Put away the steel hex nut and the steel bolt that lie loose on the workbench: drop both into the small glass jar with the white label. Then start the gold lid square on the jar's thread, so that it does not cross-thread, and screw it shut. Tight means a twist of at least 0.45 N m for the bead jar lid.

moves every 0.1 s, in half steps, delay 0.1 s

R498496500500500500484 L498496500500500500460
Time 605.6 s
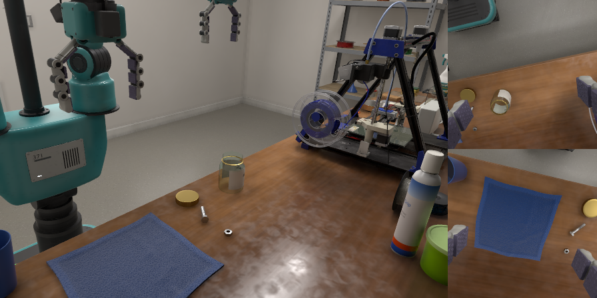C523 R450541389500600500566500575116e360466447 L499523505500600500566500575116e394458532

R496496501500498498500 L499502492500496500460
R496496499499494494500 L499512480500490500460
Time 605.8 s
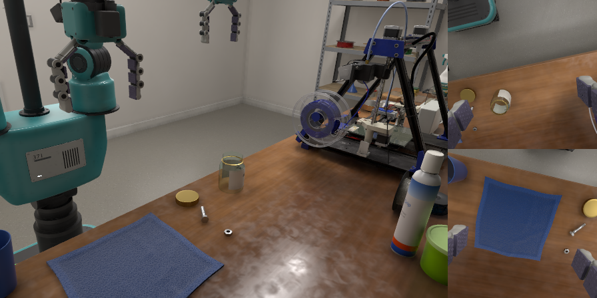C523 R450541389500600500566500575105e360466447 L499524505500600500565500576105e395458532

R493496497500486488500 L501530457500480500460
R491494495499480480500 L503546435500468500460
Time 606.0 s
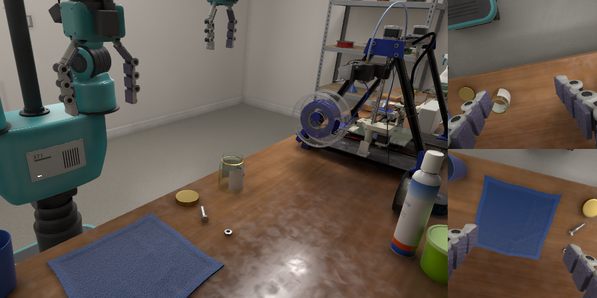C523 R450541389503600500563498577100e359465447 L499526502500600500562500579065e396458532

R489494494498476476500 L504560418500462500475
R489494494497474474500 L505564410500458500500
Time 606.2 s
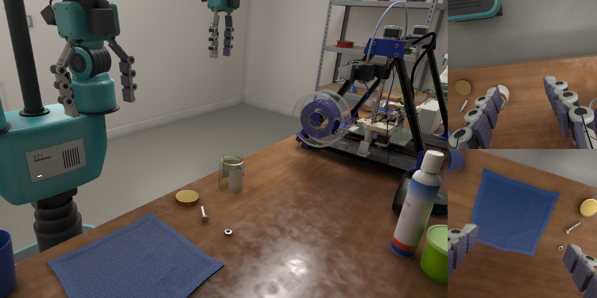C523 R449541388510599500557494582100e355464449 L500531495500600500552500585039e399458530

R489494496497472474500 L505566410500456498500
R489494494497472472500 L506564410498456498500
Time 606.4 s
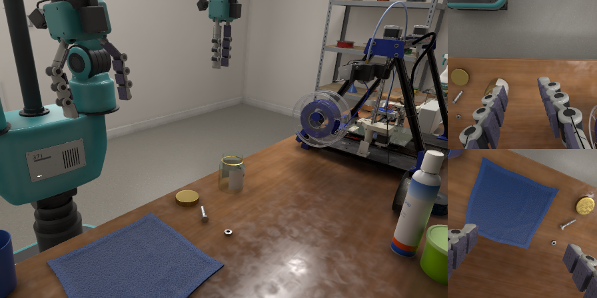C523 R449540388518598500549491586100e352462450 L500538487500600501540499592039e402459528

R489494494499472472500 L506564410498456498500
R489494494499472474500 L505564412498456500500
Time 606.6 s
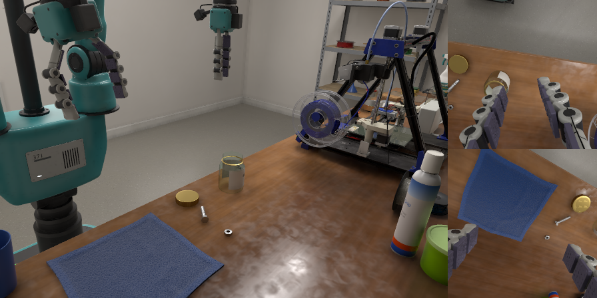C523 R448540387526596502541487590100e348461452 L501544479500600500527500596039e406460525

R491494494497472474500 L505566410500456500500
R491494494497474474500 L507566411500458500500
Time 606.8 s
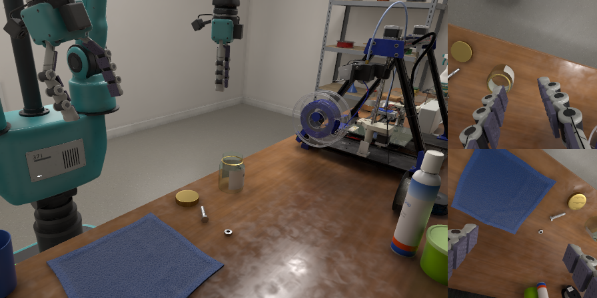C523 R447540386535593505529484594100e346461452 L502552469500600501511499599039e411462521

R491494494497474474500 L506564410498458500500
R491494494499474474500 L507564411498456500500
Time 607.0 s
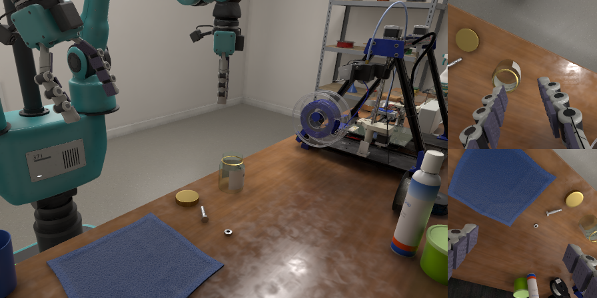C523 R446540386542590507520483596100e344460453 L503558461500600501498499600039e416464516

R491496494499472474500 L505564412498456500500
R491496494497472474500 L507566411498456498500
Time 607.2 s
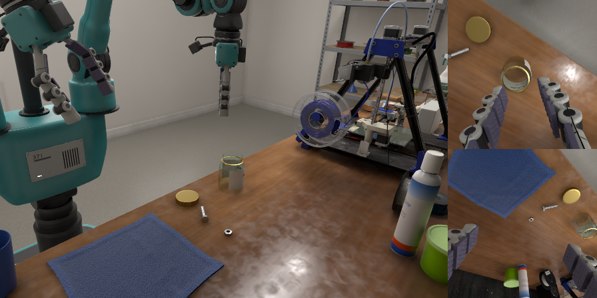C523 R446539385547588510513482598100e343460453 L503562455500600501487499599039e420467512

R491496494497472474500 L506566410498458498500
R491494495497472474500 L506564410500458498500
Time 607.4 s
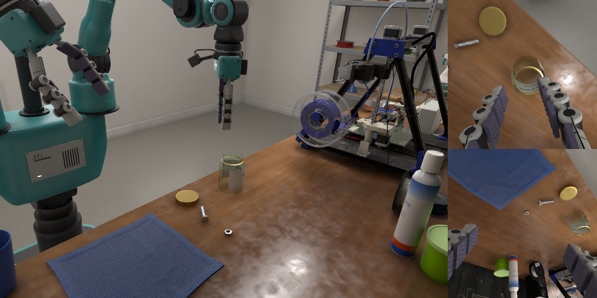C523 R445539385553584514503482598100e342460452 L504568447500600500474500597039e424470507

R491496494499472474500 L505564412500456500500
R493496493499474474500 L505564412498456500500
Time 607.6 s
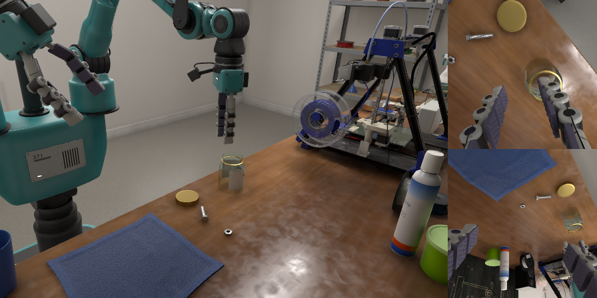C523 R444539384559578519490483598100e342460451 L505576437500600501458499591039e428475501

R492496491499474474500 L507566411498456500500
R493496493497472474500 L507566411498458500500
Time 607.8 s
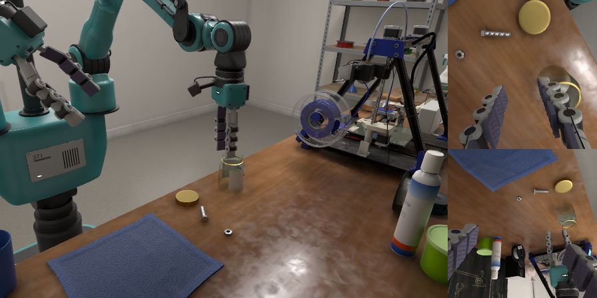C523 R444539383563574523483484597100e342460449 L506581431500600501449499586039e431480495

R493496495497472474500 L507566411500458500500
R493496493497472474500 L507566411500456498500
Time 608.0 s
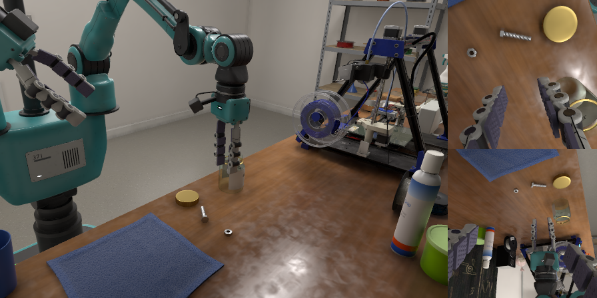C523 R444539382566570528474487596100e343461447 L506587423499600501439499579039e435486490

R495496493499472474500 L507566413498456498500
R495496493499472474500 L506570416498456498500
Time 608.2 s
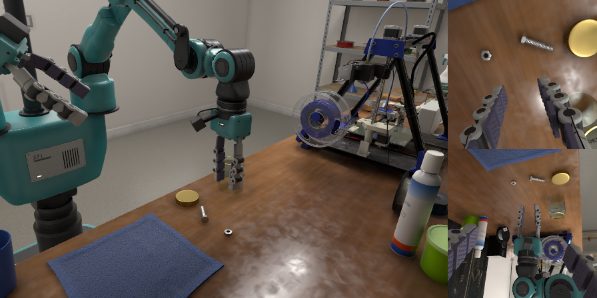C523 R443539382569564533465490593100e344462444 L507593414500600501428499570039e437492484

R499498494499472474500 L506570428498460500500
R502500498497474474500 L504566440498464500500
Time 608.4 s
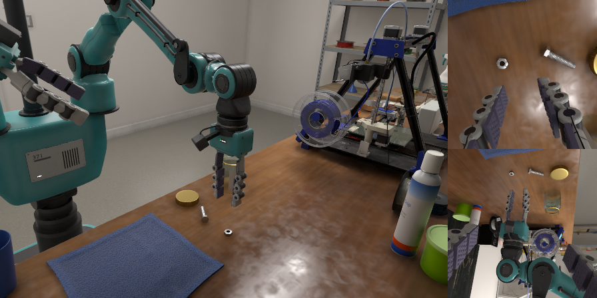C523 R443539381571558539456493590100e346464440 L508600407500600501420499560039e439500479

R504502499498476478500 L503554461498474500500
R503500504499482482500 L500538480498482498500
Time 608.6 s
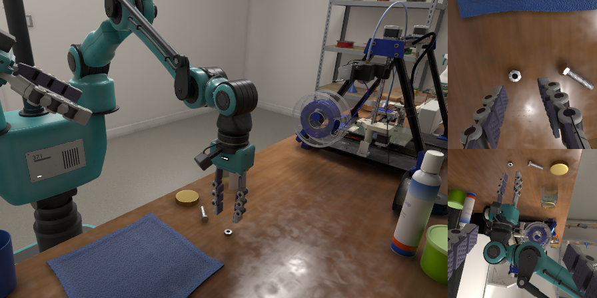C523 R443540380572552546447498585100e347465436 L508607402500600500414499551039e441506476

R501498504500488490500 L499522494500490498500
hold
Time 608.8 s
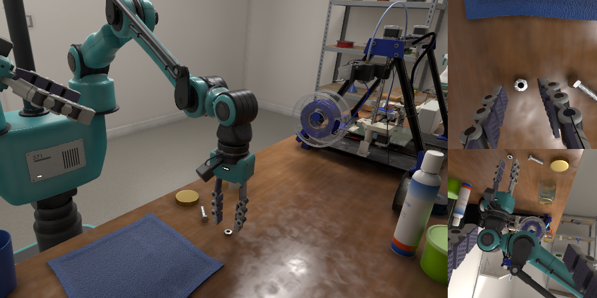C523 R444540380572550548445500584100e348466434 L508608402500600500412500548039e441508475

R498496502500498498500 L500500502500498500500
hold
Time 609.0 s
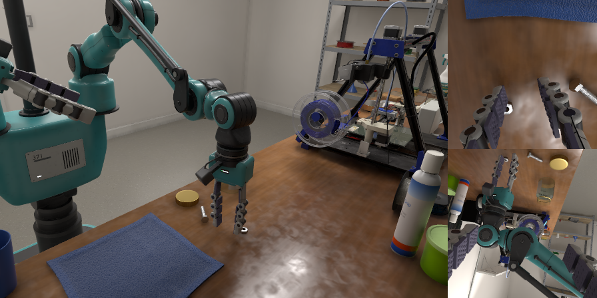C523 R443540381572550548444500583100e348467433 L508609402500600500412500548040e441508475

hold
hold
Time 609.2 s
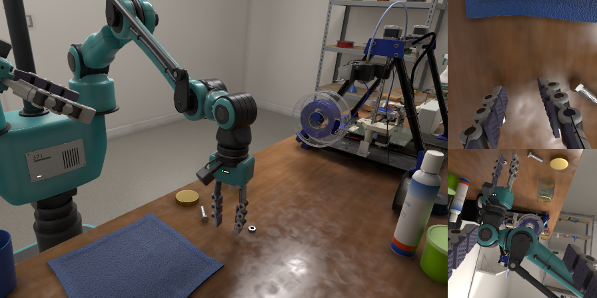C523 R443540380572550548444500583100e348467433 L508609402500600500412500548039e441508475

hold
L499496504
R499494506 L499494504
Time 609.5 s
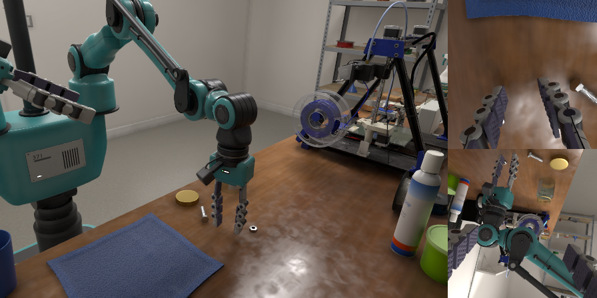C523 R443540380572550548444500583100e348467433 L508609402500600500412500548039e441508475

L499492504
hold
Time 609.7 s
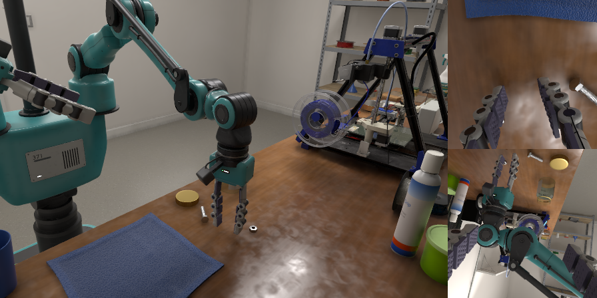C523 R443540381572550548444500583100e348466434 L508609402500600500412500548039e441508475

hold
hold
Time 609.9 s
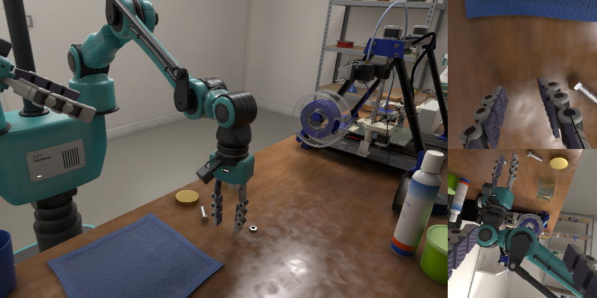C523 R443539381572550548444500583100e348466434 L508608402500600500412500548039e441508475

L517494507
L539492513500502500500
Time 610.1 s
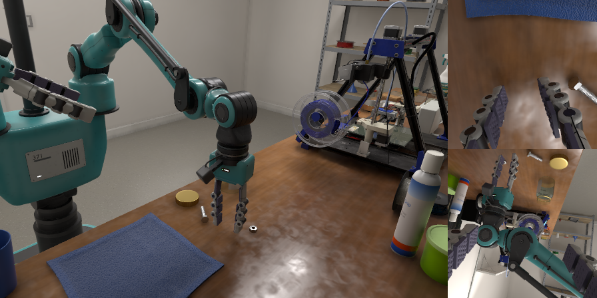C523 R443539381572550548444500583100e348466434 L510608402500600500412500548039e442508475

L565490521
L575492523500504500500
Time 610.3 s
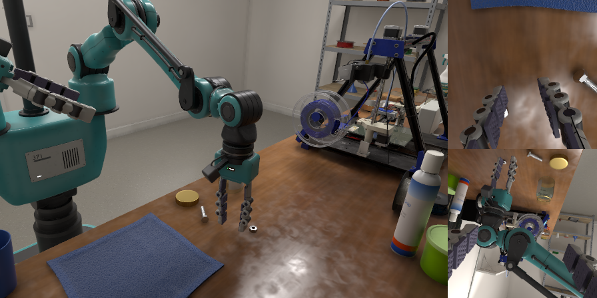C523 R443539381572550548444500583100e348466434 L514607404500600501412500548039e444510476

L562500520
L541506515
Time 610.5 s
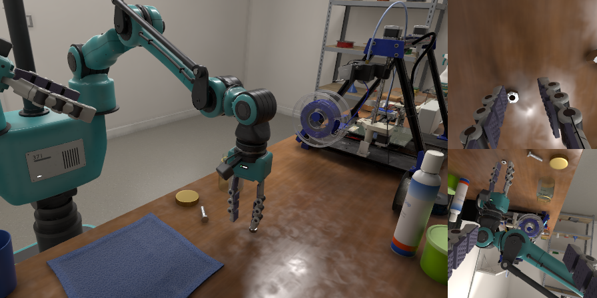C523 R444539381572550548444500583100e348466434 L521607406499600501413499549039e447515476

L517506507498502498500
R498496502
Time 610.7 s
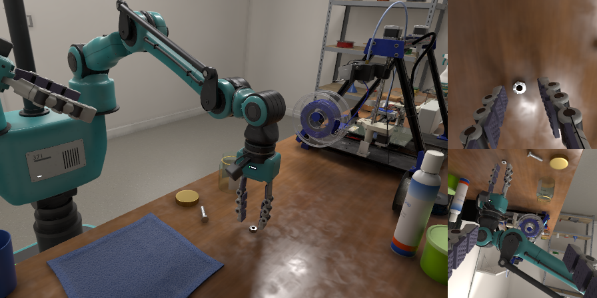C523 R443539381572550548444500583100e348466434 L523609406500600500413500550039e448516477

hold
hold
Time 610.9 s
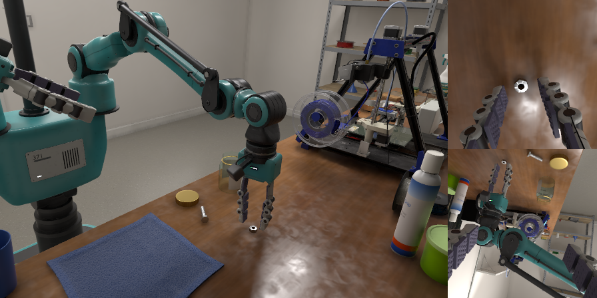C523 R443539381572550548444500583100e348466434 L523609406500600500413500550039e448516477

L498500502500498500500
L500504500500496500500
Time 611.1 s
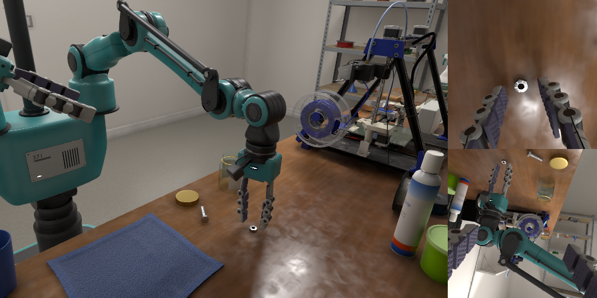C523 R443539381572550548444500583100e348466434 L523609406500600500413500550039e448516477

L500508500500494500500
L502510500
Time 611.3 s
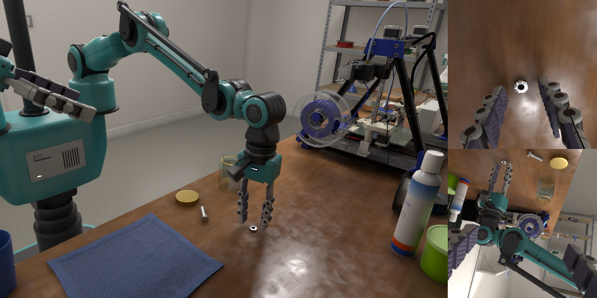C523 R444539381572550548444500583100e348466434 L523610406500600500412500548039e448517477

L500512502500496500500
L500512502
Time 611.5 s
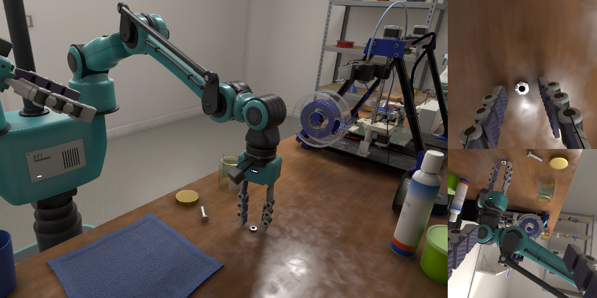C523 R444539381572550548444500583100e348466434 L523611406500600500412500547039e449518476

L498510502
L498510502
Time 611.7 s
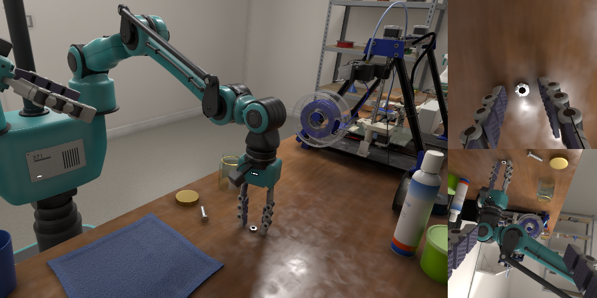C523 R444539381572550548444500583100e348466434 L523612406500600500412500547039e449519476

L498510502
L500510500
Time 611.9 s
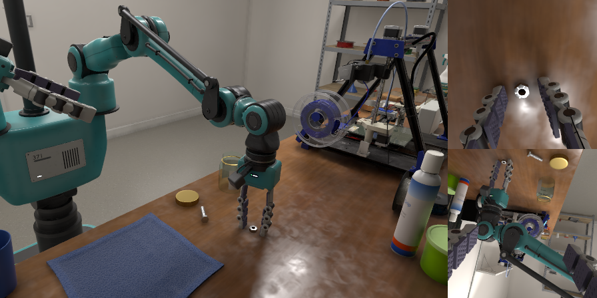C523 R443539381572550548444500583100e348466434 L523613406500600500412500547040e449519476

L498496502
hold
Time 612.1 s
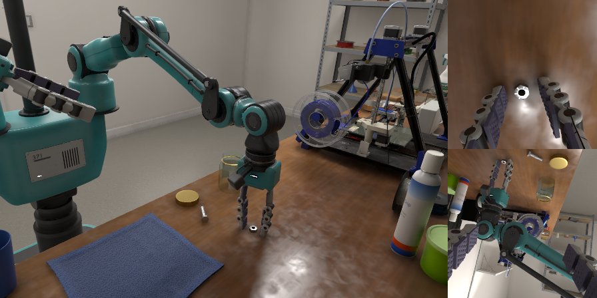C523 R443539381572550548444500583100e348466434 L523613406500600500412500547040e449519476

hold
hold
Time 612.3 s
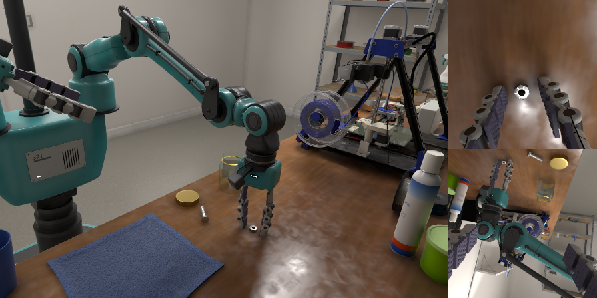C523 R444539381572550548444500583100e348466434 L523613406500600500412500547039e449519476

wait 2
L500496500500500500460
hold
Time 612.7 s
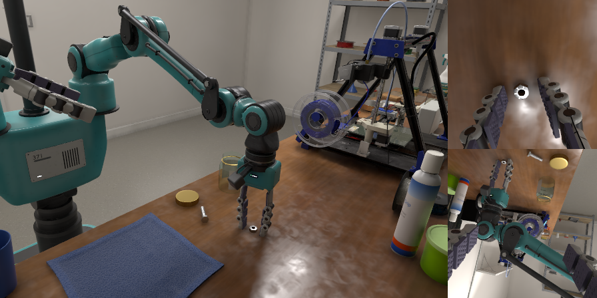C523 R444539381572550548444500583100e348466434 L523613406500600500412500547039e449519476

hold
hold
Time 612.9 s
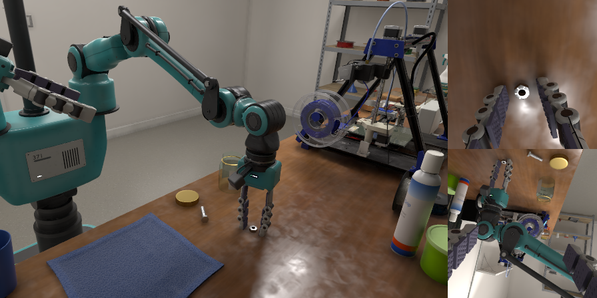C523 R444539381572550548444500583100e348466434 L523613406500600500412500547017e449519476

hold
hold
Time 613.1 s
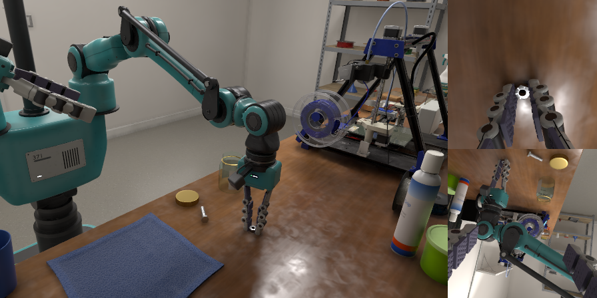C523 R443539381572550548444500583100e348466434 L523613406500600500412500547015e449519476

L498494502
L499480506500498500500
L497460515500496500500
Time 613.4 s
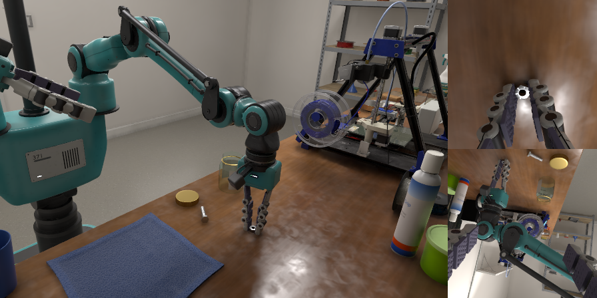C523 R444539381572550548444500583100e348466434 L523612406500600500411500546015e449519476

L490432536500492500500
L484414560500490500500
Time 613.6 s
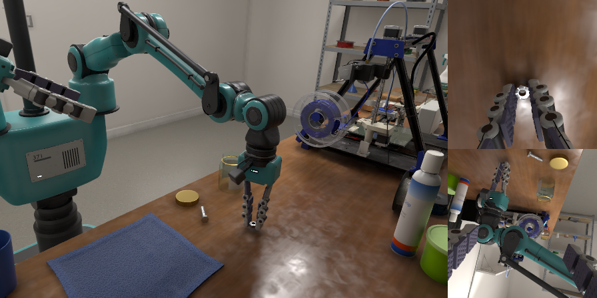C523 R444539381572550548444500583100e348466434 L523608408500600500411500545015e448514478

L478410583500488500500
L475416598500486500500
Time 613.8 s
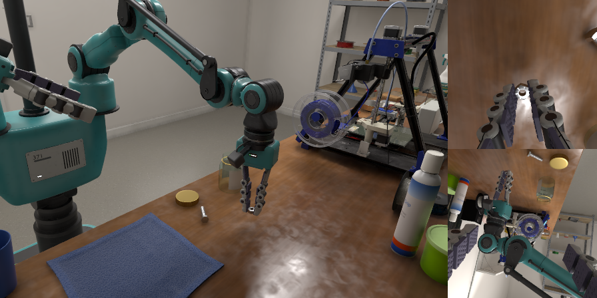C523 R443539381572550548444500583100e348466434 L521599415500600500409500542015e445503482

L472428606500486500500
L471436611500486502500
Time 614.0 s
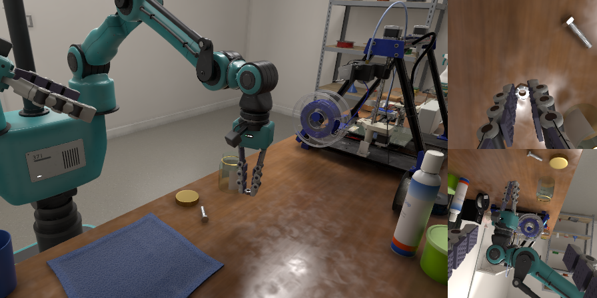C523 R443539381572550548444500583100e348466434 L518592426501600499407501536015e442493488

L470448617502486502500
L470460617502486502500
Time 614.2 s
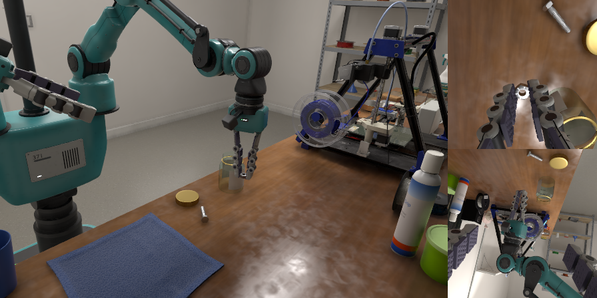C523 R443539381572550548444500583100e348466434 L516588434500600499406500533015e438485495

L473478610502488500500
L476490594500490500500
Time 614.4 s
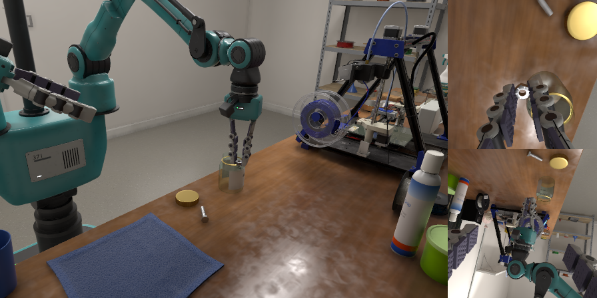C523 R443539381572550548444500583100e348467434 L513586444500600500404500529015e435479500

L482498570500492500500
L488500547502494502500
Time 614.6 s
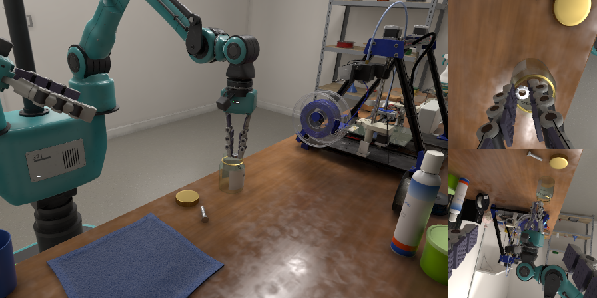C523 R443539381572550548444500583100e348467434 L512586451501600499404501527015e433476504

L492500524
hold
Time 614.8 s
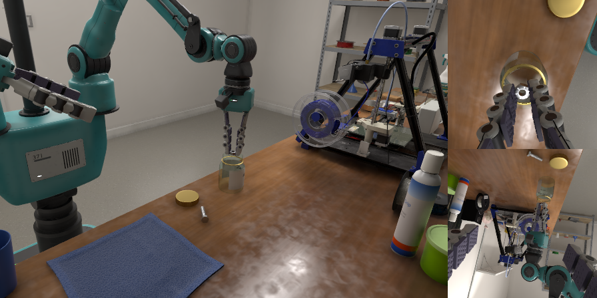C523 R444539381572550548444500583100e348467434 L511586454500600500403500526015e432476505

L498498502500500500500
hold
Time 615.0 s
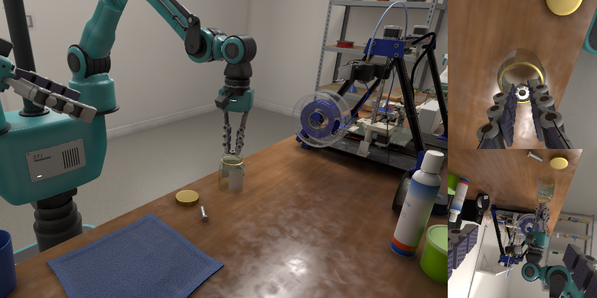C523 R444539381572550548444500583100e348467434 L511586454500600500403500526015e432476505

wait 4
L498498500
hold
hold
L498496502500500500523
L498494502
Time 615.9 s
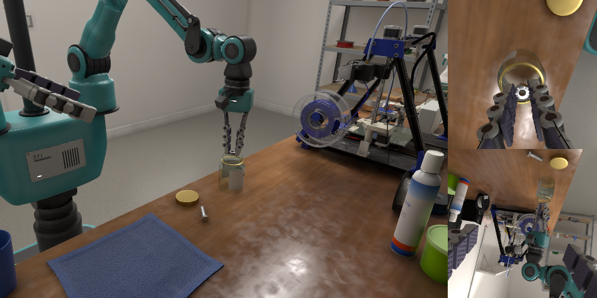C523 R444539381572550548444500583100e348466434 L511586454500600500403500526015e433476505

hold
L498492498
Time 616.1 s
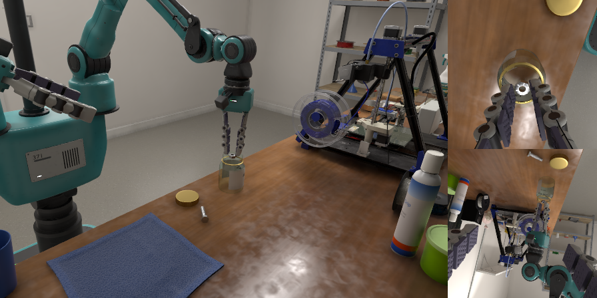C523 R444539381572550548444500583100e348466434 L511586454500600500403500526038e432476505

L493490485504496499500
L486488466508490499500
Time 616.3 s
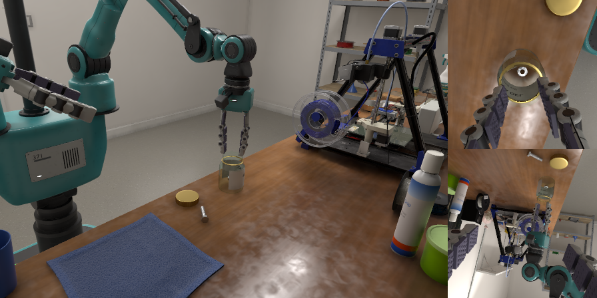C523 R444539381572550548444500583100e348466434 L511586454500600500403500526038e432476504

L473490436516484499500
L462494409520478499500
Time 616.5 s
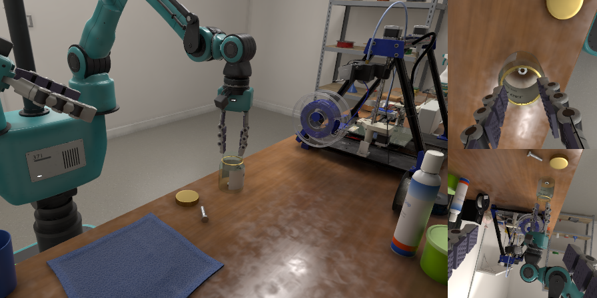C523 R444539381572550548444500583100e348466434 L509585450500600503402499522038e432477502

L457506394524474498500
L456518390526472497500
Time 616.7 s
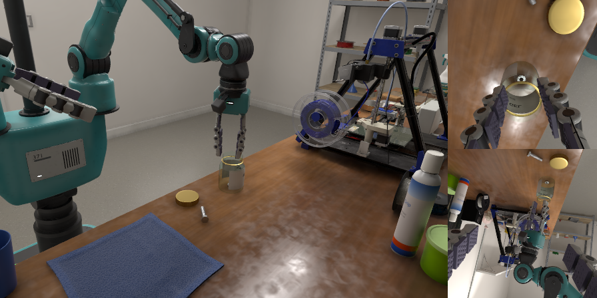C523 R444539381572550548444500583100e348466434 L505585439500599512401498513038e432480495

L459534393526470497500
L460544399524470500500
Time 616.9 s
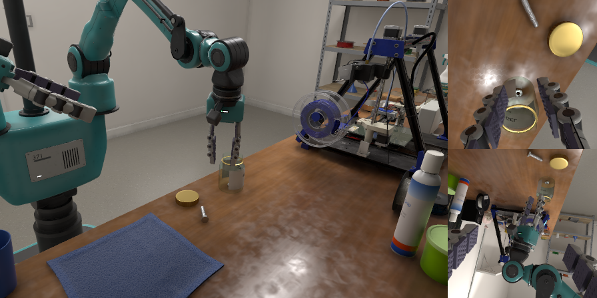C523 R444539381572550548444500583100e348466434 L502587432499598518400498506038e433487487

L461558407524470500500
L463566419524472500500
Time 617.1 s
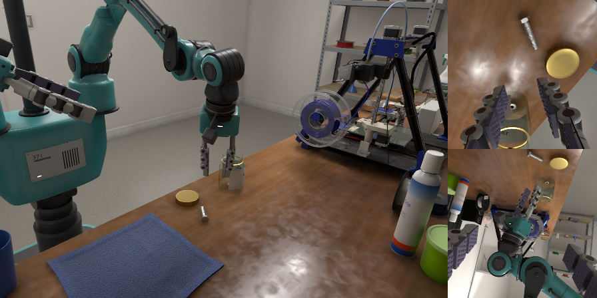C523 R444539381572550548444500583100e348466434 L499591423497597526400498497038e435496479

L472562446520478499500
L483550474514484498500
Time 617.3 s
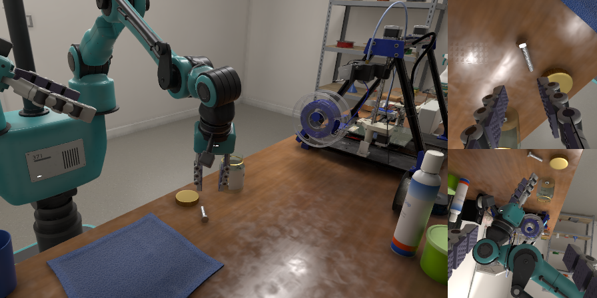C523 R443539381572550548444500583100e348466434 L496598415495594533401499488038e436506472

L493528495
hold
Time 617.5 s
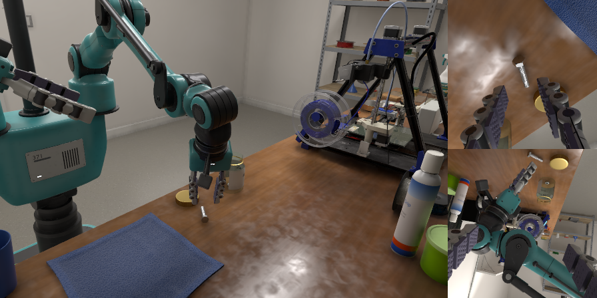C523 R443539381572550548444500583100e348466434 L495603413494593537401500483038e437510470

hold
hold
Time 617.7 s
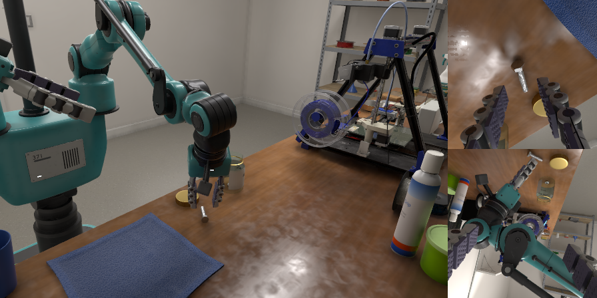C523 R443539381572550548444500583100e348466434 L494603413494593537402500483038e437511470

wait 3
L501496504
hold
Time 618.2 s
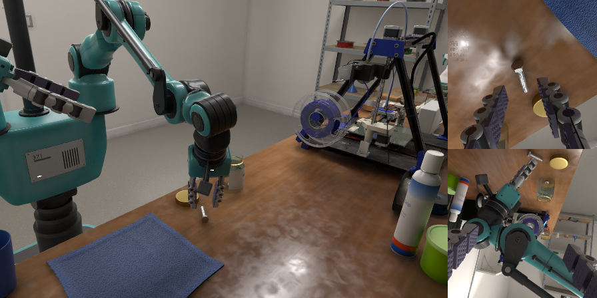C523 R443539381572550548444500583100e348466434 L495603413494593537401500483038e437510470

hold
hold
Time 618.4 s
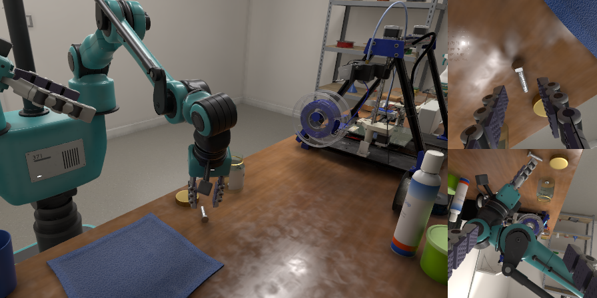C523 R443539381572550548444500583100e348466434 L495603413494593537402500483038e437510470

L499508506
L498520513
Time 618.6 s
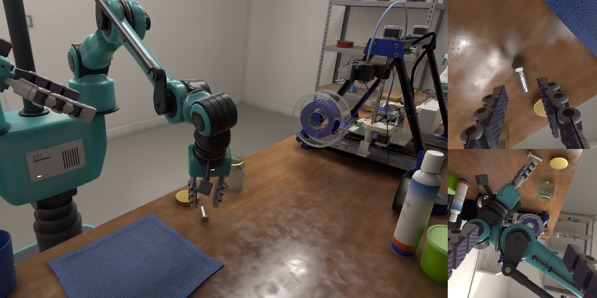C523 R443539381572550548444500583100e348466434 L495603414494593537401500483038e437510470

L497536519500498500500
L498542521
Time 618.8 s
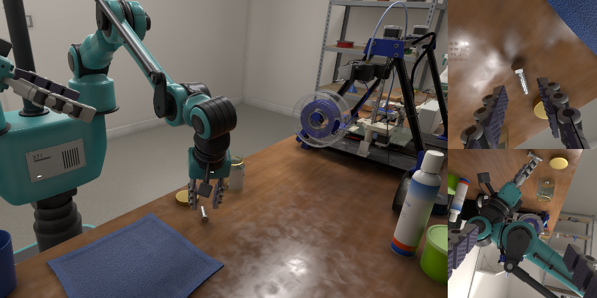C523 R443539381572550548444500583100e348466434 L495606415494593537402500483038e437511470

L497536517
L498524513500498500500
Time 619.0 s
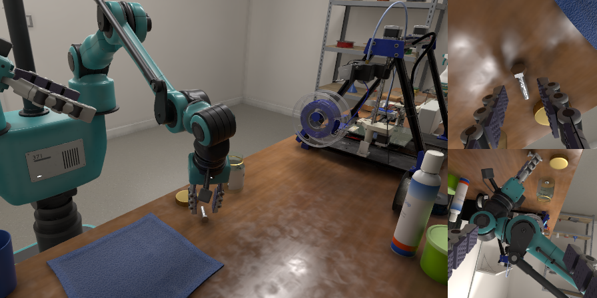C523 R443539381572550548444500583100e348466434 L494610417494593537402500482038e438512470

hold
L499502504
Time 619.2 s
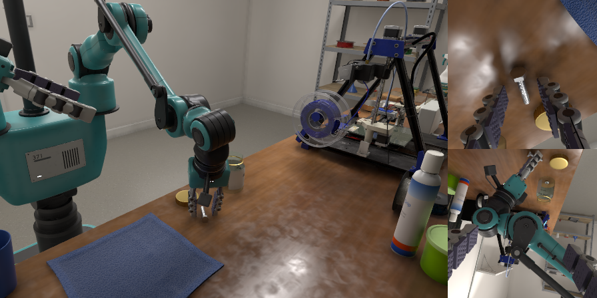C523 R443539381572550548444500583100e348466434 L494612417493593537402500481038e438512470

hold
hold
hold
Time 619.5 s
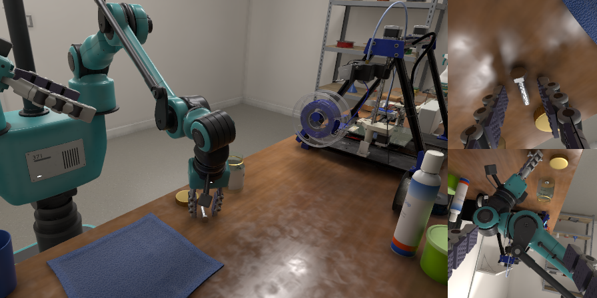C523 R443539381572550548444500583100e348466434 L494612417493593537402500481038e438512470

L498498502500500500461
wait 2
L500496502
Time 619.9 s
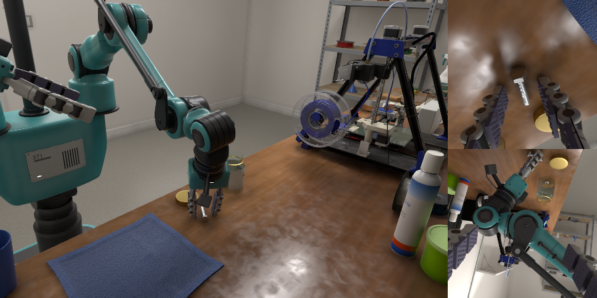C523 R443539381572550548444500583100e348466434 L494612417493593537402500481029e438512470

hold
hold
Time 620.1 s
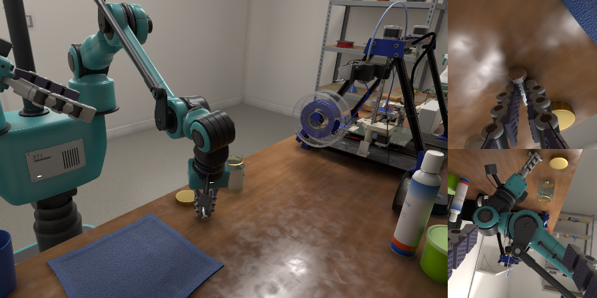C523 R443539381572550548444500583100e348466434 L494612417493593537402500481008e438512470

R501498504 L500494502
R503504508 L501478504498500500500
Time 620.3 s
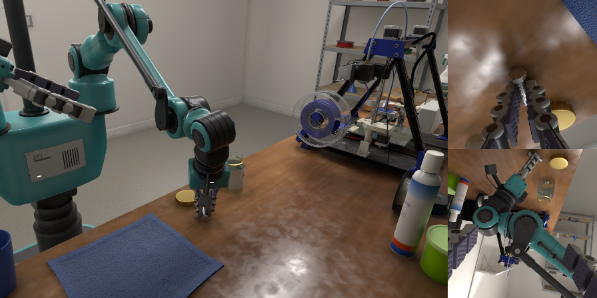C523 R443539381572550548444500583100e348466434 L494612417493593537402500481008e438512470

R507512515 L501458508496500501500
R512524524 L505438515483500497500
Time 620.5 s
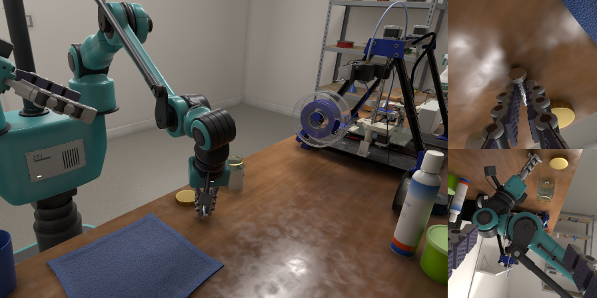C523 R444541382572550548444500583100e349467434 L494609418493593536402500481008e438510471

R518536533 L508428525469500495500
R521542537 L510428533458500493500
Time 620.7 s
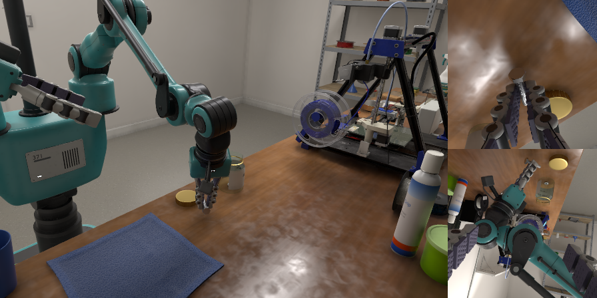C523 R446544384572550548444500583100e349467434 L495603419495596529402500481008e436501475

R521544539 L512436536454500492500
R523546539 L512442536454500492500
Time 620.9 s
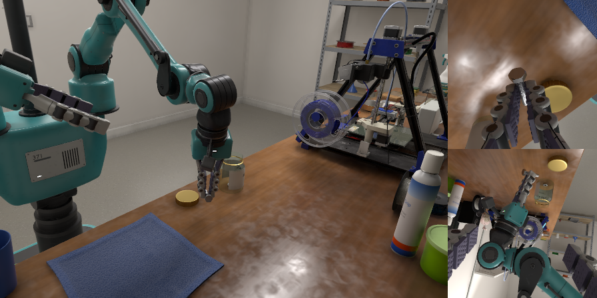C523 R448549388572550548444500583100e351467433 L496597423498599512402500481008e434491483

R523546537 L515448538456502491500
R523546539 L517450542456500491500
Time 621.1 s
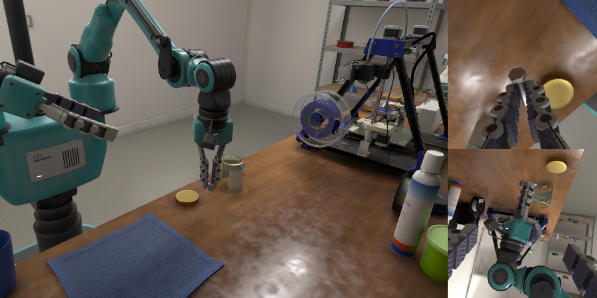C523 R450552391572549548444500583100e353468433 L497593425499600501402500482008e431483490

R523544537 L518454546456500491500
R521544539 L518458548454500492500
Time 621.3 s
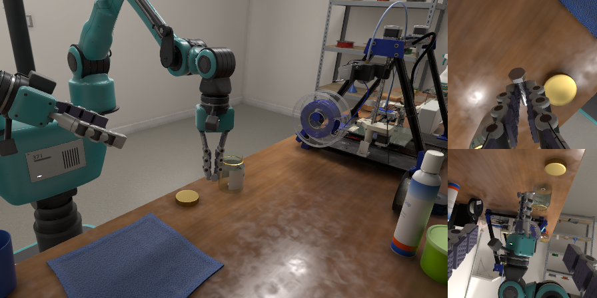C523 R452557394572549548444500583100e355469432 L499589429502599488402500482008e429477497

R521546539 L521460549454500492500
R523546537 L523462551456500491500
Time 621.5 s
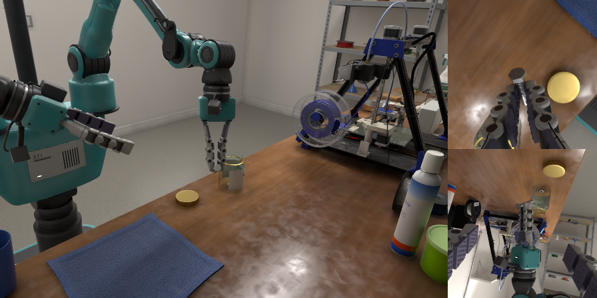C523 R454561397572550548444500583100e357470431 L501586433505596474402500482008e427473504

R523546537 L523466551456500491500
R525544536 L521470553456502491500
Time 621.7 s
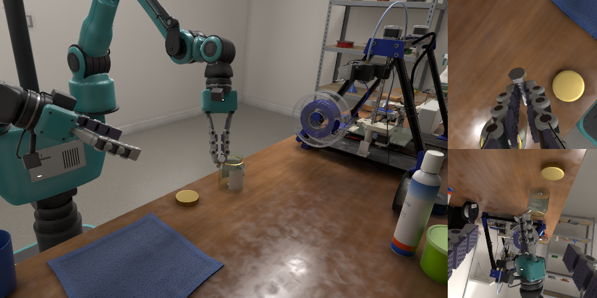C523 R457567401572550548444500583100e359472430 L504582439508590458402500482008e425470510

R523544539 L521472553454502492500
R525544536 L524478559456500491500
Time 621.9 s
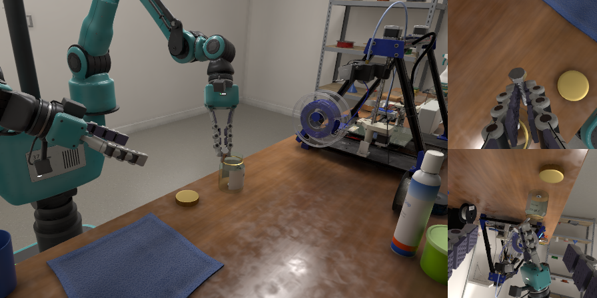C523 R458570404572550548444500583100e362473430 L505581442509585448402500483008e425468514

R527544536 L527486562458500493500
R529542536 L526508565467500496500
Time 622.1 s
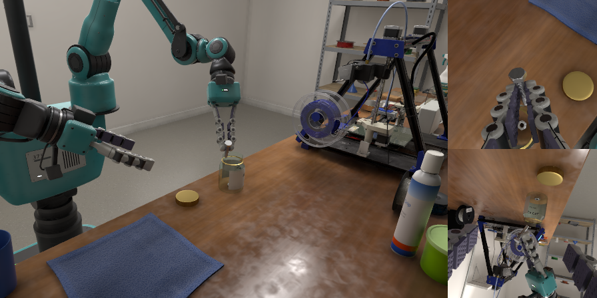C523 R461574407572550548444500583100e365475429 L507580448511577438402500482008e427468518

R529540536 L523526563479500498500
R525530528 L514534546489500498500
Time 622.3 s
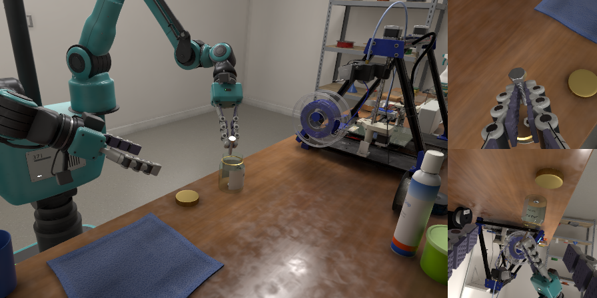C523 R464578410572550548444500583100e368477428 L510582453512572431402500483008e431470520

R520518519 L507530529
L500516512
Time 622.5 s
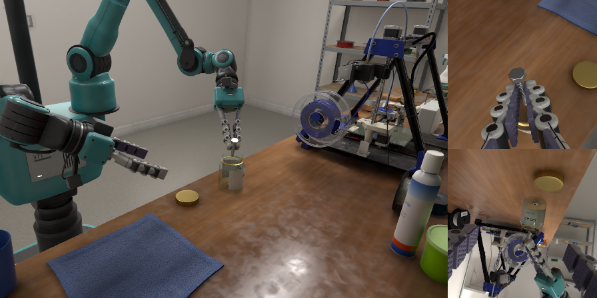C523 R466580412572550548444500583100e370478428 L511585456512570430402500482008e434472521

R501500504
L496498501
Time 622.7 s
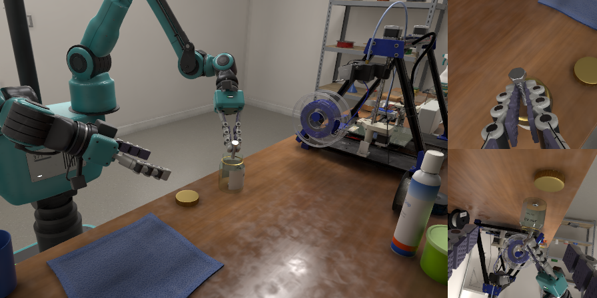C523 R466581413572550548444500583100e370478428 L511586457512570430402500482008e435472521

hold
hold
hold
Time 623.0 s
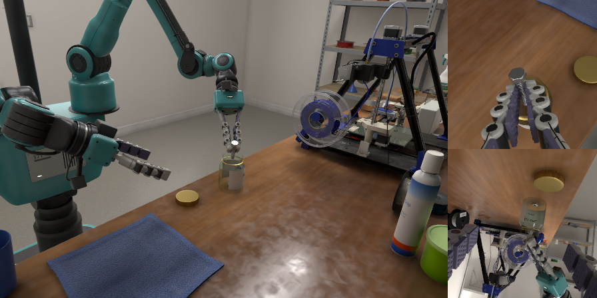C523 R466581413572550548444500583100e371478428 L511586457512571430402500482008e434472521

hold
L496496499
R498496498
L496496499
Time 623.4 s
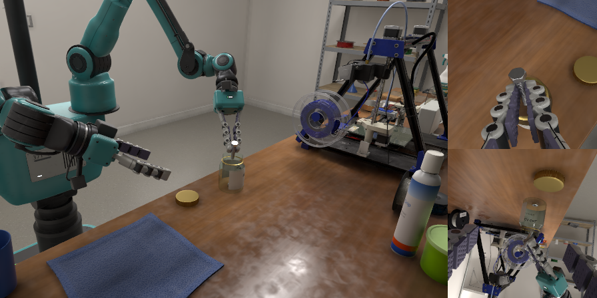C523 R466581413572550548444500583100e370478428 L511586457512571430402500483008e434472521

R496498499
hold
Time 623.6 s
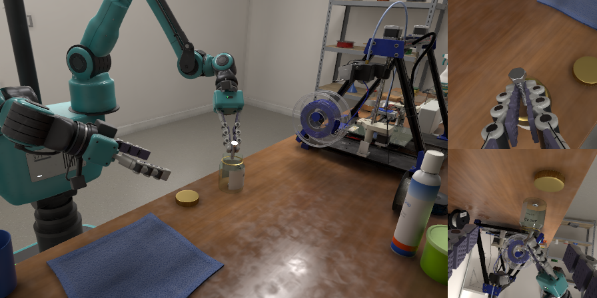C523 R466581412572550548444500583100e370479428 L511586457512571430402500483008e434472521

hold
R498496500
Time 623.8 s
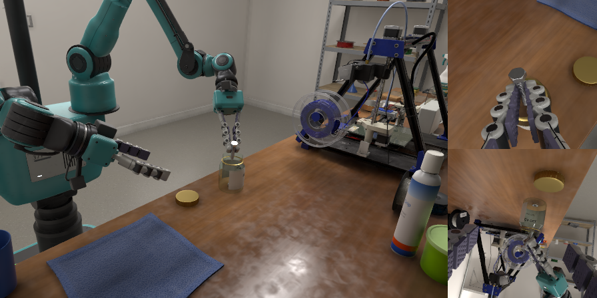C523 R466581412572550548444500583100e370479428 L510586457512571430402500483008e434472521

L498496500500500500540
L498496500500500500540
L498494500500500500540
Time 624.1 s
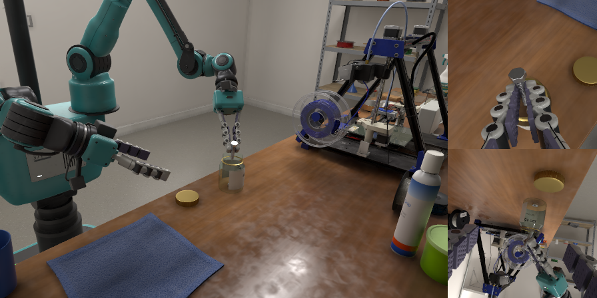C523 R466581412572550548444500583100e370479428 L511586457512571430402500483011e434472521

L498496498500500500540
L498496500500500500540
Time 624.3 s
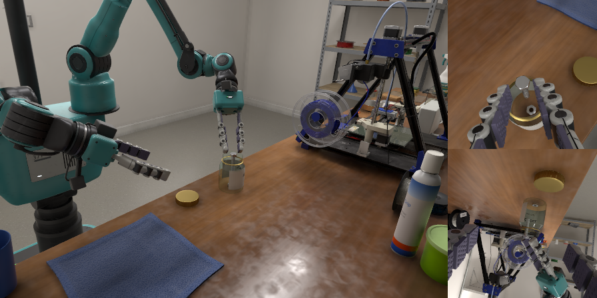C523 R466581412572550548444500583100e370479428 L511586457512571430402500483048e434472521

L498496500500500500533
L498496500
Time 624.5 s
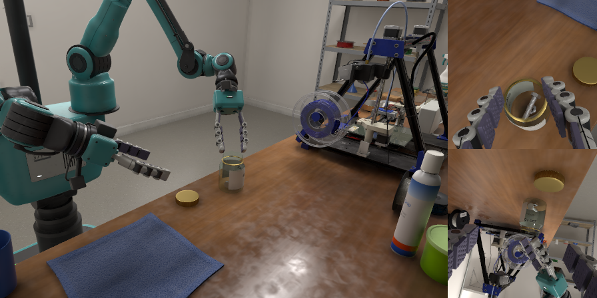C523 R466581412572550548444500583100e370479428 L511586457512571430402500483054e434472521

hold
hold
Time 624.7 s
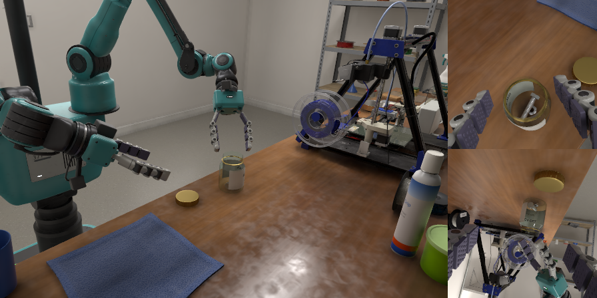C523 R466581412572550548444500583100e370479428 L511586457512571430402500483082e434472521

hold
L498496500
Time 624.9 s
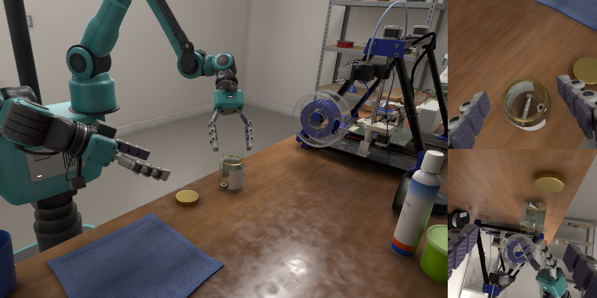C523 R466581412572550548444500583100e370479428 L511586457512571430402500483082e434472521

L498494500
L491490497504500499500
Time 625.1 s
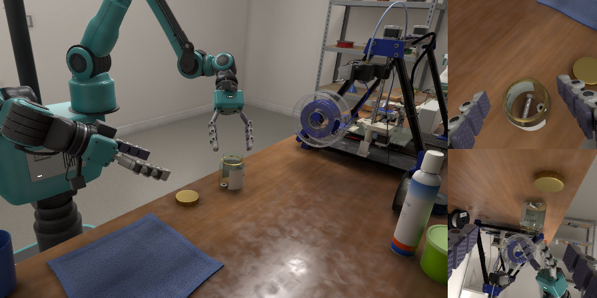C523 R466581412572550548444500583100e370479428 L511586457512571430402500483082e434472521

L482488491510500500500
L466486478519500503500
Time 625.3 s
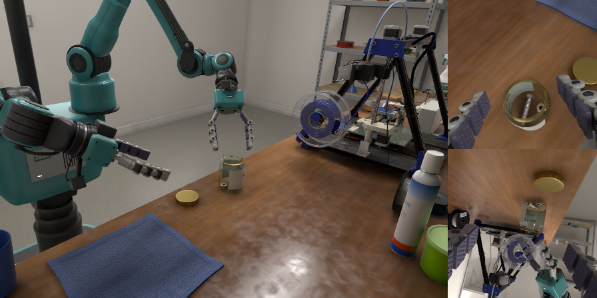C523 R466581412572550548444500583100e370479428 L510585456512572432402500483082e432471520

L449486464529498505500
L435490455538498508500
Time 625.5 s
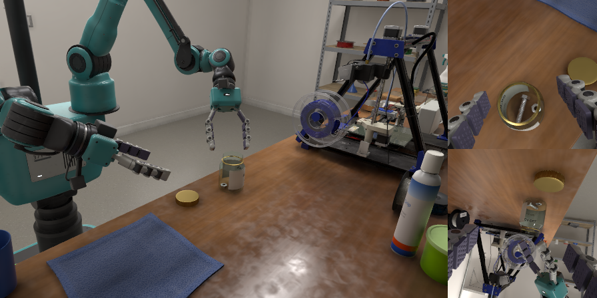C523 R466581412572550548444500583100e370479428 L506584453511578438402500482082e428469519

L428498450542498507500
L431512451544498509500
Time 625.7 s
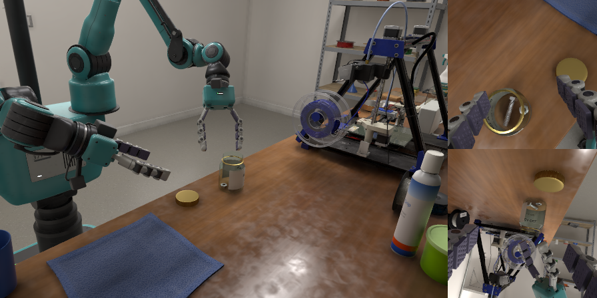C523 R466581412572550548444500583100e370479428 L498584448509587451402500481081e423467516

L433524453542496509500
L439536456542496509500
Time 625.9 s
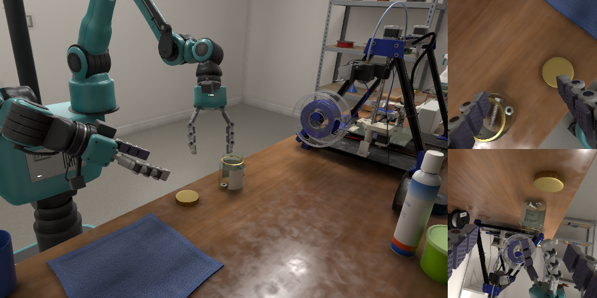C523 R466581412572550548444500583100e370479428 L492587443507593463402499480082e421467513

L442544457542498509500
L446554461542498509500
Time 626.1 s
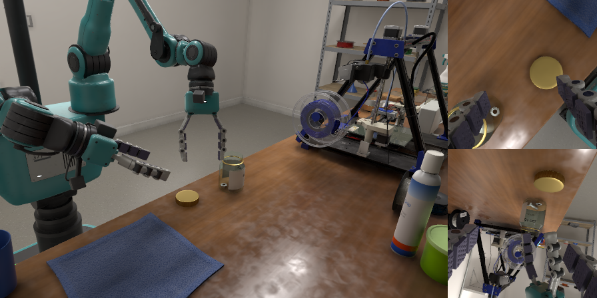C523 R466581412572550548444500583100e370479428 L489590440505596473402499479081e421469508

L453560466542498509500
L465558474538498508500
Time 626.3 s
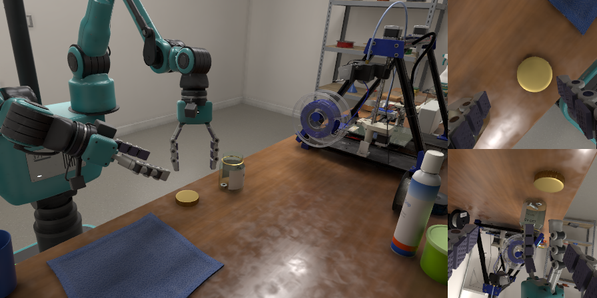C523 R466581412572550548444500583100e370478428 L484596437503599486402500479082e423472501

L479546483529498505500
L491530494519500503500
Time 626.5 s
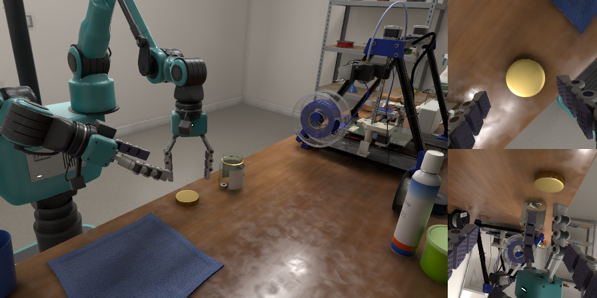C523 R466581412572550548444500583100e370478428 L482601435501600496402500478082e425476495

hold
hold
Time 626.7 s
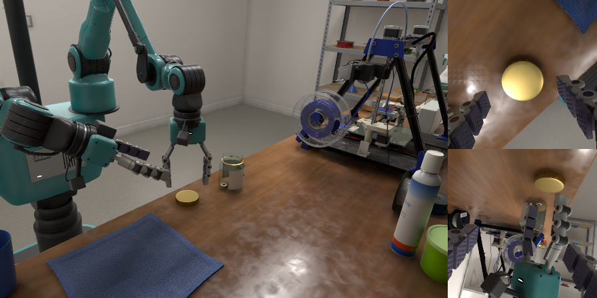C523 R466581412572550548444500583100e370478428 L482603435500600500402500478082e426478493

L498498500
hold
hold
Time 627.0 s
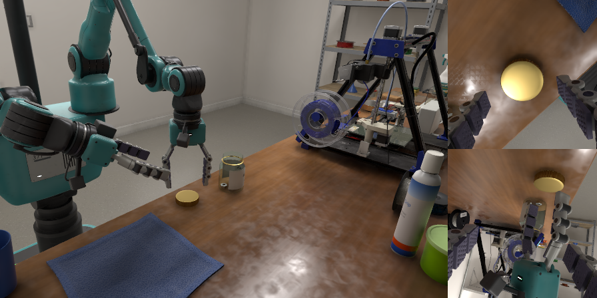C523 R466581412572550548444500583100e370478428 L482603435500600500402500478081e426478493

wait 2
L501496504
hold
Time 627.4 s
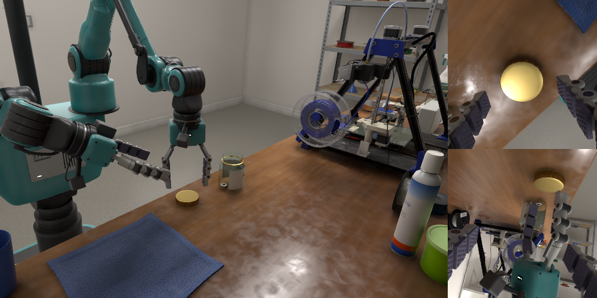C523 R466581412572550548444500583100e370478428 L482603435500600500402500478082e426478493

hold
hold
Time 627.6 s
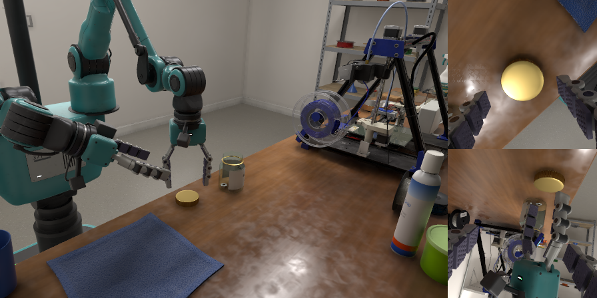C523 R466581412572550548444500583100e370478428 L482603435500600500402500478082e426478493

hold
L498510500
L498522500
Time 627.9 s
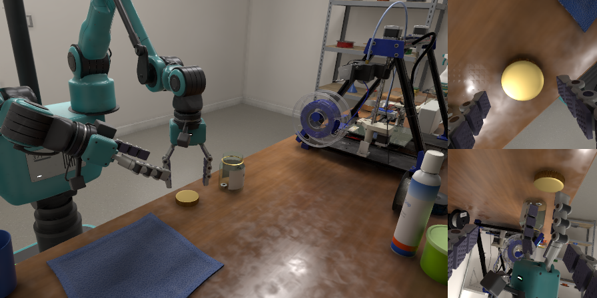C523 R466581412572550548444500583100e370478428 L482604435500600500402500478081e426478493

L498538500
L500544500
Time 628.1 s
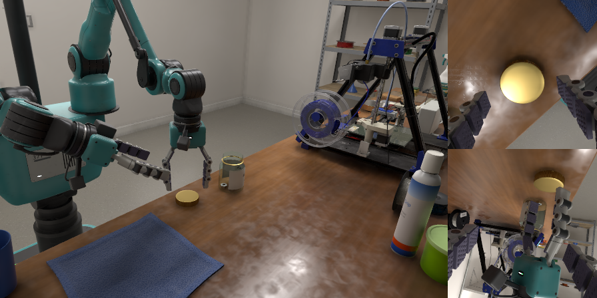C523 R466581412572550548444500583100e370478428 L482606435500600500402500478081e428480492

L500540502
L498528502
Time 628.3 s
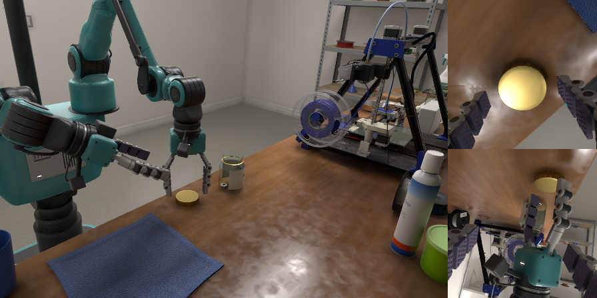C523 R466581412572550548444500583100e370478428 L482611435500600500402500478082e429482490

L498512502
hold
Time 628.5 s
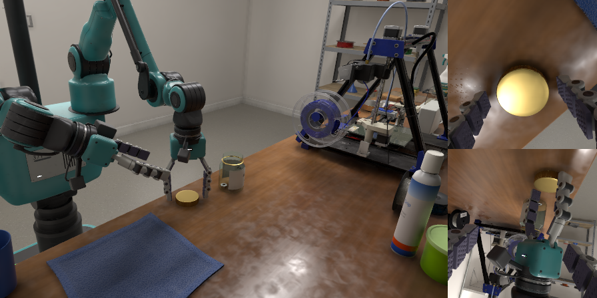C523 R466581412572550548444500583100e370478428 L482613435500600500402500478082e430483489

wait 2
L498496500500500500460
L498496500500500500460
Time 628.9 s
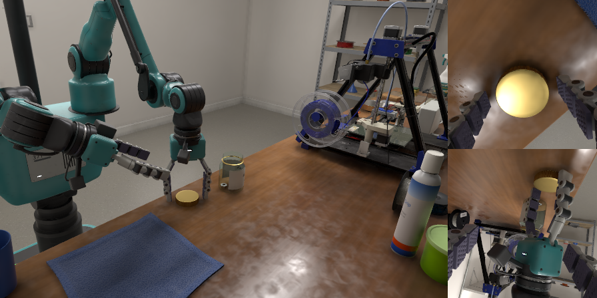C523 R466581412572550548444500583100e370478428 L482613435500600500402500478082e430483489

L498498500500500500460
hold
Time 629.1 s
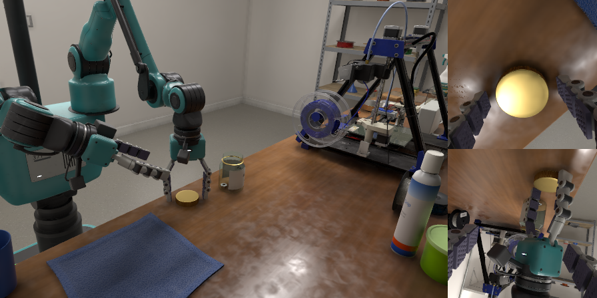C523 R466581412572550548444500583100e370478428 L482613435500600500402500478066e430483489

L500498502500500500460
L500496502500500500490
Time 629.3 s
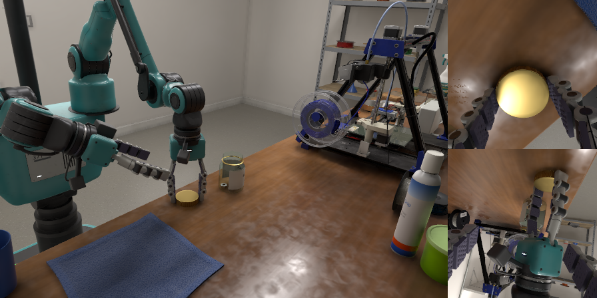C523 R466581412572550548444500583100e370478428 L482613435500600500402500478059e430483489

L500486502500500500490
L503468504500502500490
R505500507 L510438510500504500500
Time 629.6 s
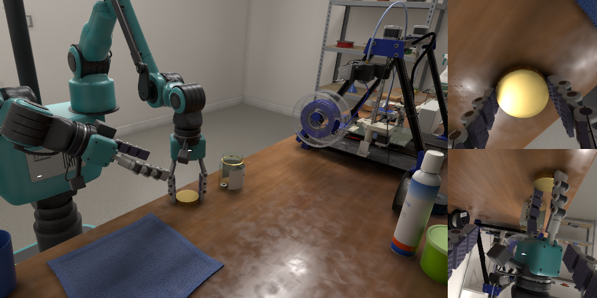C523 R466581412572550548444500583100e370478428 L482612435500600500402500478059e430482490

R515508518 L523406518500506500500
R533520539 L537386528500508500500
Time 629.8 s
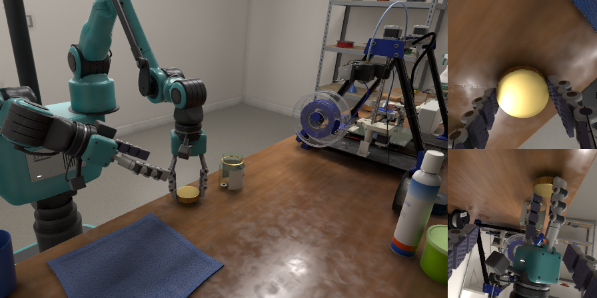C523 R467581413572550548444500583100e371479428 L483606436500600500402500480059e428478493

R553534558 L553382535500508500500
R566542576 L569398547500508500500
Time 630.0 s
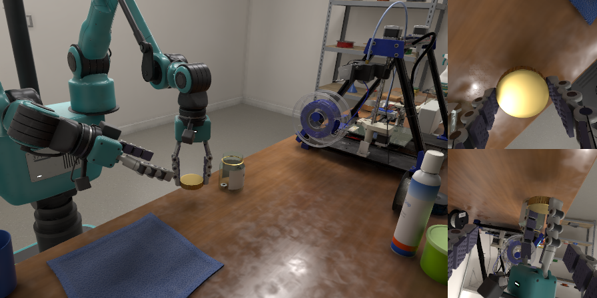C523 R470583416572550548444500583100e375481429 L487596438500600500402500482059e425475498

R573546581 L590424559500508500500
R575548582 L597456564500508498500
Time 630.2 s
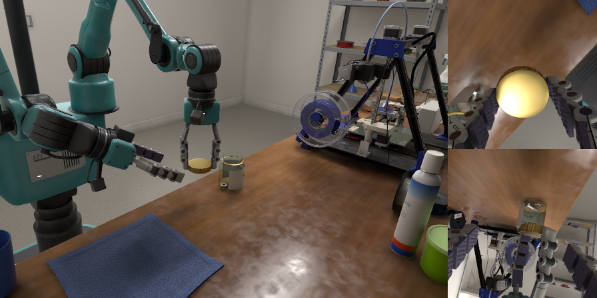C523 R478589425572550548444500583100e380484431 L495586443499600500401499485059e426473502

R575548582 L592482563500508498500
R575550580 L574500550
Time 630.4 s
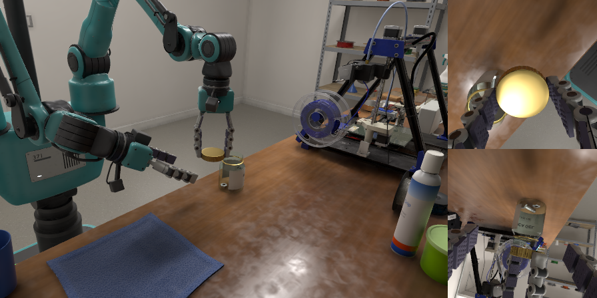C523 R483592430572550548444500583100e386488433 L502584448499600500401499487059e428474504

R575548578 L551504536
R567544568 L528504519500502498500
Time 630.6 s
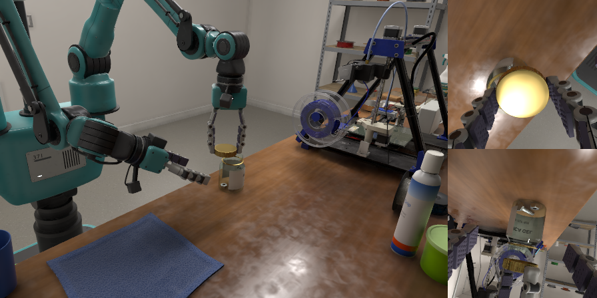C523 R490597437572550548444500583100e391492436 L509584452499600500401499489059e431475505

R551534550 L512500508
R531520529
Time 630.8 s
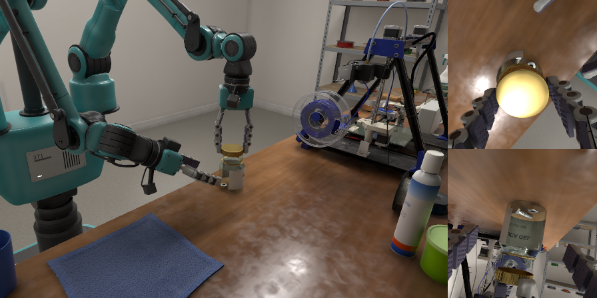C523 R496601443572550548444500583100e395496438 L511585454500600500401500489059e432475505

L498496500
hold
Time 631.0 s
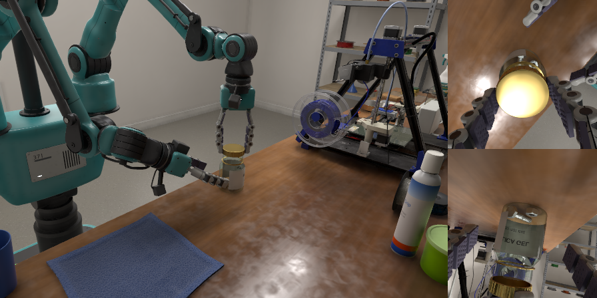C523 R499603446572550548444500583100e397497439 L511585454500600500401500489059e432475505

R498496500
hold
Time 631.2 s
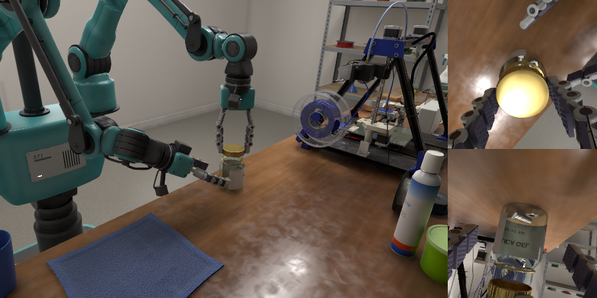C523 R499603446572550548444500583100e397497439 L511585454500600500401500489059e432475505

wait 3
L496496499
hold
hold
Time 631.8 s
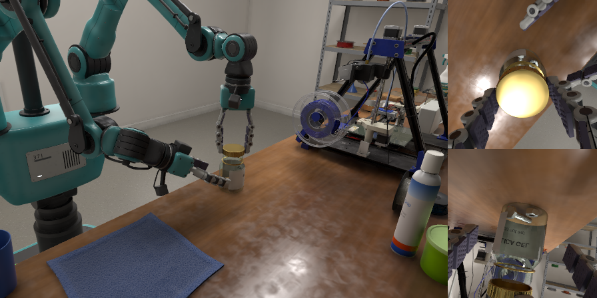C523 R499603446572550548444500583100e397497439 L511585454500600500401500489059e432475505

hold
R514502510
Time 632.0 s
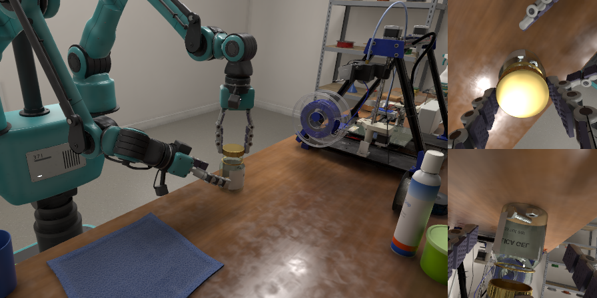C523 R499603446572550548444500583100e397497439 L511585454500600500401500489059e432475505

R530506523
R553514537
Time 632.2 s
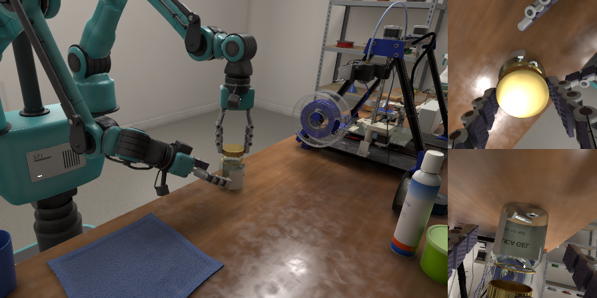C523 R503604448572550548444500583100e398498440 L511585454500600500401500489059e432475505

R563516544
R553514537
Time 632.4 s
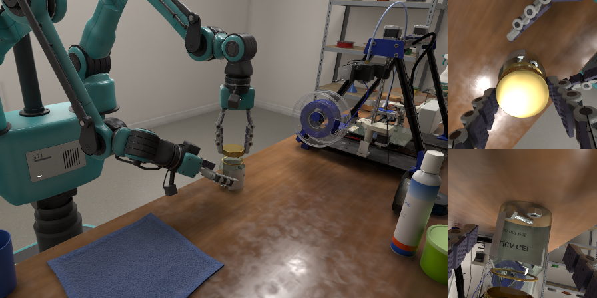C523 R507606451572550548444500583100e401501442 L511585454500600500401500489059e432475505

R537508526
R517502513
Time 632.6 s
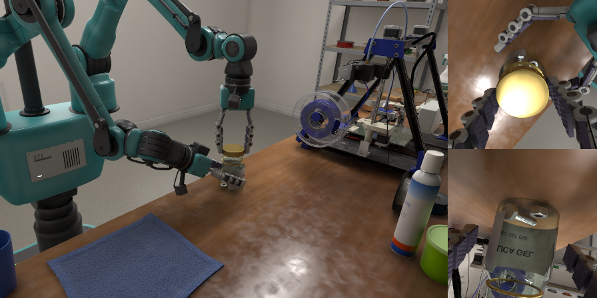C523 R512607454572550548444500583100e403504443 L511585454500600500401500489059e432475505

hold
R498496500
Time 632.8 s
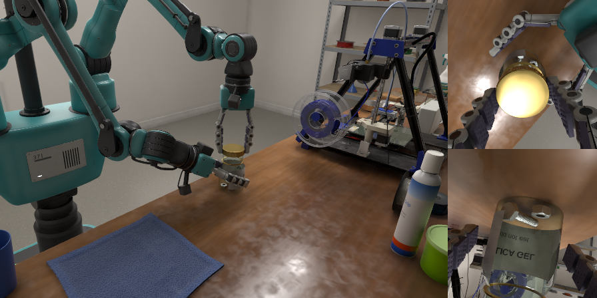C523 R512607455572550548444500583100e403504444 L511585454500600500401500489059e432475505

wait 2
R498496498500500500460 L498500500
R498496500500500500460 L498502500
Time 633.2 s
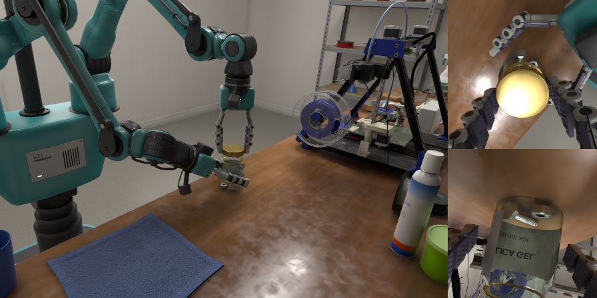C523 R512607455572550548444500583100e403504444 L511585454500600500401500489059e432475505

R498496500500500500460
R498496500500500500460
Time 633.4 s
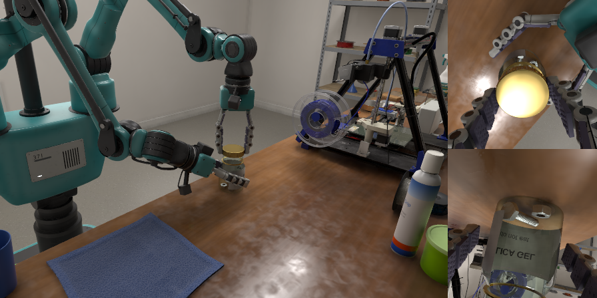C523 R513607455572550548444500583078e403504444 L511586454500600500401500489059e432476505

R498496500500500500460
R498496500500500500490
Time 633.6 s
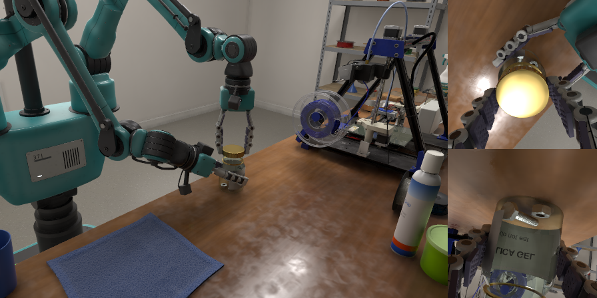C523 R513607455572550548444500583068e403504444 L511586454500600500401500489059e432476505

R498496500500500500490
R498496500500500500490
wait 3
L498498500
L500500500
hold
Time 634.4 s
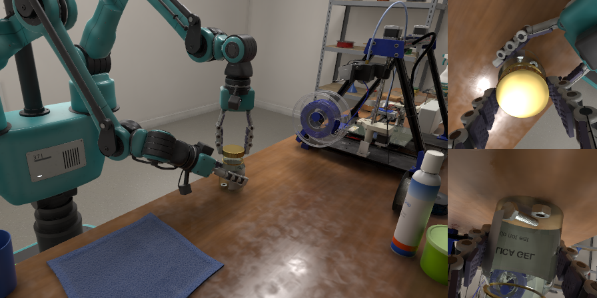C523 R513607455572550548444500583068e403504444 L511586454500600500401500489059e432476505

L498500500
L498502500
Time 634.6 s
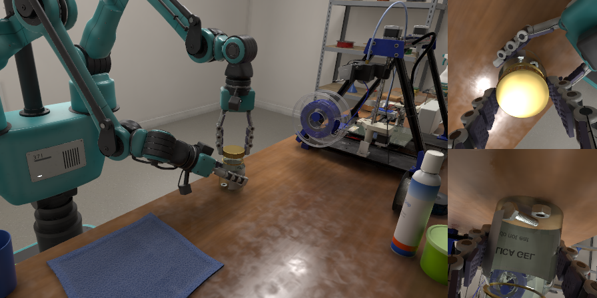C523 R513607455572550548444500583068e403504444 L512586454500600500401500489059e433476505

L498506500
L498510500
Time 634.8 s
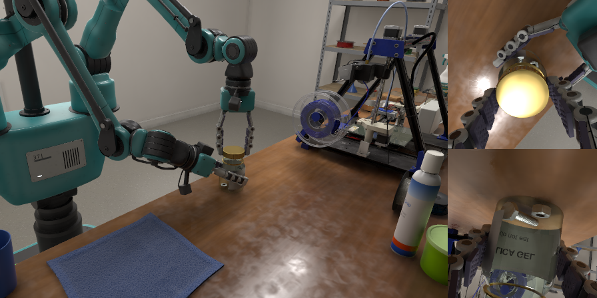C523 R513607455572550548444500583068e403504444 L512587454500600500401500489059e433476505

L496510501
L496510501
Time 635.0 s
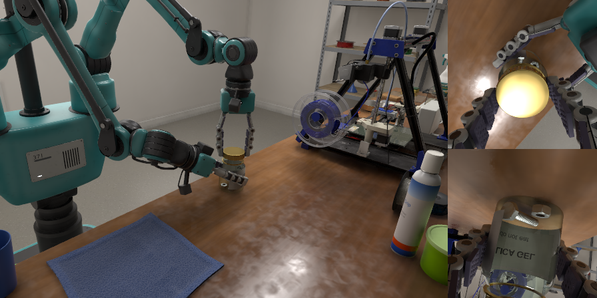C523 R513607455572550548444500583068e403504444 L512588454500600500401500489059e433477504

L496506501
hold
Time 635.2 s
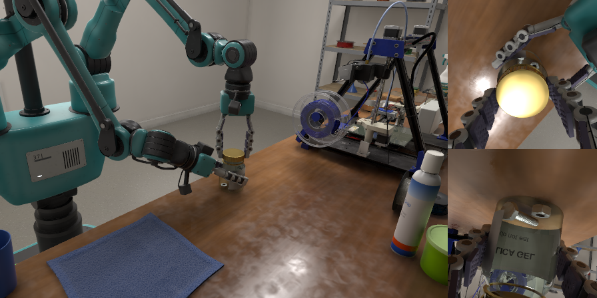C523 R513607455572550548444500583068e403504444 L511589454500600500401500489059e434477504

L498496500
hold
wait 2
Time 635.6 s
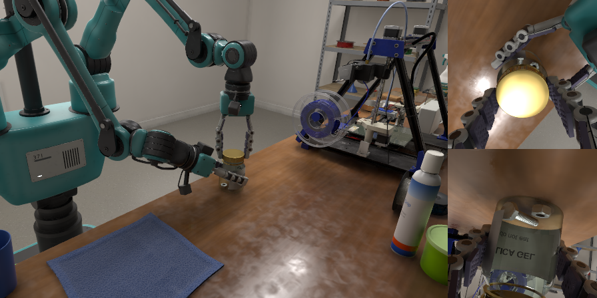C523 R513607455572550548444500583068e403504444 L511589454500600500401500489059e434477504

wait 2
L498496500500512500500
L498498500502538500500
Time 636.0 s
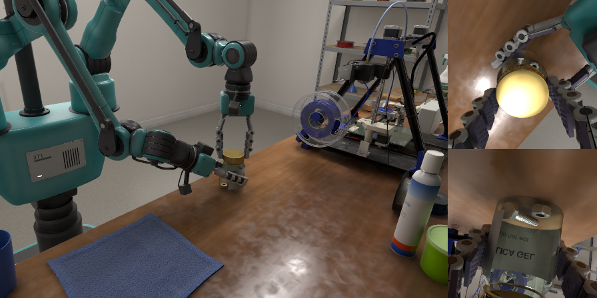C523 R513607455572550548444500583068e403504444 L511589454500600500400500491059e434477504

L498498500502570500500
L498500500500596500500
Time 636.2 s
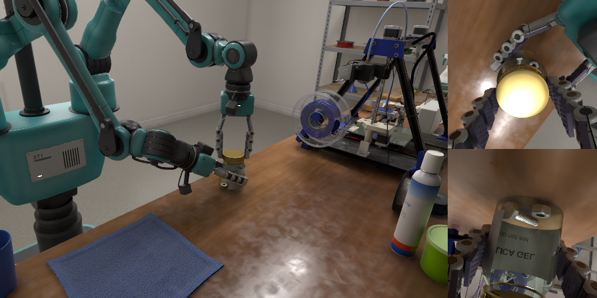C523 R513607455572550548445500583068e403504444 L511589454500600500400500509059e434477504

L498500500500610500500
L498500500500616500500
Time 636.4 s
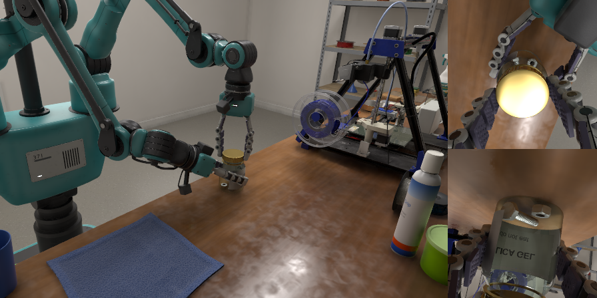C523 R513607455572550548444500583068e403504444 L511589454500600500409500541059e434477504

L498500500500618500500
L498500500500618500500
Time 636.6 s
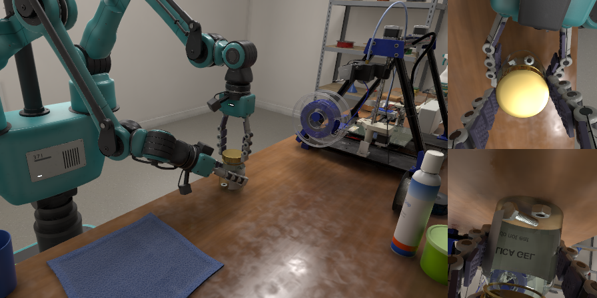C523 R513607455572550548444500583068e403504444 L511589454500600500436500577059e434477504

L498500502500618500500
L498500502500618498500
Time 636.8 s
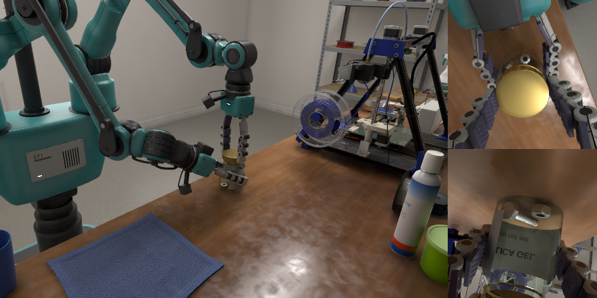C523 R513607455572550548444500583068e403504444 L511589454499600500467500594059e434477504

L500500502500618498500
L500500500500618498500
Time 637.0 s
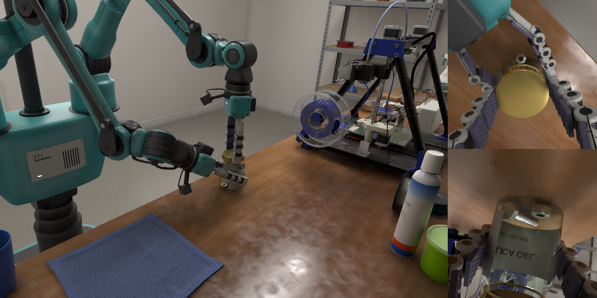C523 R513607455572550548444500583068e403504444 L511589454500600499494501600059e434477504

L500498500502618500500
L500500500502618498500
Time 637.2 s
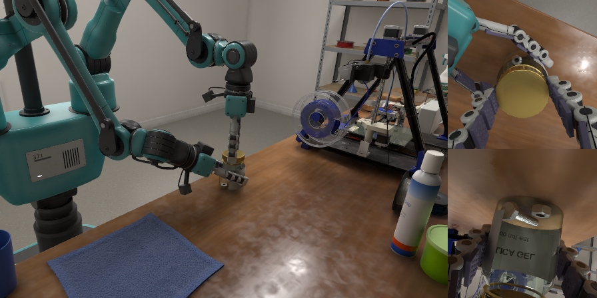C523 R513607455572550548444500583068e403504444 L511589454499600500529500596059e434477504

L500500500500618498500
L500500500500620498500
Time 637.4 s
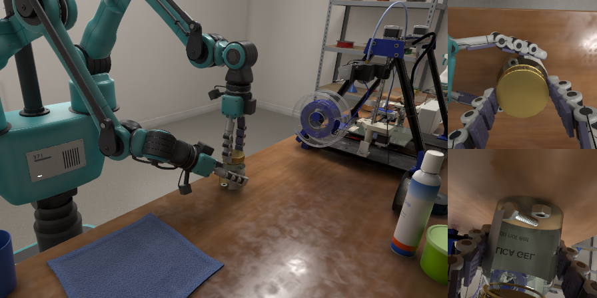C523 R513607455572550548444500583068e403504444 L511590454499600500561500579059e434477504

L502500500500620498500
L502500500500618498500
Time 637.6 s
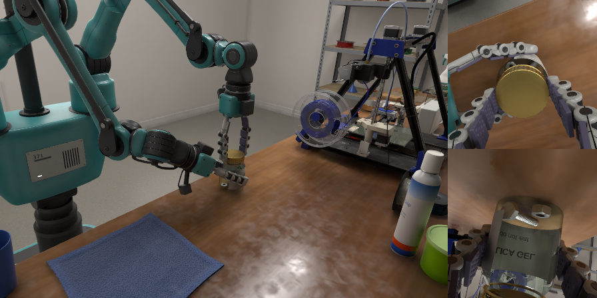C523 R513607455572550548444500583068e403504444 L511590454499600500586500552059e434477504

L502500500500618498500
L500500498500618498500
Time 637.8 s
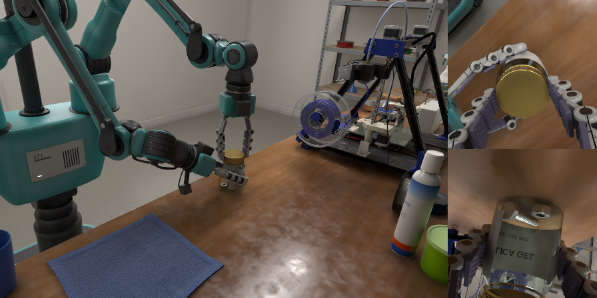C523 R513607455572550548444500583068e403504444 L512590454499600500598501518059e434477504

L500500498500618498500
L500500498500618498500
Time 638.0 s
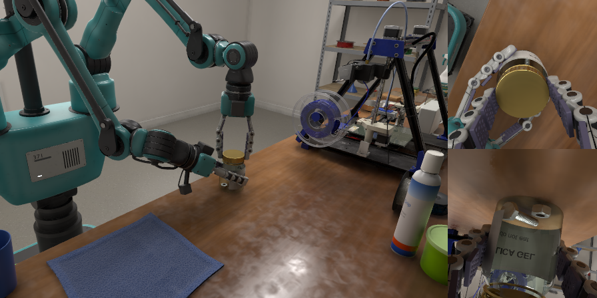C523 R513607455572550548444500583068e403504444 L512590454499600500598501482059e434477504

L500498498500620498500
L500500498500620500500
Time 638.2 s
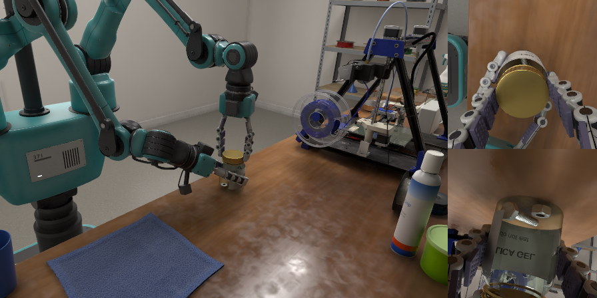C523 R513607455572550548444500583068e403504444 L512590454500600500580501440059e434477504

L500500498500614500500
L500500498498600500500
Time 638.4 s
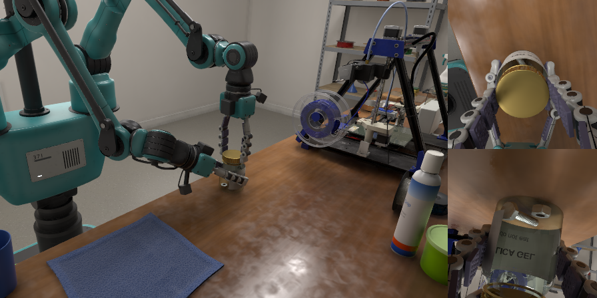C523 R513607455572550548444499583068e403504444 L512590454499600501562501421059e434477504

L500500498498582498500
L500498498500564498500
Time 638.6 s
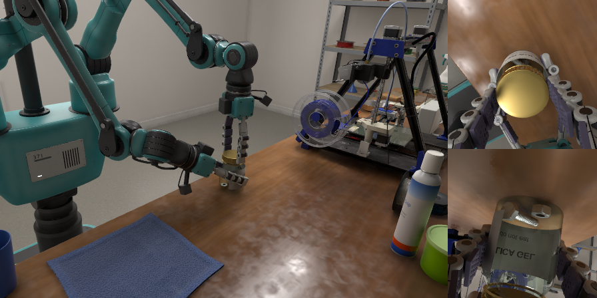C523 R513607455572550548445500584068e403504444 L512590454500600500535500406059e434477504

L498498498500546498500
hold
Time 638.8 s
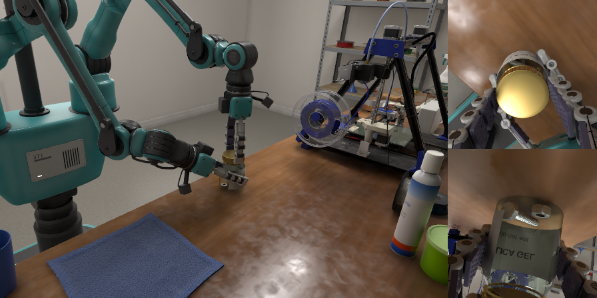C523 R513607455573550547446500584068e403504444 L512590454500600500523500403059e434477504

L498498498
hold
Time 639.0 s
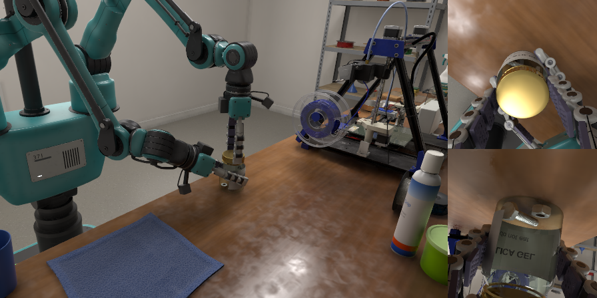C523 R513607455573550547446500584068e403504444 L512590454500600500522500402059e434477504

hold
R496496501500496500526 L498498498500506500519
hold
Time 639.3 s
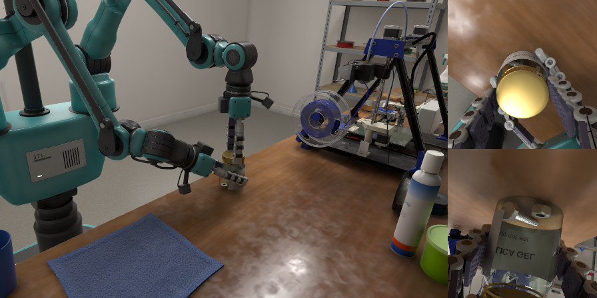C523 R513607455573550547446500584068e403504444 L512590454500600500522500402059e434477504

hold
hold
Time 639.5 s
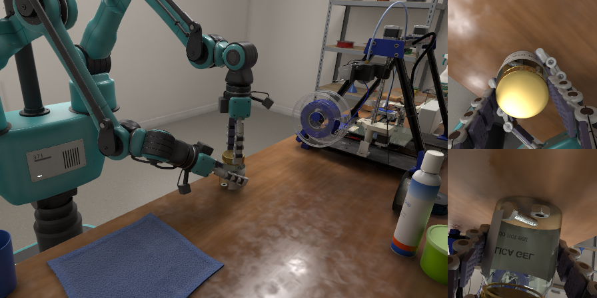C523 R512607455572550547445500584091e403504444 L512590454500600500520500402076e434477504

hold
hold
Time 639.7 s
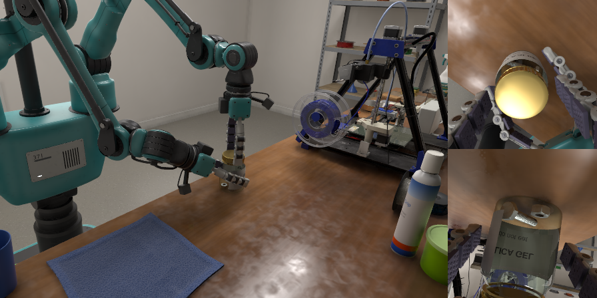C523 R512607455572550548445500583094e403504444 L512590454500600500519500402078e434477504

R493494495 L498488500
R482490489 L498472500
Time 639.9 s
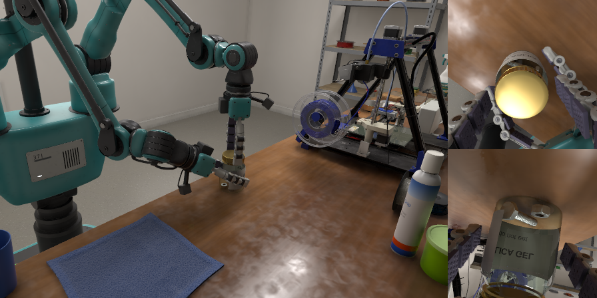C523 R512607455572550548445500583094e403504444 L512590454500600500519500402078e434477504

R463482476 L498444500
R440472462 L496412501
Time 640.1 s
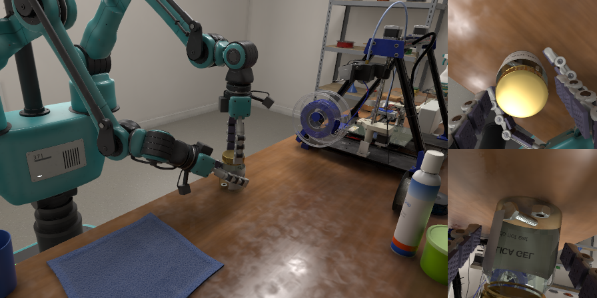C523 R511607454572550548445500583094e402502443 L512588454500600500519500402078e433476505

R423464453 L496398501
R415460446 L496412499
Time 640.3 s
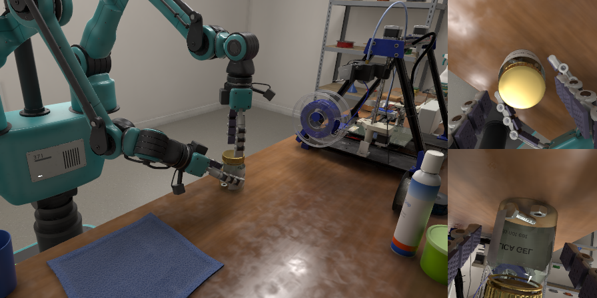C523 R506604450572550548445500583094e398498441 L512580454500600500519500402078e430473507

R422464451 L498440498
R440474462 L498470498
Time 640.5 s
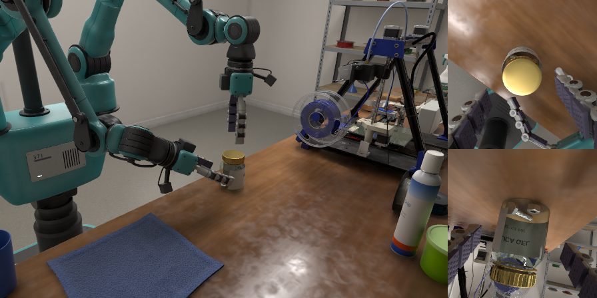C523 R498601445572550548445500583094e394494438 L512572454500600500519500402078e428472508

R461482476
R480490489 L498494500
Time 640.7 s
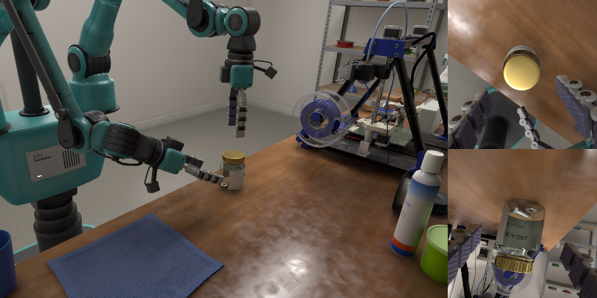C523 R493599442572550548445500583094e392492437 L512570454500600500519500402078e428472508

hold
R498496498
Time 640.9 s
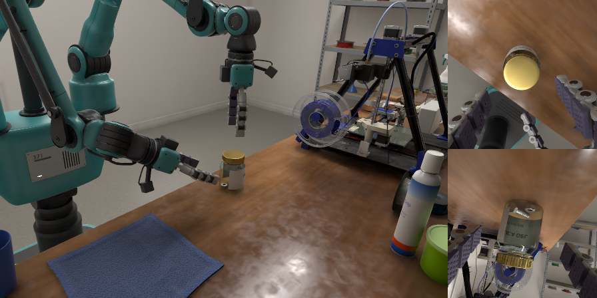C523 R492599441572550548445500583094e392492437 L512570454500600500519500402078e428472508

hold
hold
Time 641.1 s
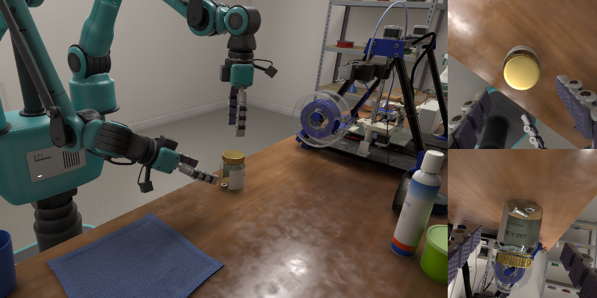C523 R492599441572550548445500583094e392492437 L512570454500600500519500402078e428472508

hold
hold
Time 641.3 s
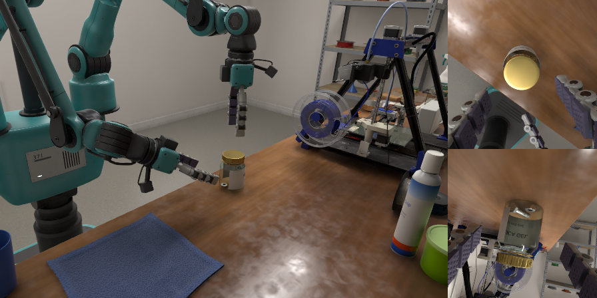C523 R492599441572550548445500583094e392492437 L512570454500600500519500402078e428472508

hold
hold
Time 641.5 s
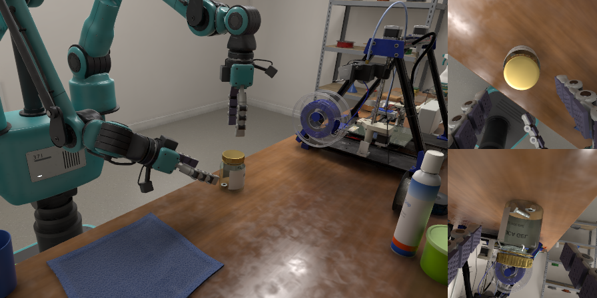C523 R492599441572550548445500583094e392492437 L512570454500600500519500402078e428472508

hold
hold
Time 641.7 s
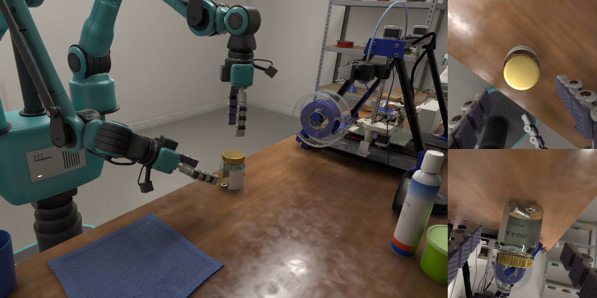C523 R492599441572550548445500583094e392492437 L512570454500600500519500402078e428472508

hold
hold
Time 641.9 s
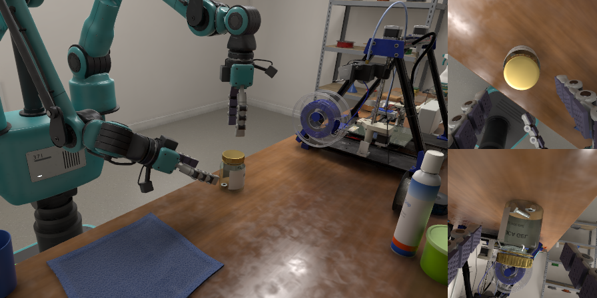C523 R492599441572550548445500583094e392492437 L512570454500600500519500402078e428472508

done
